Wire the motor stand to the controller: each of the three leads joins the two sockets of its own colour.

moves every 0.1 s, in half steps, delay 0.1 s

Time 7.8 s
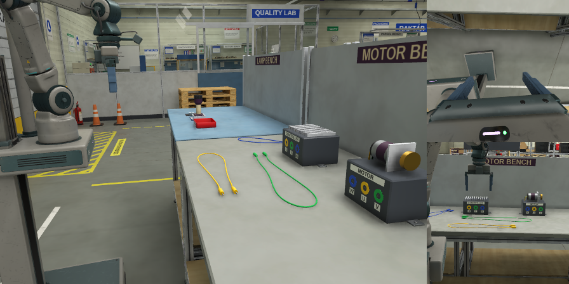C513 R424517500500600500529500404110e342438524

hold
B500500497
B501500489
B502500477
B504500464
B505500454
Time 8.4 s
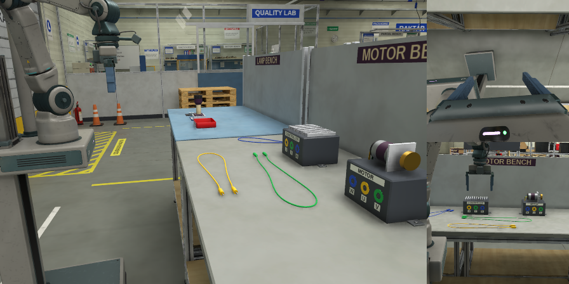C513 R423517497500600500525500403110e341438523

R498500499 B506500444
B506500436
R498500499 B507500429
B507499423
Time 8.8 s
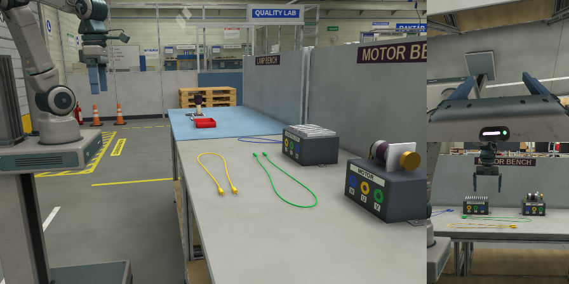C513 R417517485500600500512500401110e340438523

B508499418
B509499415
R498500499 B509499414
B508499415
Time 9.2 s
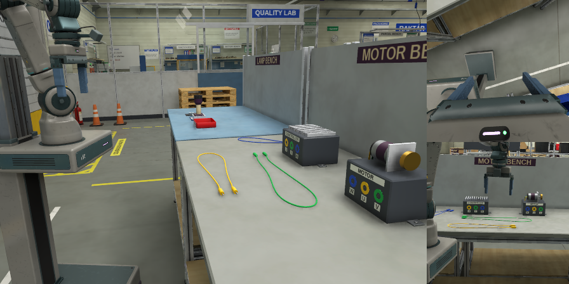C513 R403517469500600500489500401110e337438523

B508499417
B508499421
B508499427
B507499434
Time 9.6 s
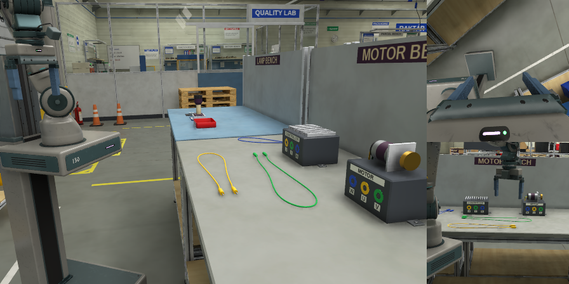C513 R386517456500600500466500406110e334438524

B506499443
B504500452
R503500500 B503500462
B502500473
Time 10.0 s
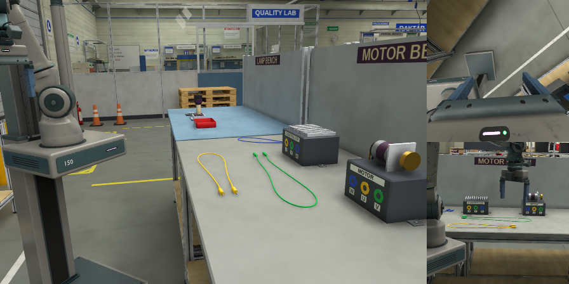C513 R372517448500600500451500413110e332438524

B502500485
R502500501 B502500497
B506500510
B513500524
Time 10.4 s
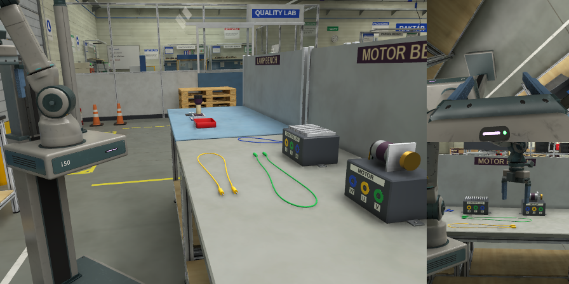C513 R367517447500600500446500416110e331438525

R503500500 B522500538
R506500499 B529501551
B536502561
R503500500 B541503570
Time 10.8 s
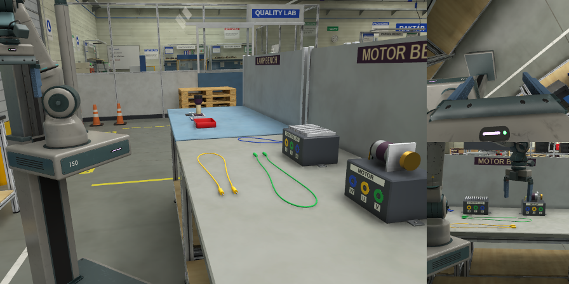C513 R383517445500600500454500411110e340438520

B545503575
B548504580
B550504583
B550504584
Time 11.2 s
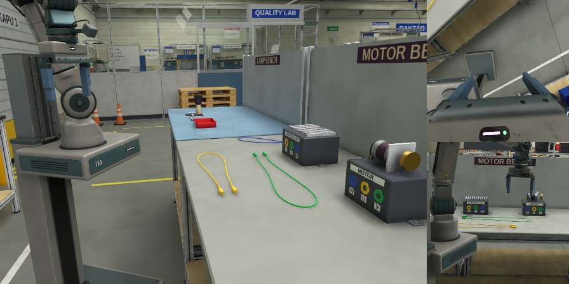C513 R424517448500600500476500403110e369438509

R502500501 B549504581
B547504578
B543504572
B539503563
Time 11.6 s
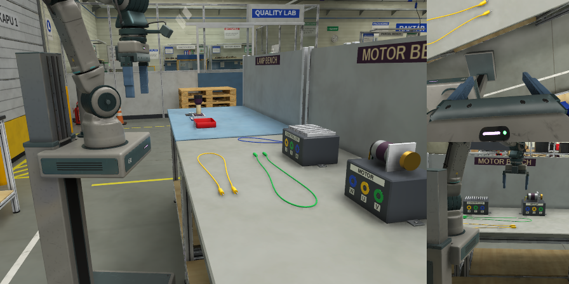C513 R458517458500600500496500400110e388438507

B533502552
B526502540
B519501530
R496498499 B511501518
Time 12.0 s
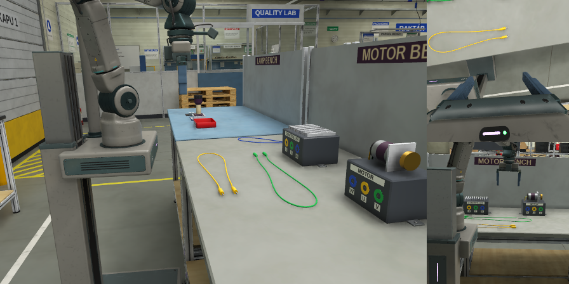C513 R484517471500600500512500401110e407438508

R497500498
hold
hold
hold
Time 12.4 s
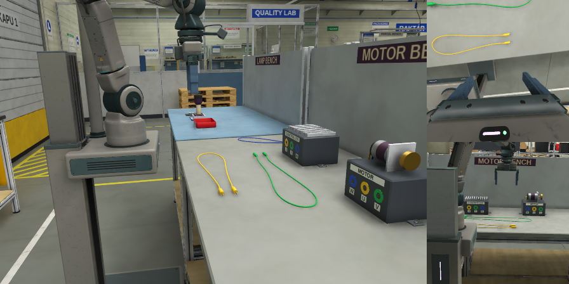C513 R488517473500600500515500401110e410438508

hold
hold
R514512518500490497460 B500500500
R530524539502480494460
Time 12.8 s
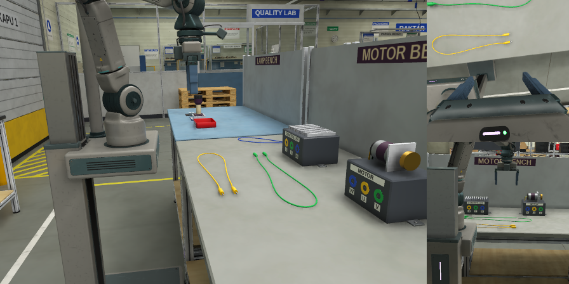C513 R488517473500600500515500401110e410438508

R548538561503468490460
R558548571506462487460
R564554581506456487460
R565552582506456487488
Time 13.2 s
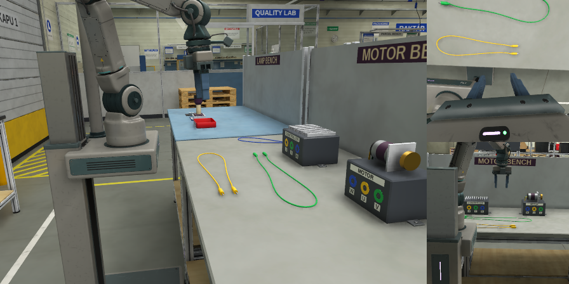C513 R497524484506600502534500406040e412439504

R565552582508456486500
R565552582508456486500
R566552580510456487500
R566552580511456489500
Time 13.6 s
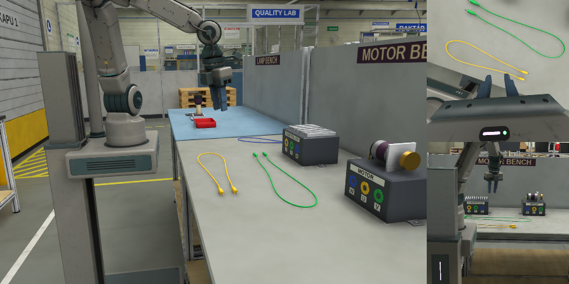C513 R510535501513599510562500421028e422443494

R566552580511456489500
R566552580513456490500
R565552582513456490500
R565552582513456493500
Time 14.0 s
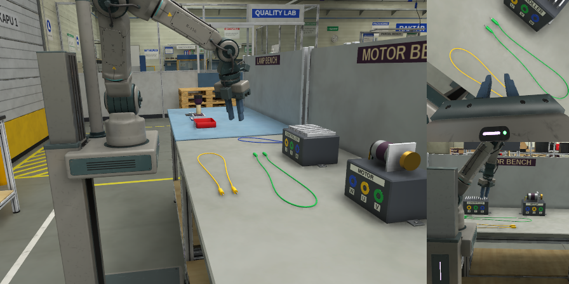C513 R524546517515596523583500444028e438452482

R564552581513458493500
R566552580515458494500
R566552580515456494500
R566550580515456497500
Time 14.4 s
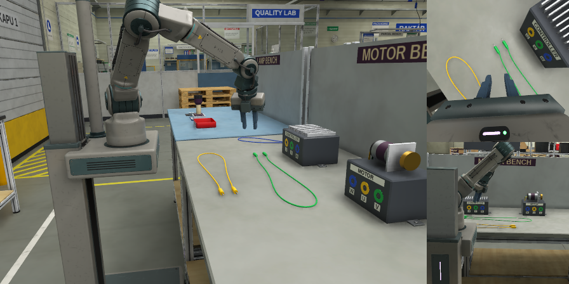C513 R537557534510593536596500472028e460468474

R565552582514456498500
R562550580514458498500
R552540564511466499500
R537528544508478499500
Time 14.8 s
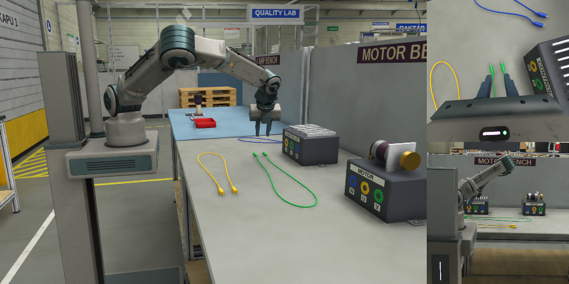C513 R551568550498588547600501503028e482489476

R518512522504488498500
R507504508
R500498500500500500500
hold
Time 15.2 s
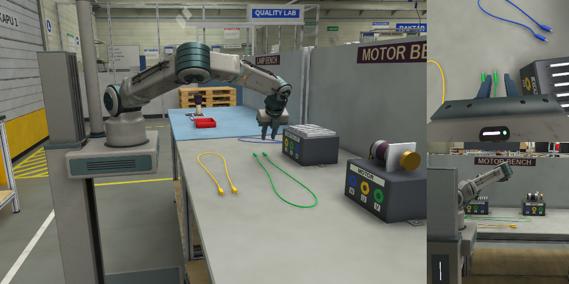C513 R556572556493587549599500515028e490497479

hold
R500500500
hold
R498512499
R491532495
R488550493501498498500
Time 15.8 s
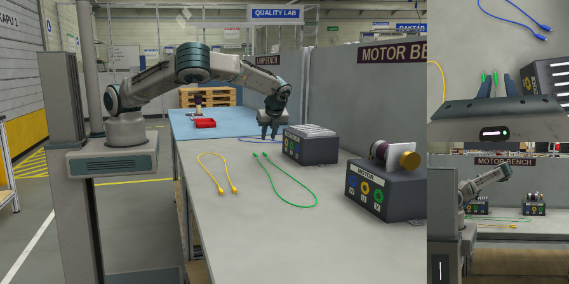C513 R556572556493587549599500514028e490498479

R491558493
R495552496
R498540499
R500528500e506506505
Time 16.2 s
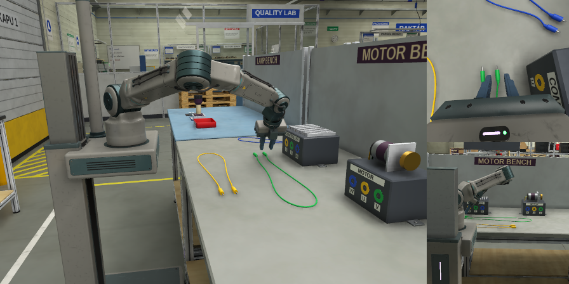C513 R554583555493586550599499515028e490503477

R500518500e507494511
R500510500
hold
hold
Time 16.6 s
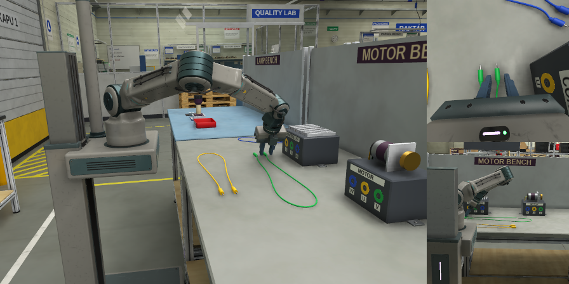C513 R554588555493586550599499515028e491503478

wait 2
R500502500
R500506500
R500510500
R500512500
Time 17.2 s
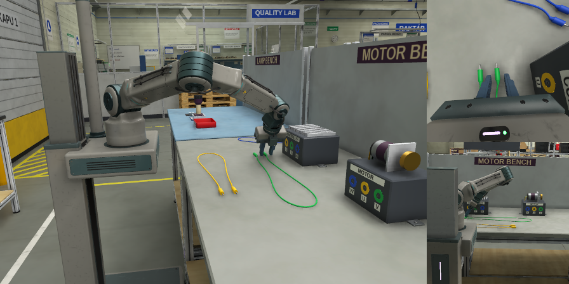C513 R554588555493586550599499515028e491504478

R500508500
R500500500
hold
hold
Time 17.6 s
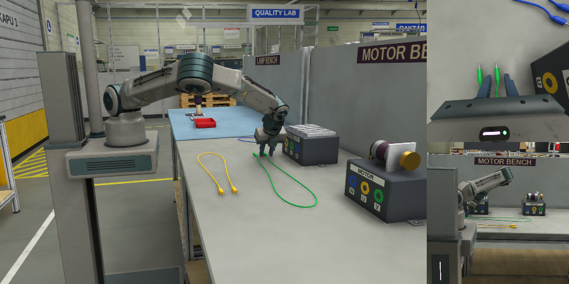C513 R554589555493586550599500515028e491504478

hold
hold
hold
R498498506499500502500
R496498512
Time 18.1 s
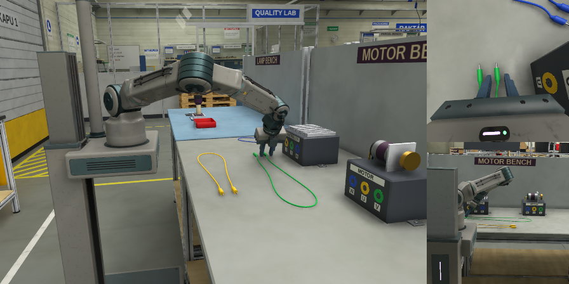C513 R554589555493586550599499515028e491504478

R497500510
R499502504
hold
hold
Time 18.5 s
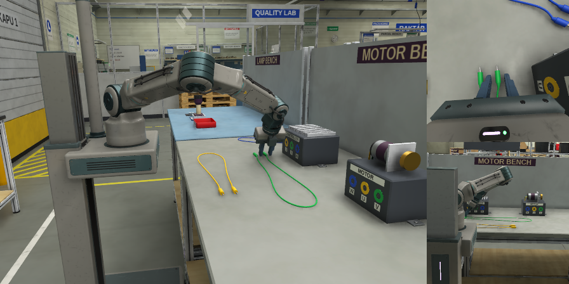C513 R553589556492587549599500515028e492504479

R500500500500500500472
hold
hold
hold
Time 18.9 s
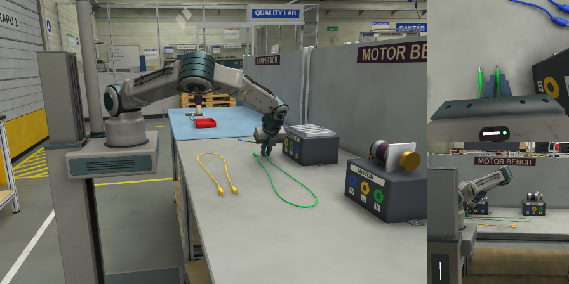C513 R553589556492587549599500515010e492504479

R500496500
R501474496500506497500
R502448481500512497500
R507432449499522494500
R512430417502532491500
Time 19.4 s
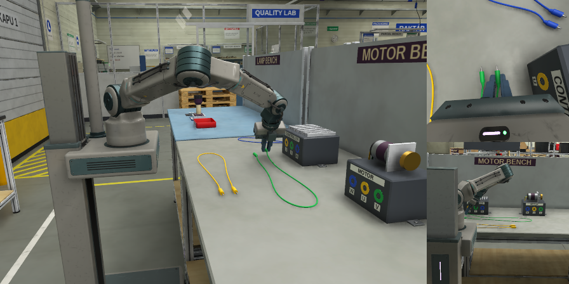C513 R554582554496587549600499509010e490500478

R516438396500536490500
R516450386500538490500
R518462384500538490500
R519470380497538490500
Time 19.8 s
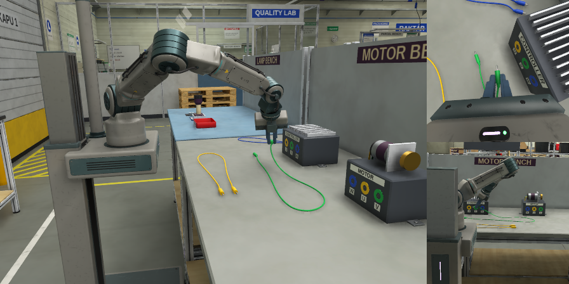C513 R557570533515586548598492484010e475490469

R520476378497538490500e441468479
R521484376497538490500
R521492376495538491500
R519498375495538491500
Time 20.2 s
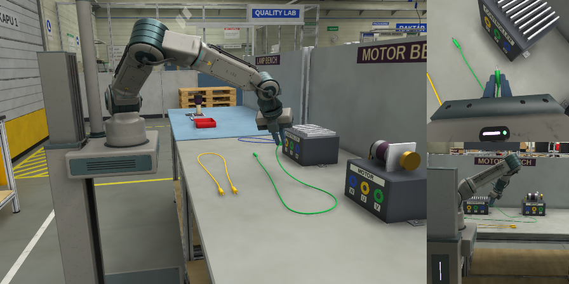C513 R560566508533585540590485459010e462484464

R521500376495538491500
R519500375495538491500
R521498374493538492500
R519500375491538493500
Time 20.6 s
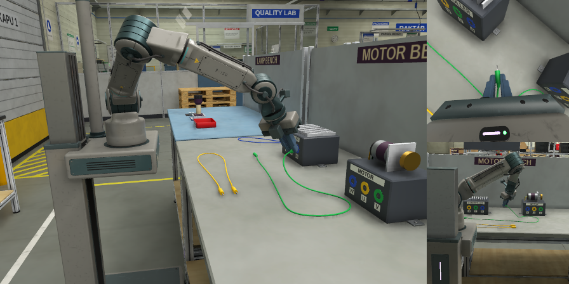C513 R565566479549584524572477435010e455482461

R521500376491538493500
R521500376491540493500
R519502375492540494500
R519504375491538495500e523498513
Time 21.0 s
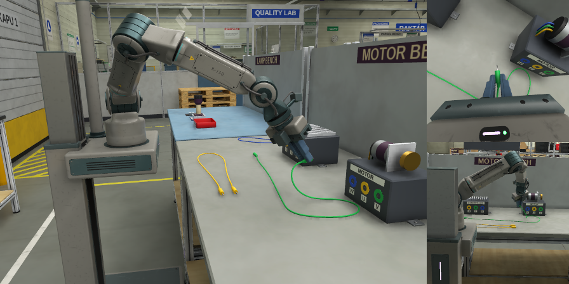C513 R568566457556583507554470421010e455481461

R519506375491538495500
R523506378489538494500e532518505
R532514382488538496500e537542496
R541524393490536497500e546562493
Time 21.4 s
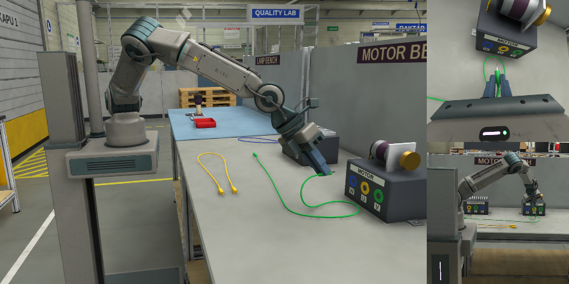C513 R572567431558581487530464412010e460483463

R547530428494528498500e551562500
R546528468496518499500e548552507
R541518497496510499500e540536511
R535508504e528526510
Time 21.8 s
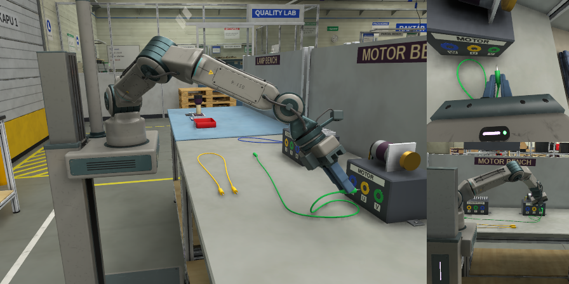C513 R582573419555579473514459410010e471497462

R523502506e519514508
R513498503
R506500502
hold
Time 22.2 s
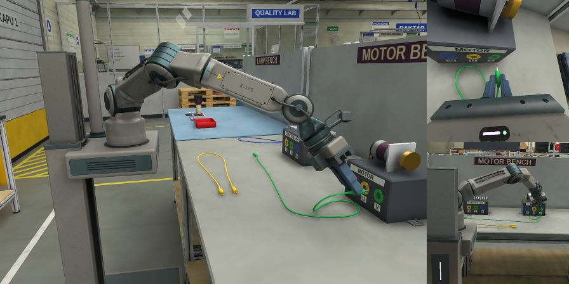C513 R585573419555579472513459410010e473499463

hold
hold
R513512500500496500500
R524522501500492503500
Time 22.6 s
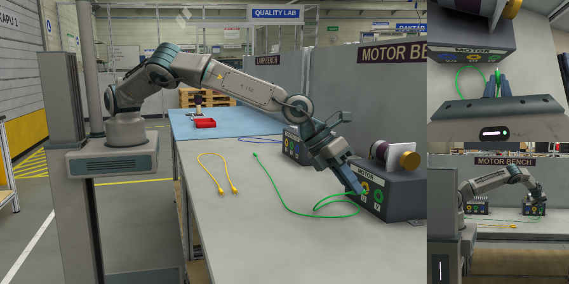C513 R585573419555579472513459410010e474499464

R526522503
R519508502
R516498502498500499500
R518498504
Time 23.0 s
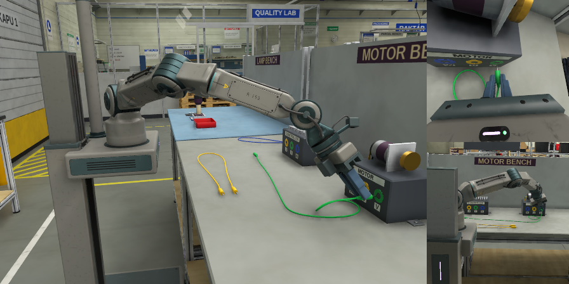C513 R590576420555580474517459410010e477506464

R522500505
R523498506
R526498505
R525498504
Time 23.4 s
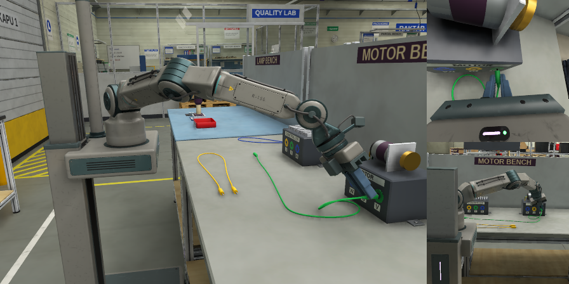C513 R593577420554580474517459410010e481509466

R520498503
R515498504
R506498502
R497498500
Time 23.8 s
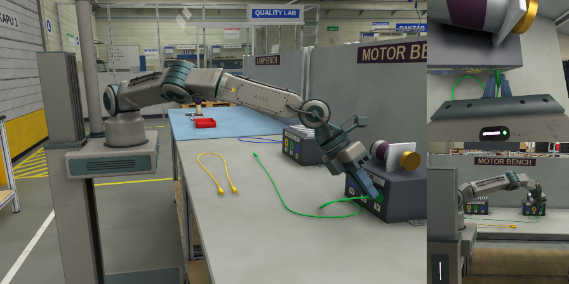C513 R594577420553580474517459410010e483511467

R496498499
hold
R496498499
hold
R496498502500498500518
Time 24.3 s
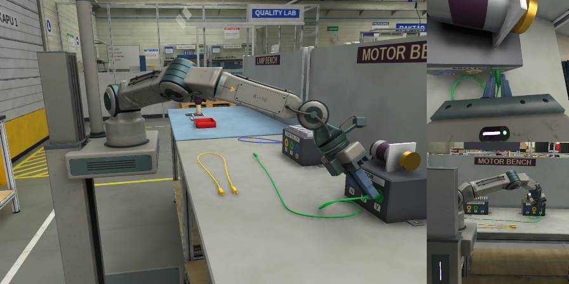C513 R594577420555579474517459410010e482509467

R499498502
R497498500
R498498499
R498498499
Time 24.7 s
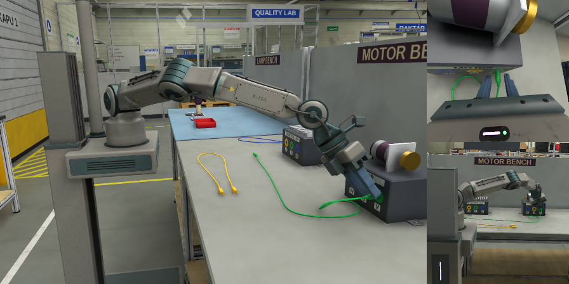C513 R594577420555579474517459411028e481509466

R499494502
R498492506
R485482519503496500500
R470470535504490501500
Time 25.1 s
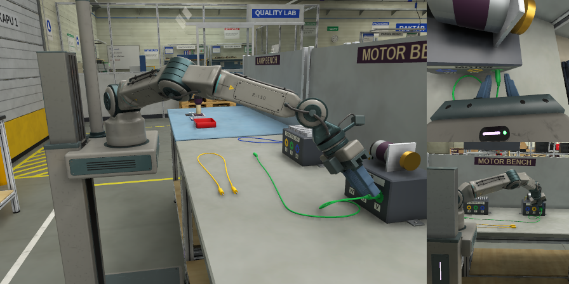C513 R593575421555579474517459411028e481508466

R457466568506478502500
R452470600508466503500
R453480621510460503500
R455486625512458504500
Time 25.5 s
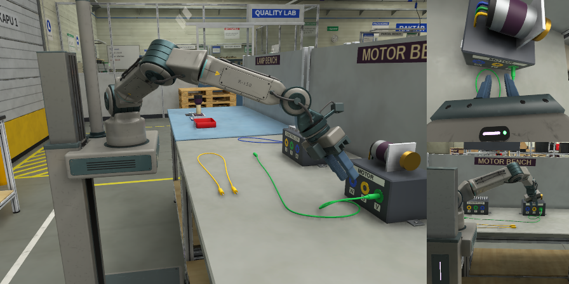C513 R584569439558581490536464414028e467495461

R456492626511458506500e457480484
R456494626509458507500e467488487
R458496627509458507500e476496489
R458498627511458509500e481506488
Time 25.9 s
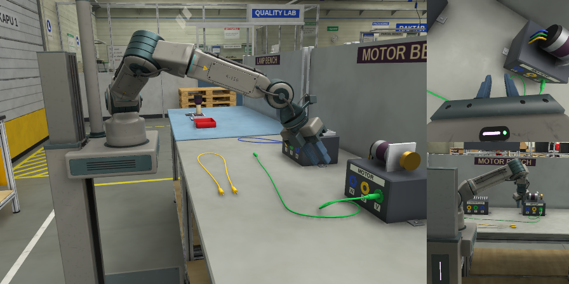C513 R576567462555583509558470424028e461492459

R456502626509458507500e487508490
R456502626509458507500e495510493
R456500626508458509500
R458500627507458511500
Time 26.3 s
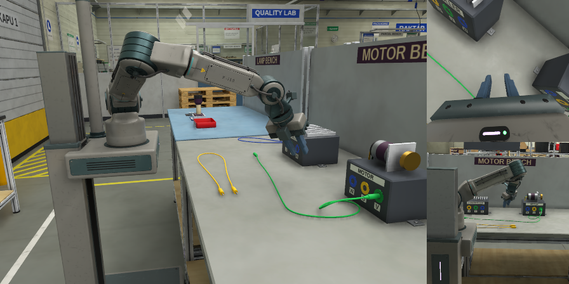C513 R568567487545585529579478442028e458492457

R458500627507458511500
R456504626507458511500
R456508623504458511500
R459514623504460511500
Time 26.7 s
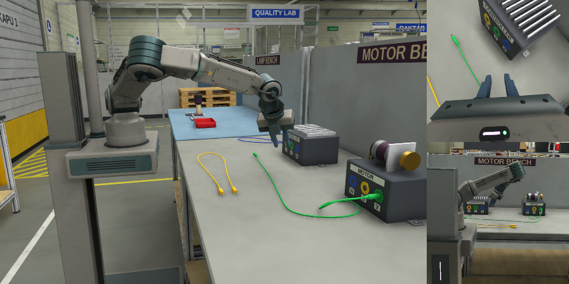C513 R559567513528586543593486467028e462494458

R459522623503460512500
R459530620501460511500
R459534620501458511500e566516542
R460536616501460511500e569508552
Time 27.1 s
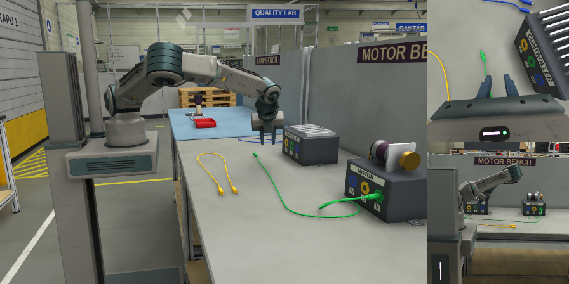C513 R550573541505587550600495498028e476499465

R470530593501468508500e558504549
R478522564499478507500e541508535
R488510531
hold
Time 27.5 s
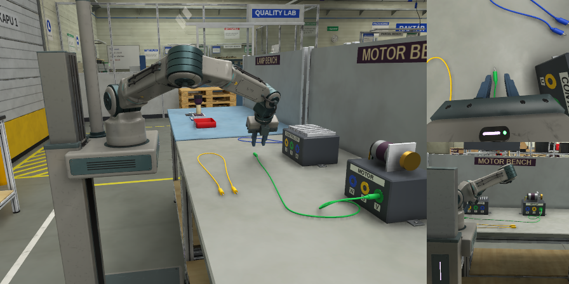C513 R545578555492586550599500516028e485500473

hold
hold
hold
R493528499500498500500e502502501
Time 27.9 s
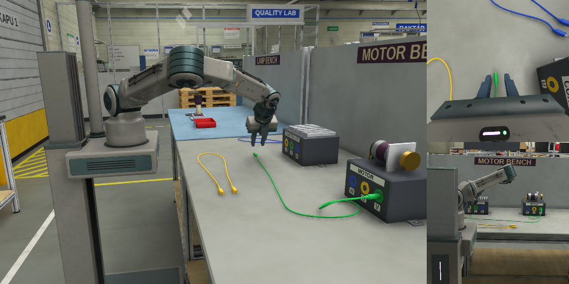C513 R545578555492586550599500515028e485500473

R487554500498498499500e508500509
R490556500e508504506
R496538499e506508502
R498522499e504510501
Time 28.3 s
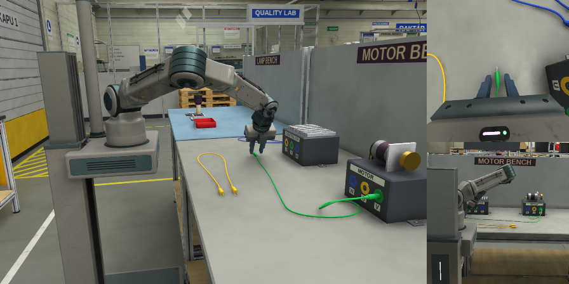C513 R544587555492587549599500516028e486500474

R500512500
hold
hold
R500504500500500500472
hold
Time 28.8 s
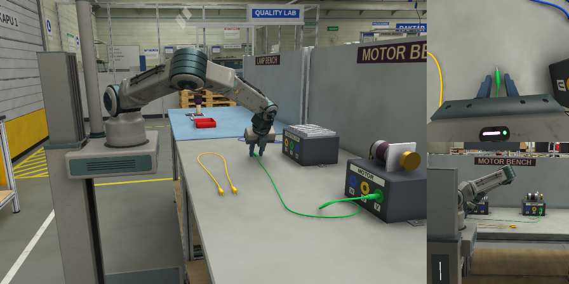C513 R544589555492587549599500516028e487502474

R503504502501500498500
hold
R502492501500506500500
R502474501500516500500
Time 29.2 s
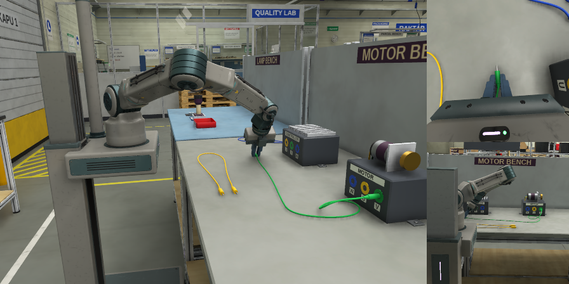C513 R543589555492587549599500516010e486501474

R502454497500530500500
R505448491500548500500
R510450485500560500500
R513454480500566500500
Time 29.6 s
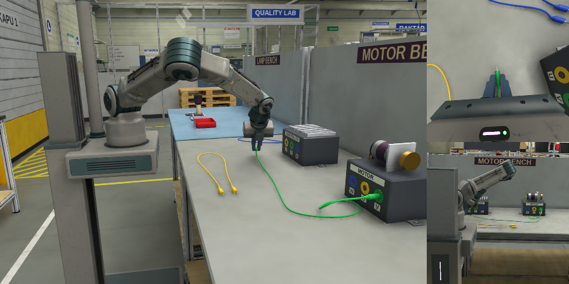C513 R544581554502587550600500496010e482493474

R518458474500566500500
R521464471502566501500
R524472466502566501500
R527482460500566500500
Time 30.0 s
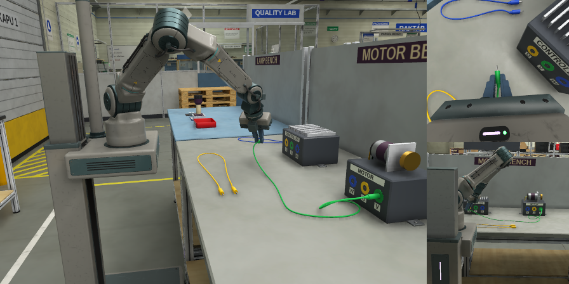C513 R548572549527586543585500447010e472470483

R529494460500566500500
R531504461500564500500
R529508470500556500500
R524508483498540499500
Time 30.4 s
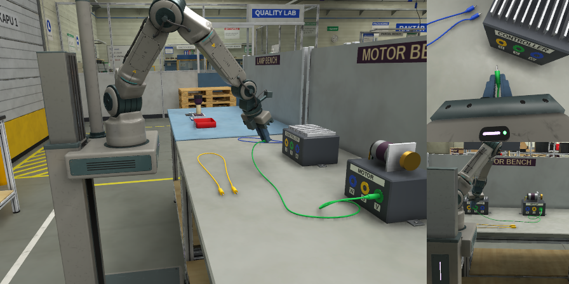C513 R553571542541586529557501418010e472459497

R516508492499528502500e517486556
R514510496499522502500e515498527
R514510496500522500500e514506508
R512510497500522500500e512508504
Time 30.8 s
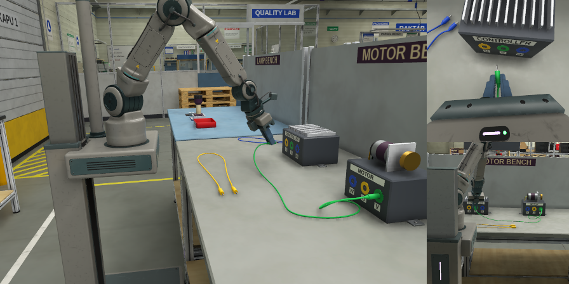C513 R558573539547587517535500406010e476456509

R518510499500524500500e516512505
R524516501500524500500e525518507
R530516504500518500500e527524498
R532508505500510500500e523528480
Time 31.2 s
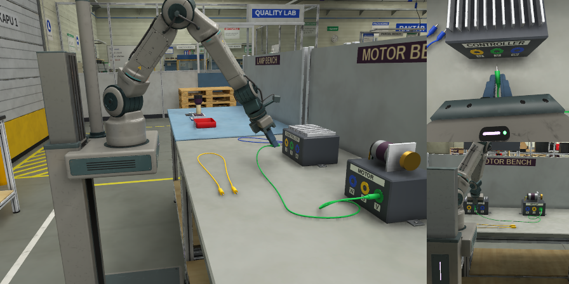C513 R561575539549587510521500402010e479458510

R528500504e515526471
R519498502e510520475
R509500502
hold
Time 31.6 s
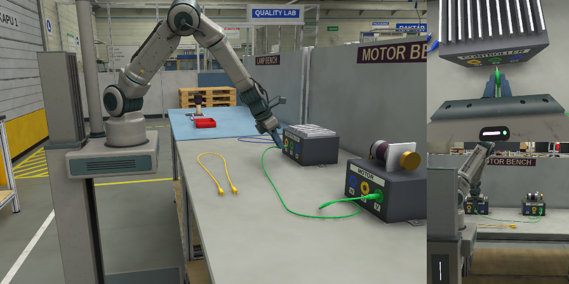C513 R566577539549587508517500401010e482463505

hold
R500500500
hold
R504500501
R509498505500498503500e505516481
R515498507501496506500e508522473
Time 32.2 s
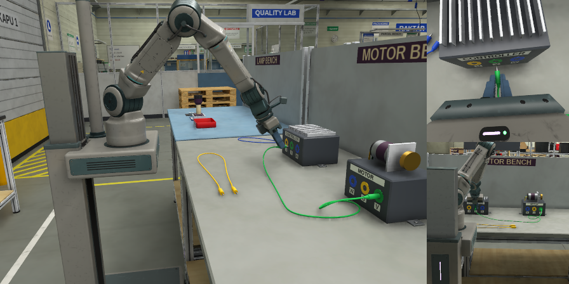C513 R567576540550586508517500401010e483463505

R518498504e510524475
R519498505e512522481
R522500505e512524484
R526500505e514524486
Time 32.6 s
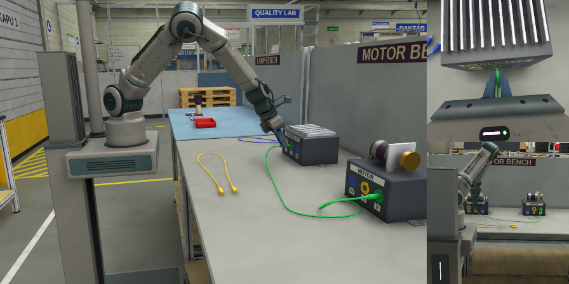C513 R570576541547588509518501402010e484468500

R526500505e513524487
R526502505e512520491
Re508512496
R513500503
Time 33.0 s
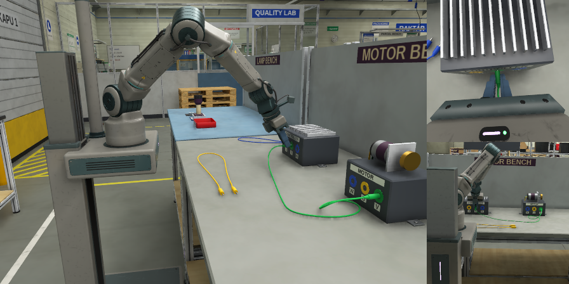C513 R573576541546589509518501402010e486473497

R503500500e497500495
R497500500e493500492
R497500500e497500495
R497500500
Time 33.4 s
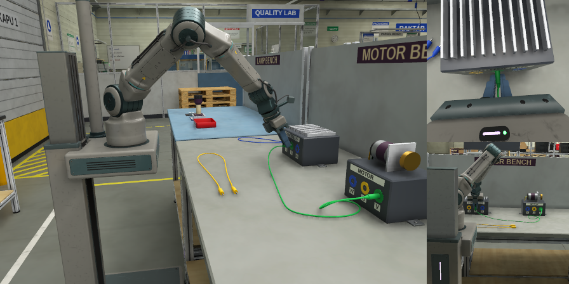C513 R573576541547588509518501402010e486472496

hold
hold
R499500502500500500518e499504494
Re501510488
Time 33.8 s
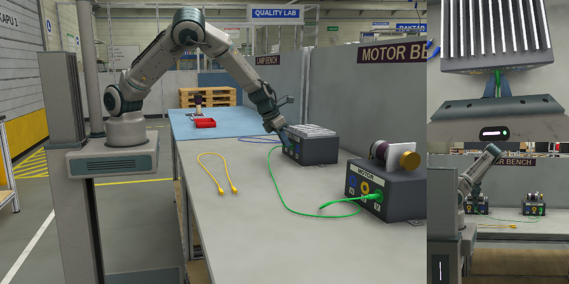C513 R573576541547588509518501402010e486472496

R500498500e500512484
Re500512484
R501496498
R497492500
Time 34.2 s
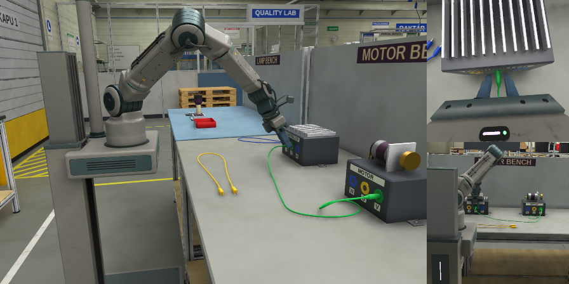C513 R572576541547588509518500402028e486474493

R485478503500502500500
R467466510500508500500
R450462537498516499500
R443470572498524499500
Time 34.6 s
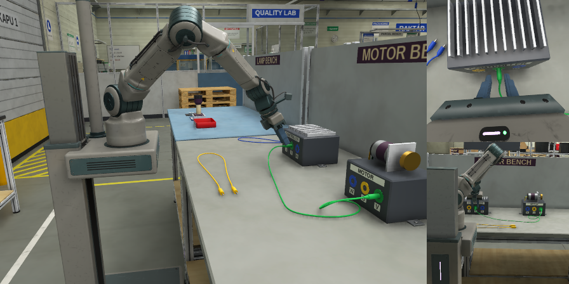C513 R570572542548588508516501401028e483471493

R465484602500528500500e523486561
R498494613500532500500e553524559
R530502613500532500500e575556559
R546508613498530499500e580566573
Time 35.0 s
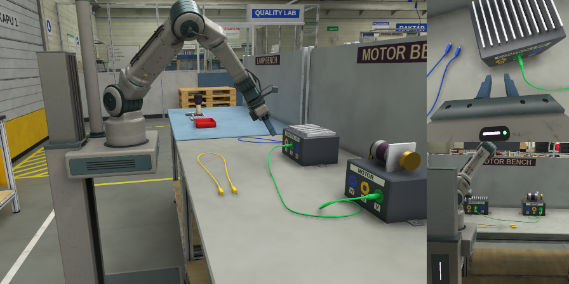C513 R563568560549587499497500400028e486467505

R558518604500530497500e581584574
R570526596500530497500e579598578
R578536585501530498500e571606584
R580540576501528498500e557600593
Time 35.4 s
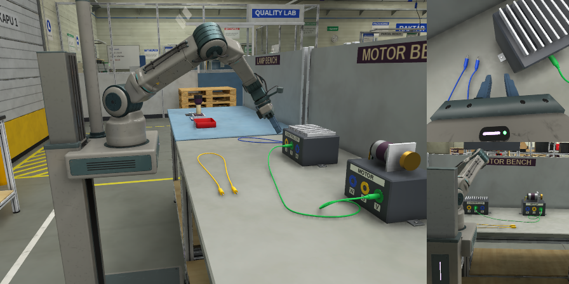C513 R574571581548587488475500403028e503483520

R566534562500522497500e546614567
R548524543500514497500e539632531
R527514514501508498500e525598504
R514504498501504498500e508542496
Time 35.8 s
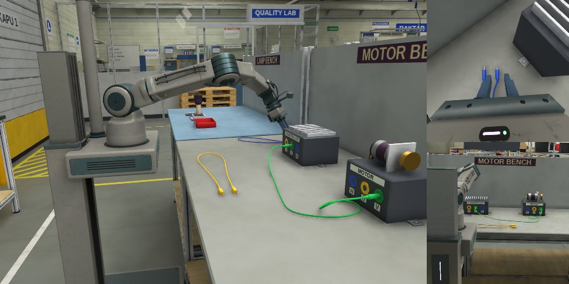C513 R587578594546587480460500408028e513507534

Re501506496
R500498500
R500504500
R500524497500502500500
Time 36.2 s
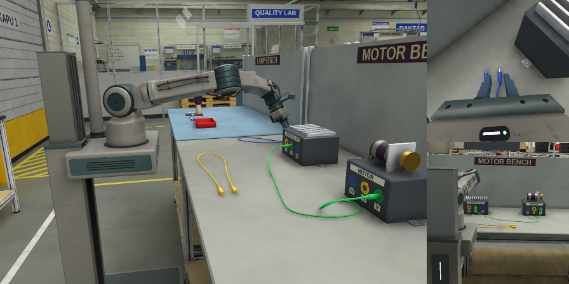C513 R589579594546587479458500409028e514512534

R501544493500506500500e506536499
R501550493e507542501
R501536496e504532498
R498520499e501516498
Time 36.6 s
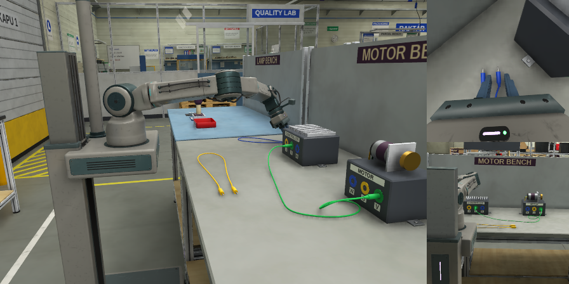C513 R589586593545587478456500410028e515518534

R498512499e502506501
hold
hold
hold
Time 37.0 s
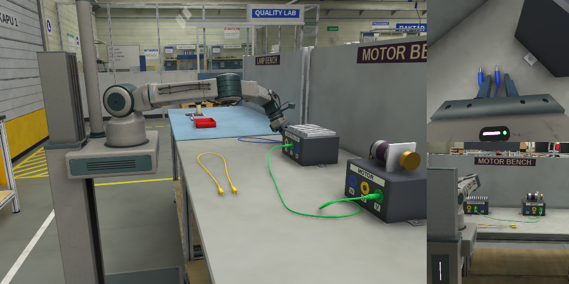C513 R589589593545586478456500410028e515520533

R500500500500500500472
hold
hold
hold
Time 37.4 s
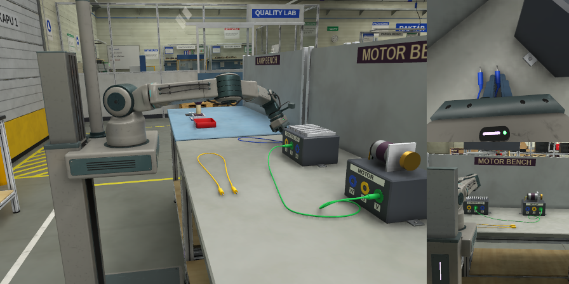C513 R589589593545586478456500410010e515520533

R496486499500498500500e498480499
R488458496500494500500e493444492
R465436480500488500500e483406466
R428432459500480500500e473398425
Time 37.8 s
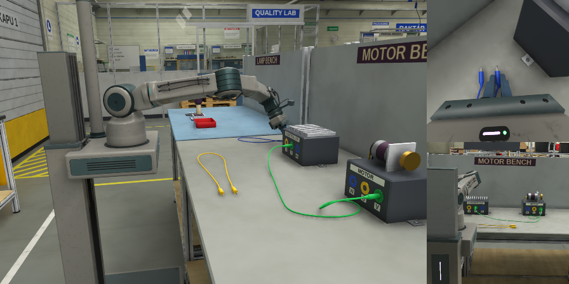C513 R587584592546586479458500409010e515515533

R400442439499476502500
R386456431499474502500
R392466420499472502500
R409474403500472503500
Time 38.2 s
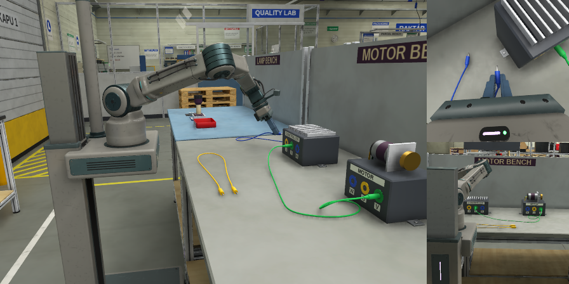C513 R565572579550586488477500403010e504493508

R439480383500472503500
R473488369499474502500
R500494365500474500500
R513498360500472500500e412510385
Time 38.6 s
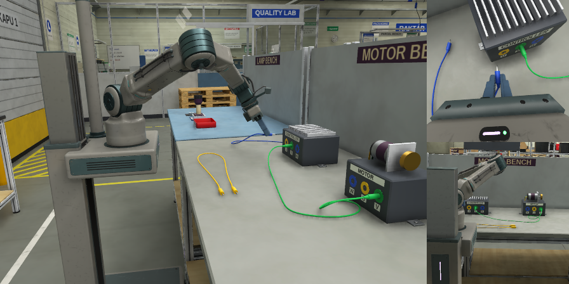C513 R557569557550586496493499400010e492488489

R515506364500472500500e414522396
R512518369500474500500
R516528403500478500500
R531534451500484500500
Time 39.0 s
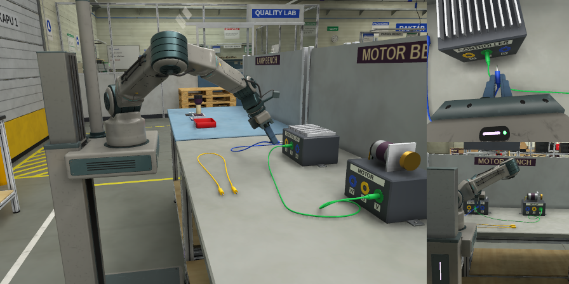C513 R559571530550587506512500401010e474491468

R542530492500490500500
R541516507e529514515
R529502505e521490522
R518498504e514478521
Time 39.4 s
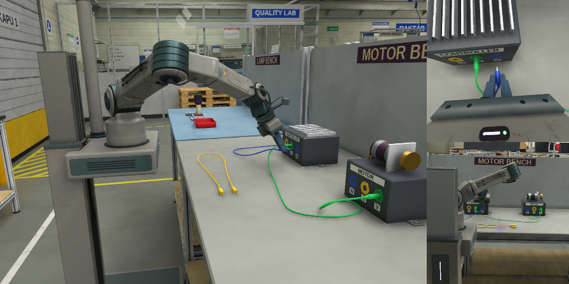C513 R567576527549587509518500402010e476496467

R510500503e508480516
Re502490507
hold
hold
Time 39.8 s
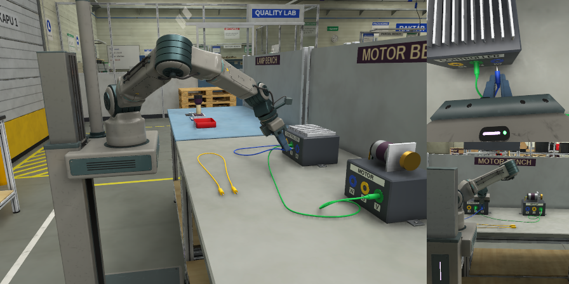C513 R569576528549587509518500402010e477493469

hold
R506500499
R513502500
R519502502
R520500503
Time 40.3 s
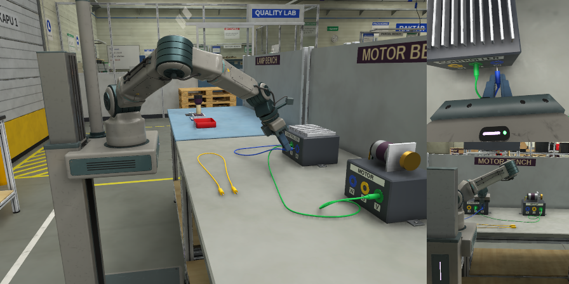C513 R570576528549587509518500402010e478494469

R522500505
R523500506
R525498504
R525498504
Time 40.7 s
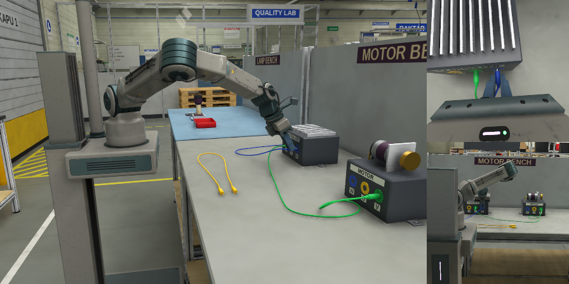C513 R574576528548587509518500402010e481495471

hold
hold
R504498501
R496498499
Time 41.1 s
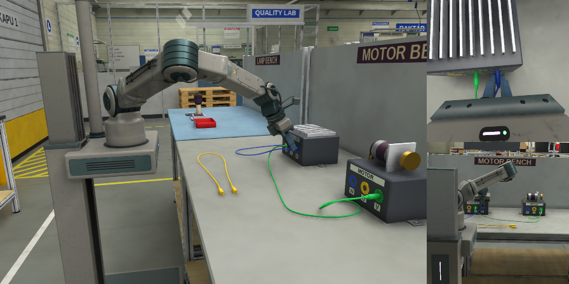C513 R575576529548588509518500402010e482496472

R494498498
hold
hold
R496498499500500500518
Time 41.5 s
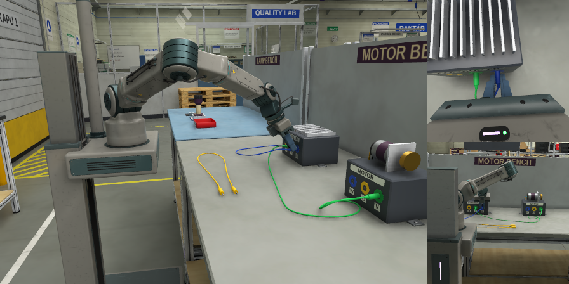C513 R575576529549587509518500402010e481495471

R497498500
R497496500
hold
R500496500
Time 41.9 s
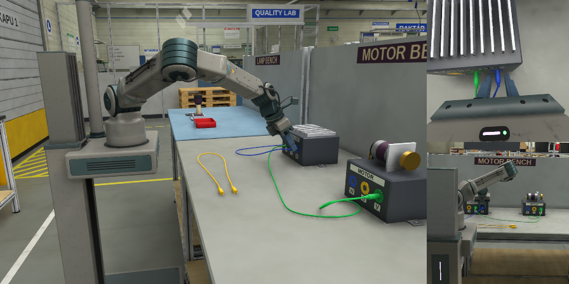C513 R574576529549587509518500402028e481495471

R497490500
R483474505
R468460518500498500500
R456460559500494500500
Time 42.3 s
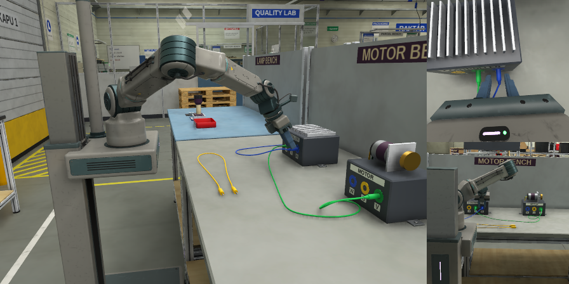C513 R572573529549587509518500402028e480493471

R453472601499490502500
R458488630499490502500
R466496636500490500500
R471500637500490500500e556498567
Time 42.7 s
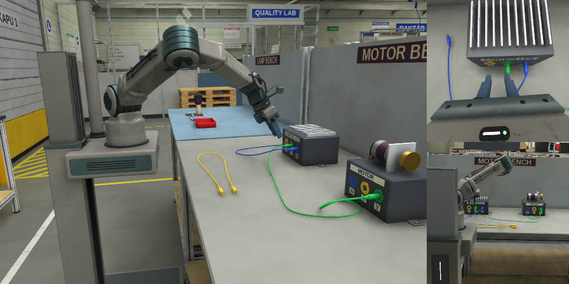C513 R564568550548587512524499403028e482486477

R477500635500490500500
R496506634500490500500
R521512629500490500500
R558524610502490501500
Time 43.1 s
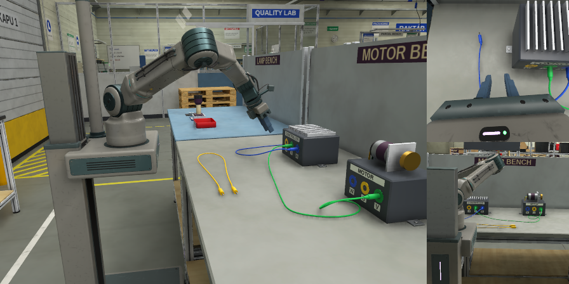C513 R561568577548587515531499405028e494487492

R591532587503490500500
R614536565501490498500
R620536551501490498500
R600528538501492498500
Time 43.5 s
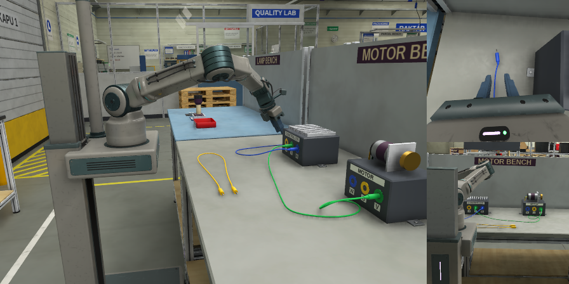C513 R580575595546587518538500407028e506498510

R571522523
R538510510500498497500e510518529
Re503500512
hold
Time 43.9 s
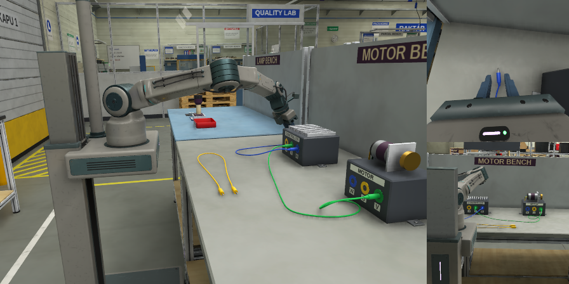C513 R593579599546587520540499409028e512508520

hold
hold
hold
R501498498
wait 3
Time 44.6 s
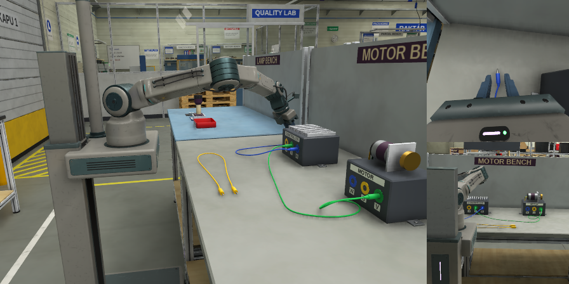C513 R593579599546586520540499408028e512507520

R500526500502500501500
R497550500
R497554500500502503500e505518509
R499536502e503504512
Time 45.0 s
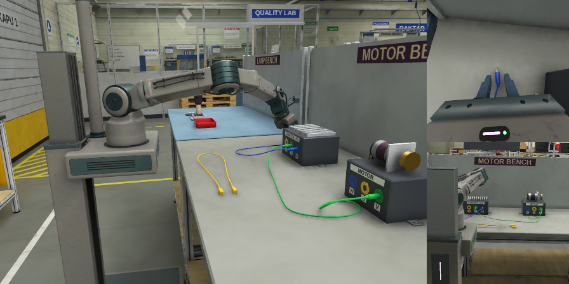C513 R593586599545587520540500408028e512510521

R499520502e501498511
R500512500e499494507
Re499492504
hold
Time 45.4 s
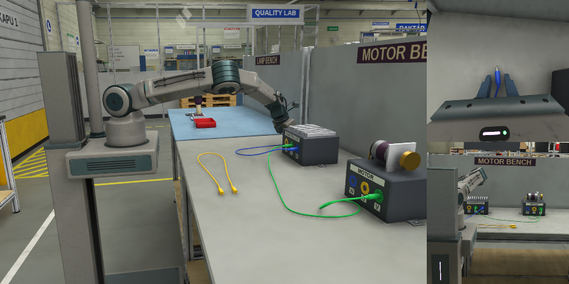C513 R592589599545587520540500408028e513510523

R500502500
hold
R500502500500500500472
hold
hold
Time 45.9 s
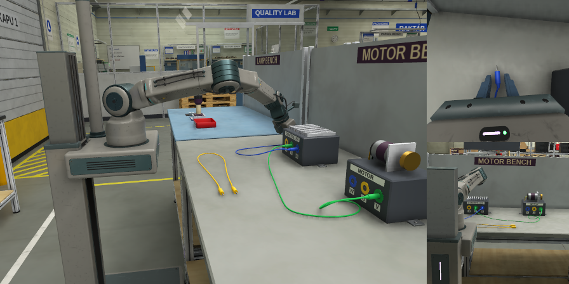C513 R593589599545587520540500408023e513509523

hold
R497498500
R492474497
R485444490
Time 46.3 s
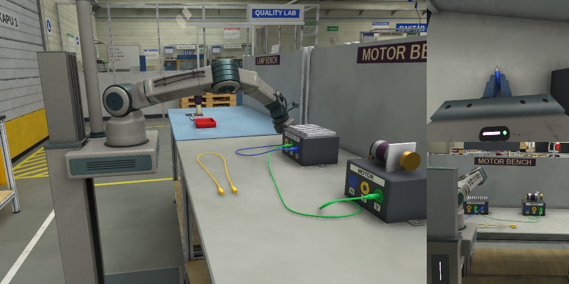C513 R592589599545587520540500408010e513509523

R460420471500502500500
R430416453500504500500
R410424439500506500500
R402434433
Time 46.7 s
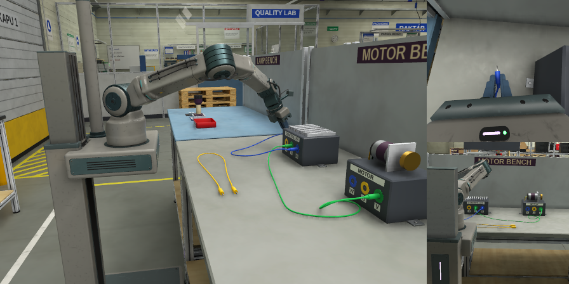C513 R582573592546587519538500407010e508497515

R405444423499504502500
R417448409499506502500
R442460393499506502500
R469474378499504502500
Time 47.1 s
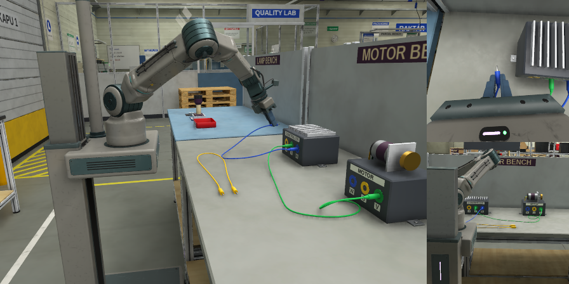C513 R563561573547587517534500406010e490478495

R496488369499504502500
R513494367500504500500
R521498366500506500500
R524500366500506500500
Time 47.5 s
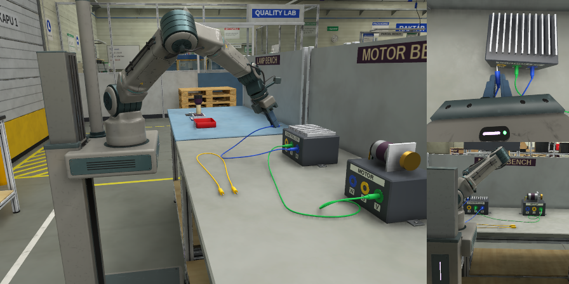C513 R564559550547587516532500405010e480476483

R524500366500506500500
R524498369
R524498369500504500500
R524498366500506500500e463540450
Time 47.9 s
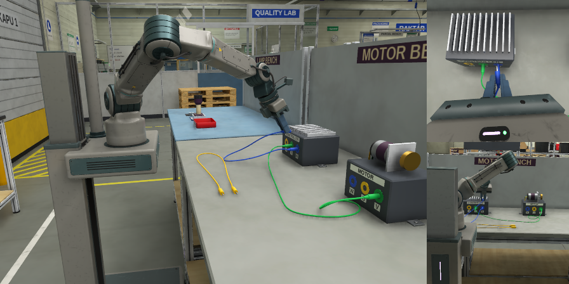C513 R569559519547587514528500404010e468483468

R524500366498506499500e468544454
R523500368498506499500
R523500368
R520504368500504500500
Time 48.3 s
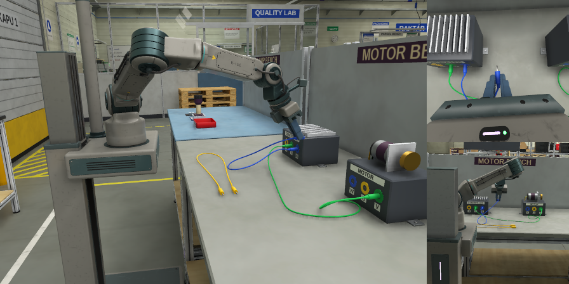C513 R573559492548587512525500403010e462492459

R516510367500506500500
R510520368498506499500
R502530372498506499500e488530483
R496540372e491522488
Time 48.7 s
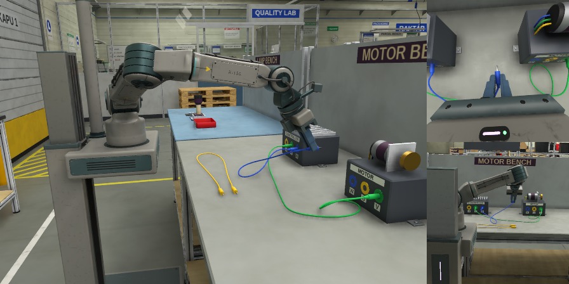C513 R575562469548587511522500402010e460499455

R500548378498506499500e503526492
R508558389e518532499
R526556429500504500500e537536509
R538542469e546526519
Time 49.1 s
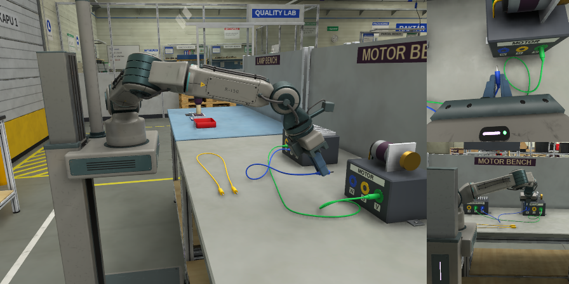C513 R575573445549587510519500402010e460505454

R538522497e545510523
R532506505
R522498505
R515500504
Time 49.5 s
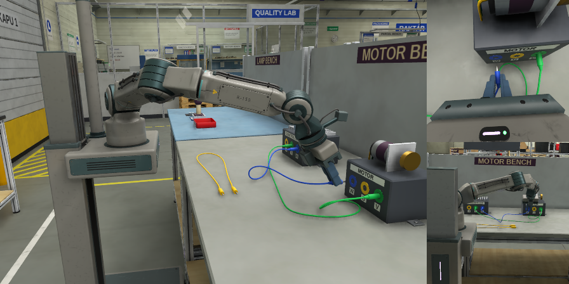C513 R582577443549587509519500402010e469508457

hold
hold
hold
hold
hold
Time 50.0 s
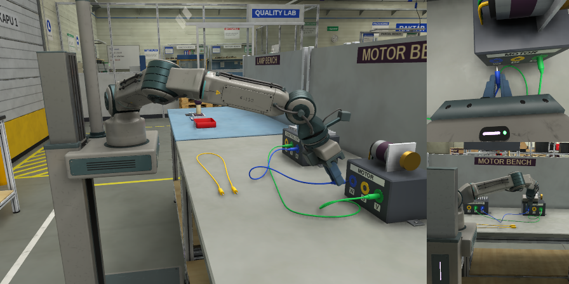C513 R584577444549587509518500402010e471509458

hold
R499500502
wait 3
R508500503499502502500
R516500505499502504500
R521500506499500504500
R522500505
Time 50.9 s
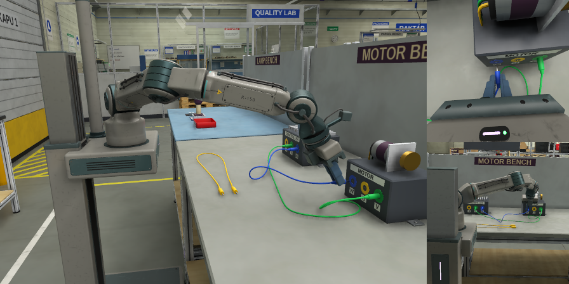C513 R585577444548587508517500402010e472509460

R520500503
R523500506
R525500504
R525500504
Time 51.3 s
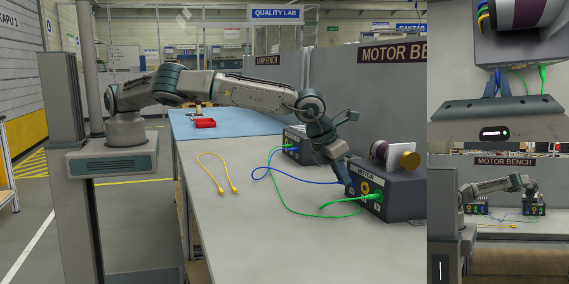C513 R589577445546588509518500402010e477511463

R520500503
R514500501
R507500501
R497500500
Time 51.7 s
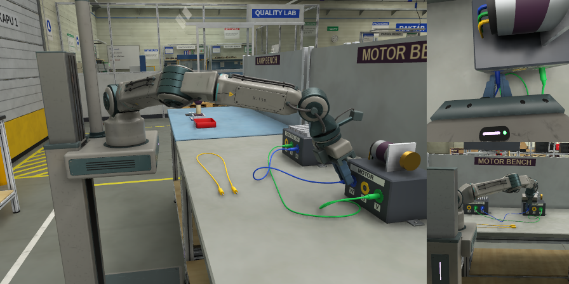C513 R590577445545589509518501402010e480513464

R496500499
hold
R496498499
hold
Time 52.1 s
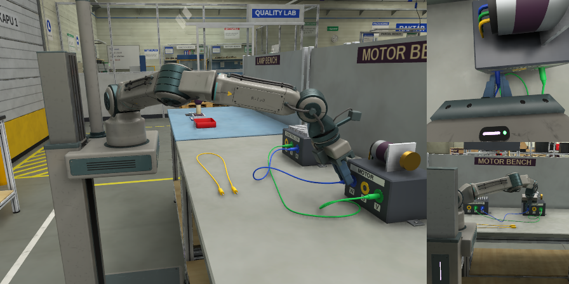C513 R590577445547588508518500402010e478512463

R497500500500500500518
R499500502
R500498500
hold
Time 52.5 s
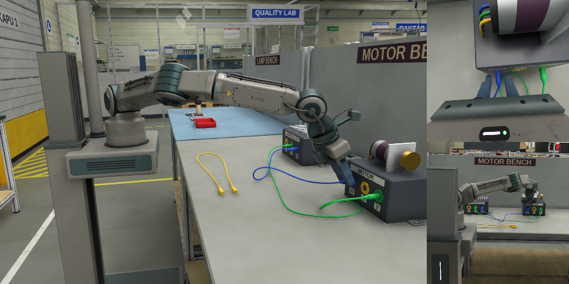C513 R590577445547588508518499402028e478511463

R498498499
R498496499
R497490500
R484478500500506500500
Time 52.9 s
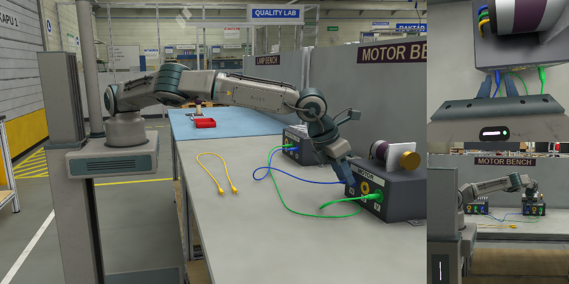C513 R589576445547588508518500402028e478511463

R466466501500516500500
R440462509500532500500
R421468519501546498500
R408482527501554498500
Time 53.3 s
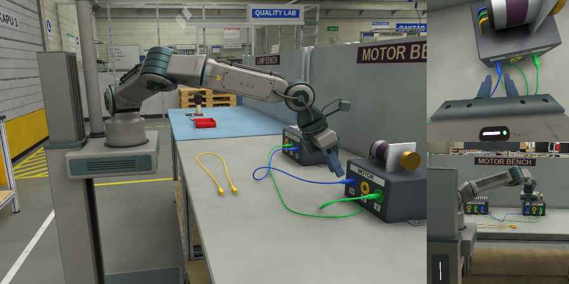C513 R581570446548588500502499400028e470501461

R404490528502556501500
R404498528502556501500e463388553
R404500528502558501500e466412547
R402502527502558501500e464434536
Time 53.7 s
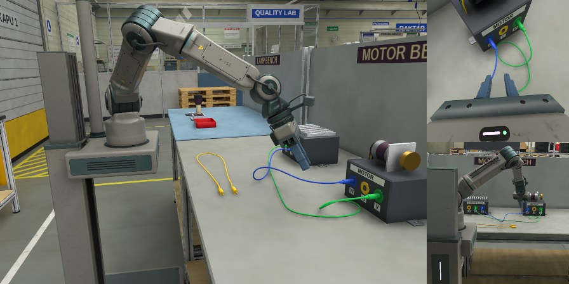C513 R560568452545587480459500409028e457472470

R405502527502558501500e464454523
R406506528500558500500e466470511
R406512528500558500500e476476511
R409520528500558500500e485488503
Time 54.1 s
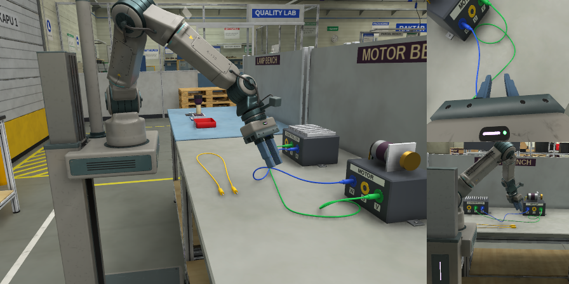C513 R540569458533587464427500432028e451464474

R412526527500558500500e495492503
R413536526500558500500e506498505
R419540522500556500500e517500508
R435536520500544500500
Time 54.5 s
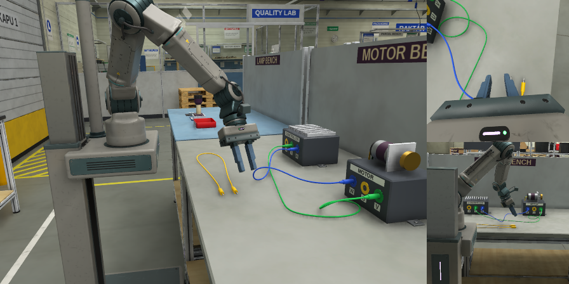C513 R523575463518587453406500466028e451463475

R454528512500532500500
R477516507500518500500
hold
hold
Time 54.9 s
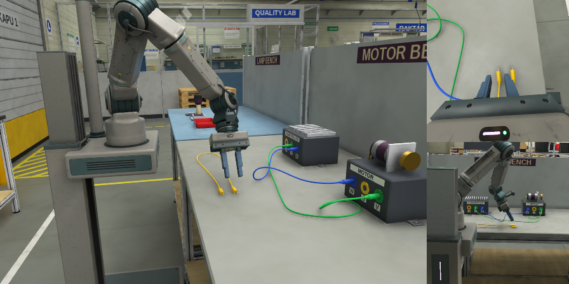C513 R517579465511586451402501480028e453464475

hold
R499522494502496501500e502524478
R501544493500494503500e503548457
R501550493
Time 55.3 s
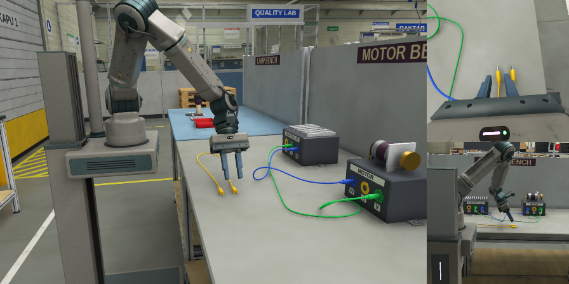C513 R517581465511587451402500479028e453465473

R502536497
R502520501500500500500
R499512502
hold
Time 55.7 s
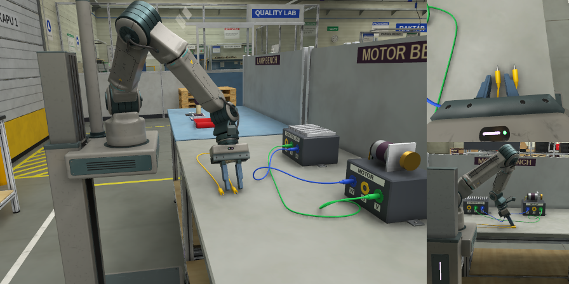C513 R517588464510587451402499478028e455473468

hold
R498502499500500500472
hold
hold
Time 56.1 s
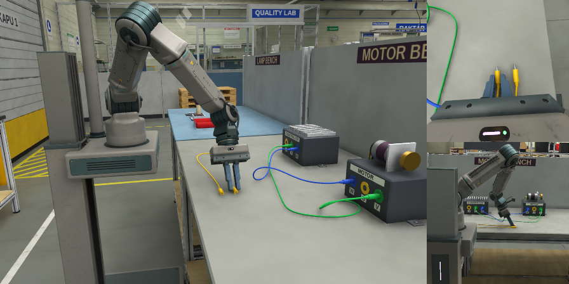C513 R517588464511587451403500478010e455473467

hold
R500496500
R500474503500494500500
R504448514500484500500
R515430542500470500500
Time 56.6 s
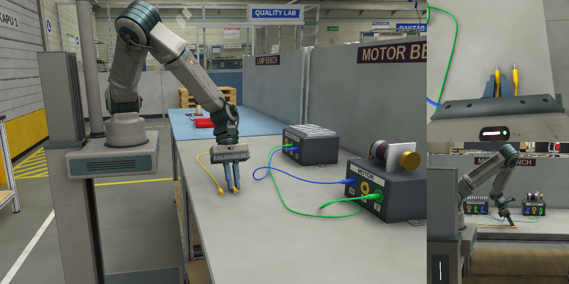C513 R517587464511587452403500477010e454472468

R527430569500458500500
R538442591500452500500e492454542
R540458601500450500500e506466538
R544474606500450500500e518482529
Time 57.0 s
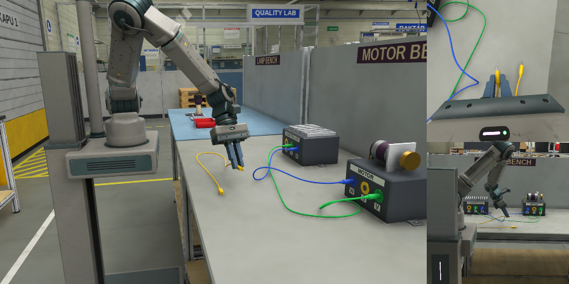C513 R522573476524587456412500452010e450462475

R545482607500450500500e524494521
R544490609502450501500e530502516
R544494612503450500500e536506513
R544500612503450500500e541512512
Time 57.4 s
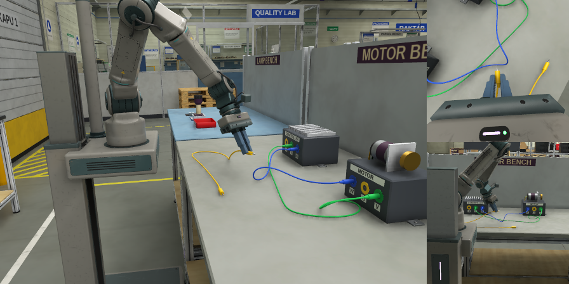C513 R531569498537587467434499425010e455459481

R544502609501450498500
R544502609500450500500
R544502609500450500500
R546504610501450498500
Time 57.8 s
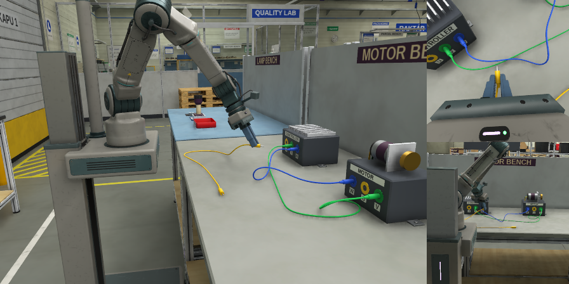C513 R540569520546587482464500407010e464463483

R547510608501450498500e556530519
R552516602501450498500e561536520
R558524591500452500500e562546518
R556528562500464500500e554548509
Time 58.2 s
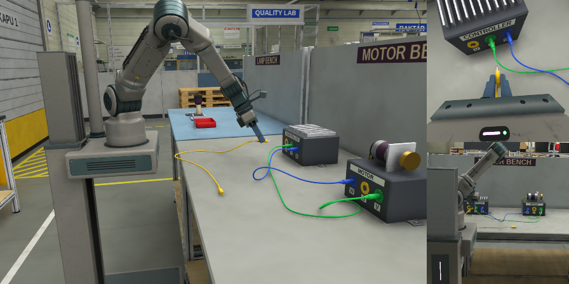C513 R550571542550587499499500400010e476469487

R550528534501476498500e541542507
R540516514
R532506508
R523500503500500500500
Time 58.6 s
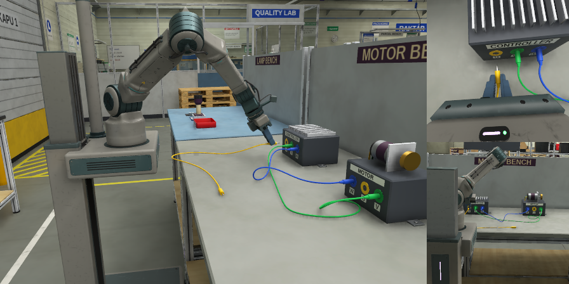C513 R561576551549587509518500402010e485478489

R513500503
hold
R502498501
hold
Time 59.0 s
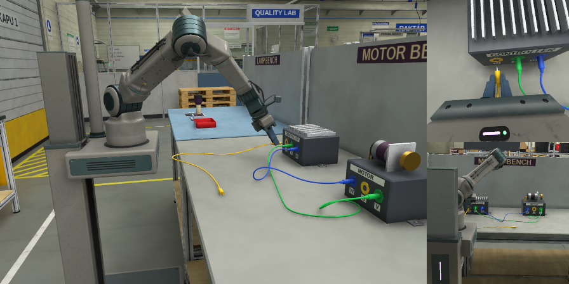C513 R564576552549587509518500402010e487479489

hold
R509498502
R516498502500500503500
R519500505
R520500503
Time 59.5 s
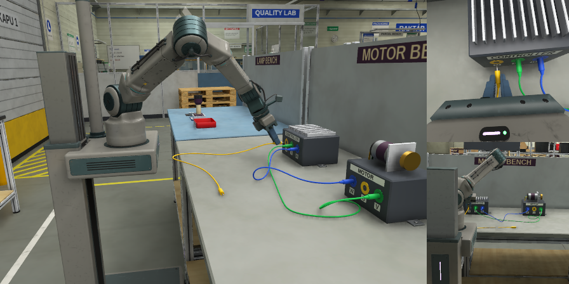C513 R566576552548587509518500402010e488480490

R522500505
R525500504
R526500505
R528500504
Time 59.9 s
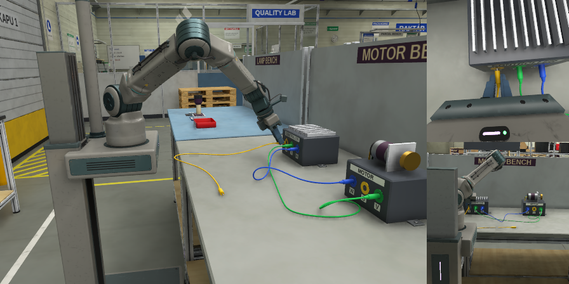C513 R569576553547588509518500402010e490482491

R526500505
R518500504
R509500502
R498500499
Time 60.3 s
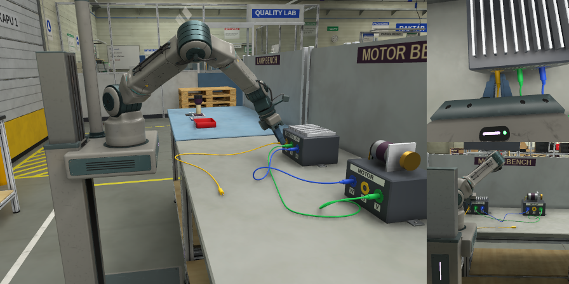C513 R570576553546588509518500402010e491483492

hold
R498498499
hold
hold
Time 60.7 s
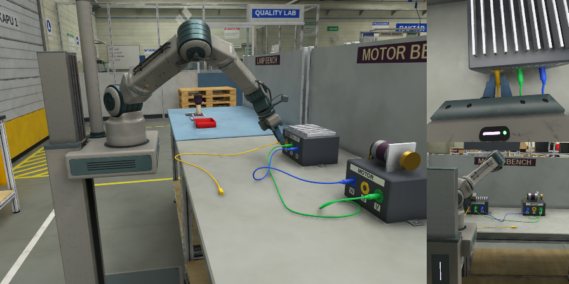C513 R570576553548587509518500402010e490482491

R500498500500500500518
hold
R500498500
R500498500
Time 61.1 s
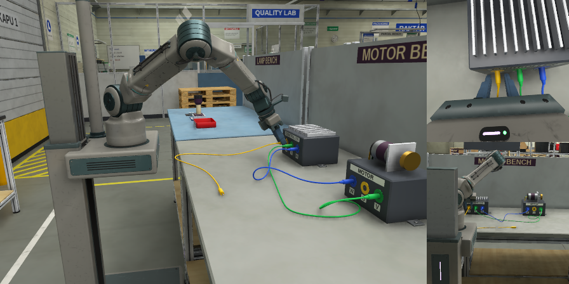C513 R570576553548587509518500402028e490482491

R500496500
R497492498500502500500
R483480489500506500500
R466466476500514500500
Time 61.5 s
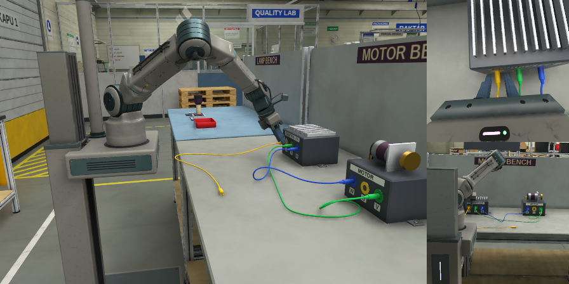C513 R570575553548587509517500402028e489481491

R447464445500528500500
R435472418500542500500
R430484401500550500500e432440487
R431492397498550499500
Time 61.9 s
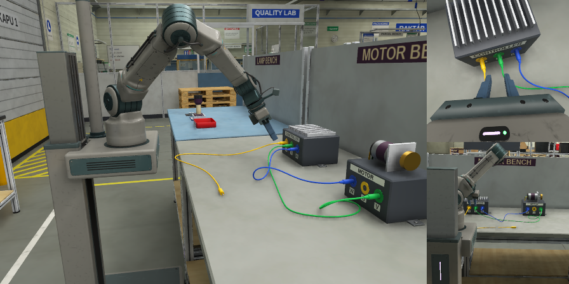C513 R559568541549587498495501400028e480472488

R429498396498550499500
R431498394500550500500
R432500395500550500500
R432500395499550502500e447470493
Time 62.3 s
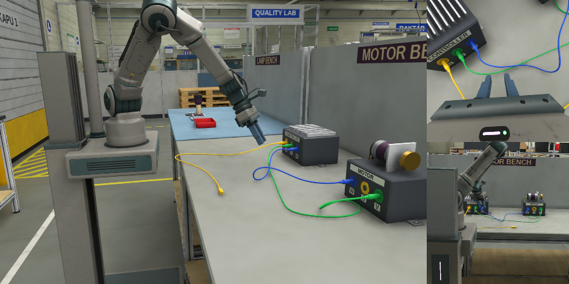C513 R544567519546587481461501408028e466463486

R431502397499550502500e448472498
R432500395500552500500e450476496
R432506395500552500500e453484491
R432510395499550502500e460490489
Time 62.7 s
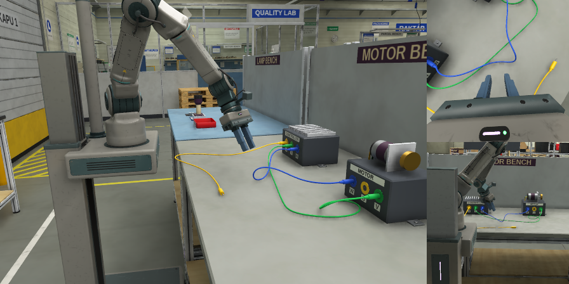C513 R530568498537587466431501428028e455457484

R432518398499550502500e468498482
R434526400500550500500e476506476
R436536401500550500500e484518469
R439542406500548500500e489524466
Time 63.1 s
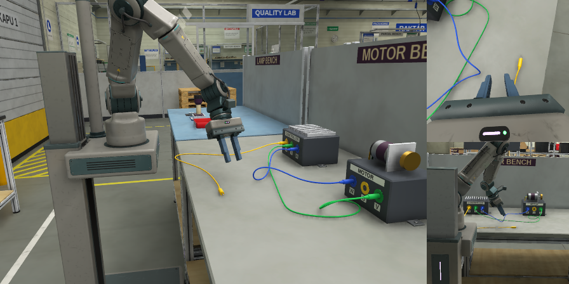C513 R515573475521587455408501460028e447457479

R450536425499540502500
R465524447499528502500
R483512474
R493504492498504499500
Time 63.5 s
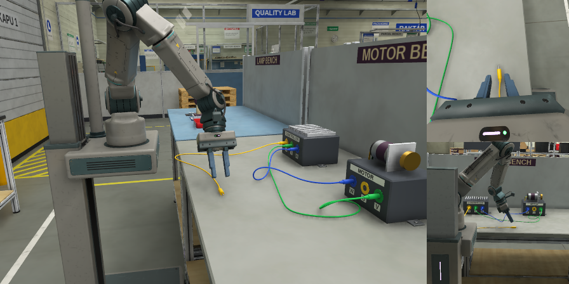C513 R507579464510587451402500480028e446461475

hold
R500500500
hold
R501504498
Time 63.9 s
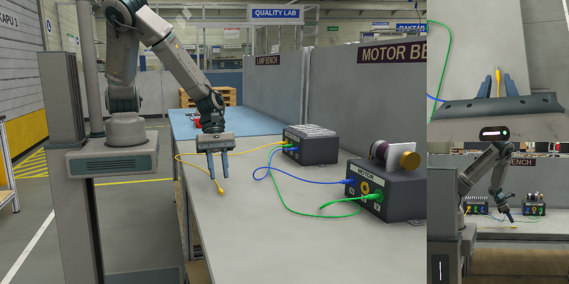C513 R507579463511586451402501480028e446461474

R505522494502498501500
R506542489500496503500e513544464
R503548490e509552456
R501536496e504544462
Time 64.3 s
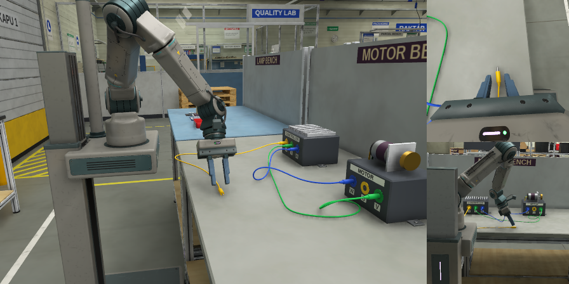C513 R508585462510587451402499479028e447465471

R500520500
R502512501
hold
hold
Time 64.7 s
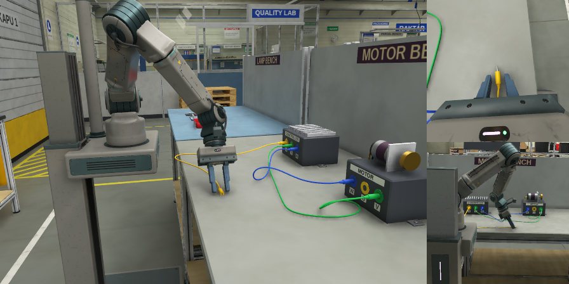C513 R507588461510586451402500479028e448472465

R500502500502500501472
hold
R500502500500500500500
hold
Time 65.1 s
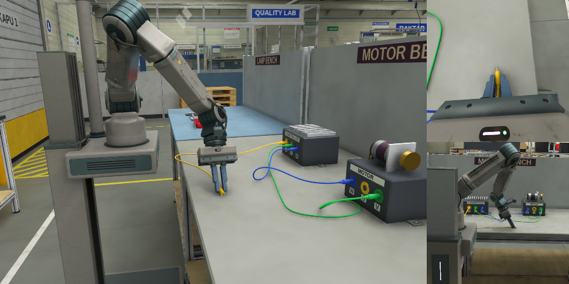C513 R508588462510587451402499478010e448472465

R500498500
R501476498502492501500
R509446495500482503500
R532428485498466503500
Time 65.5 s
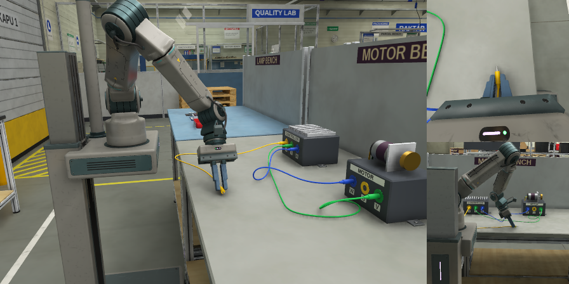C513 R508584461512587452404499473010e445468467

R559426473498452503500
R581442462498444506500e482480514
R593456456496444505500e498502499
R602474455495442503500e509524482
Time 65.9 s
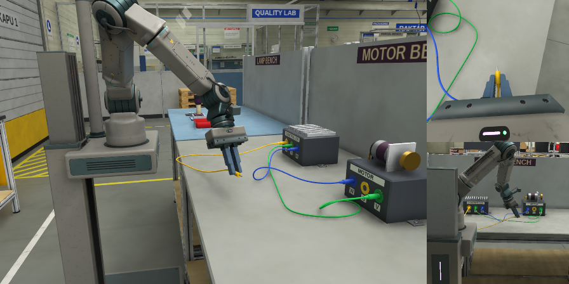C513 R523571454526587457419495441010e441463470

R603484454495442503500e515538468
R601492452495442503500e520550462
R603496454494442501500
R604500455494442501500
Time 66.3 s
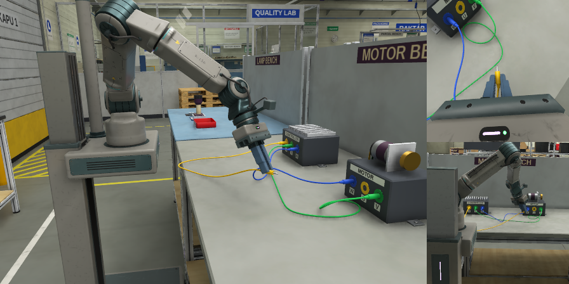C513 R541569446537587466445491417010e444470465

R603502454493444502500
R603506454492444501500
R604510455493442499500
R603518459493442499500
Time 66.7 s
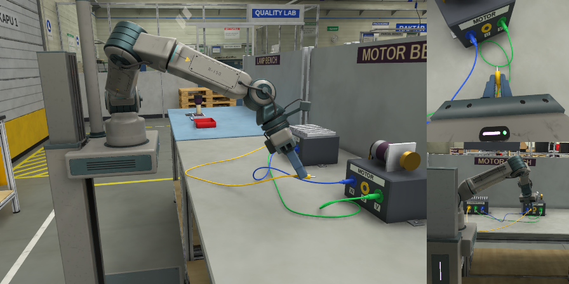C513 R562570436547586479481487403010e450487457

R600530470493446499500e572610496
R582536486494458498500e571578513
R560532501496472499500e559546521
R541516507e545518523
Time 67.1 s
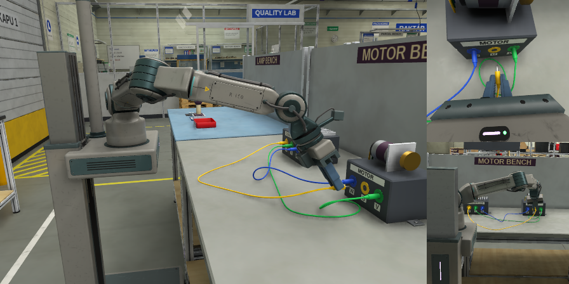C513 R580576431552585493514484402010e464508455

R532506508498496499500e538506520
R523500506e524502514
R515500504e514506508
hold
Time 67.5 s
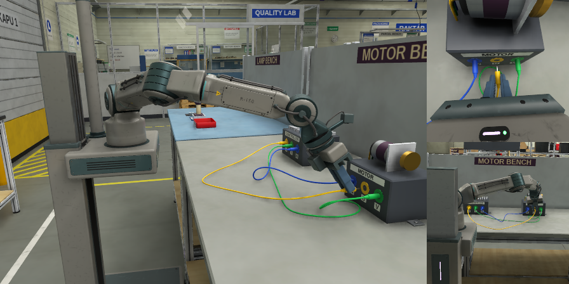C513 R586577432552585494518483403010e471510459

hold
hold
R507498501
R513498503500500503500
R519500505
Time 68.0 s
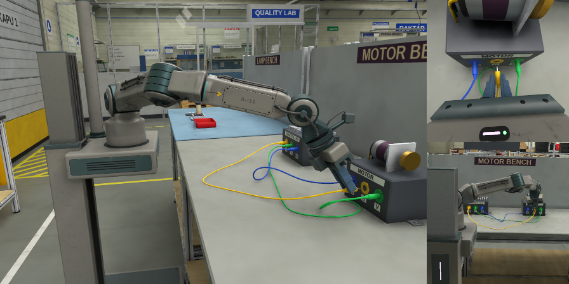C513 R587577432552585494518482403010e472511459

R519500505
R522500505
R525500504
R526500505
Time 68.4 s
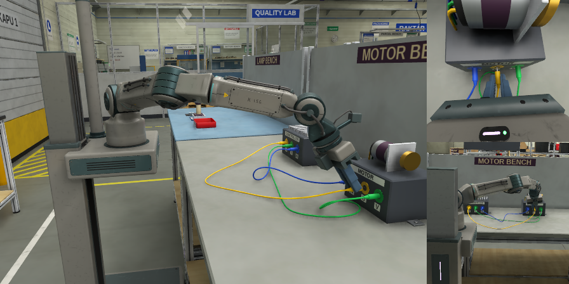C513 R590577432551586495518483403010e477513462

R525500504500500497500
R522500505
R516500502
R507500501
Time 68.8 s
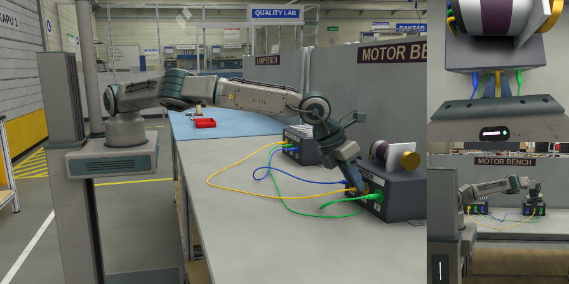C513 R592577433550587495518483403010e481515465

R498500499
R497500500
hold
R497500500
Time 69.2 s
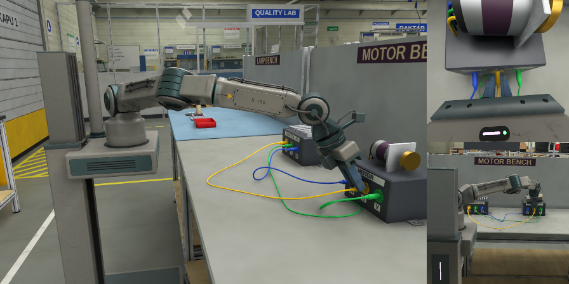C513 R592577433551586494518483403010e479514463

hold
R499500502500498500518
hold
R502498501
R500498497
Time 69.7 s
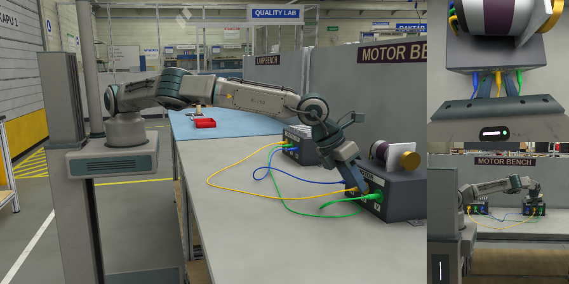C513 R592577433552585494519482403028e479514463

R498498499
R497496500
R497492500
R486478502
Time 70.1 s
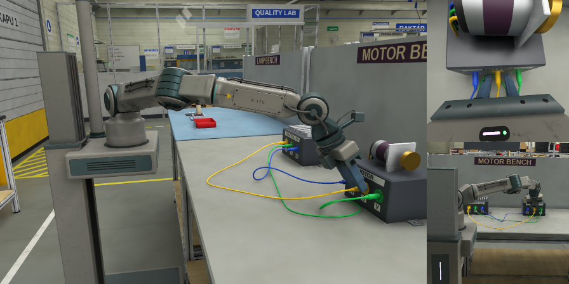C513 R592576433552585495519482403028e479514463

R472462500
R449436493
R435420489
R426410485
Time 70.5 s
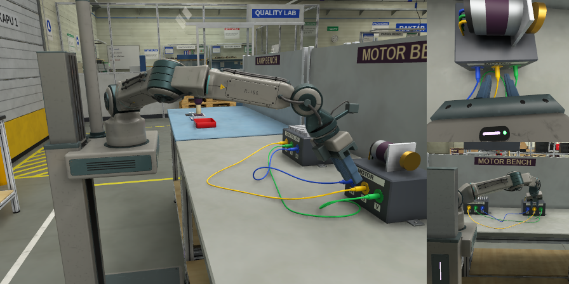C513 R587569432552585494519482403028e472507460

R427414483
R441434484
R457454489
R478478495
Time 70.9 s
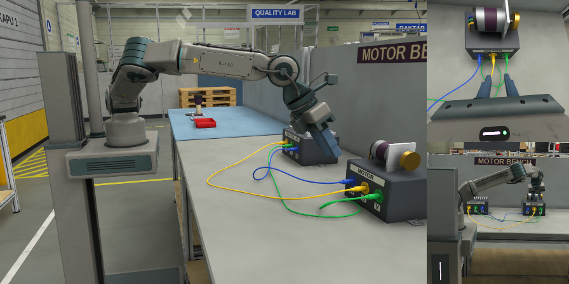C513 R572552429552585494518482403028e457494456

hold
hold
hold
hold
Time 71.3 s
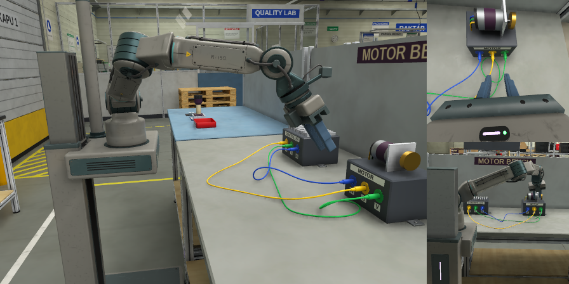C513 R570550428552585495519483403028e455492456

hold
hold
hold
R500498500
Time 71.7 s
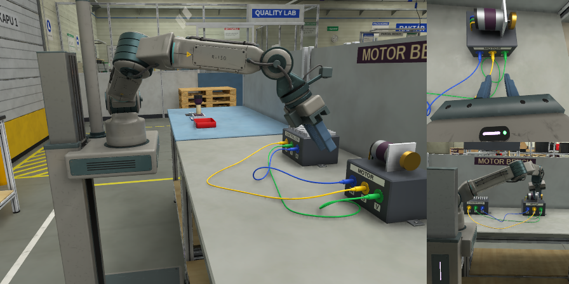C513 R570550429552585495519483403028e455493456

hold
hold
hold
hold
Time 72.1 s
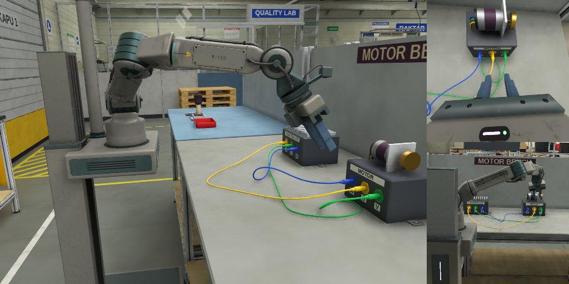C513 R570549429552585495519483403028e455492456

done
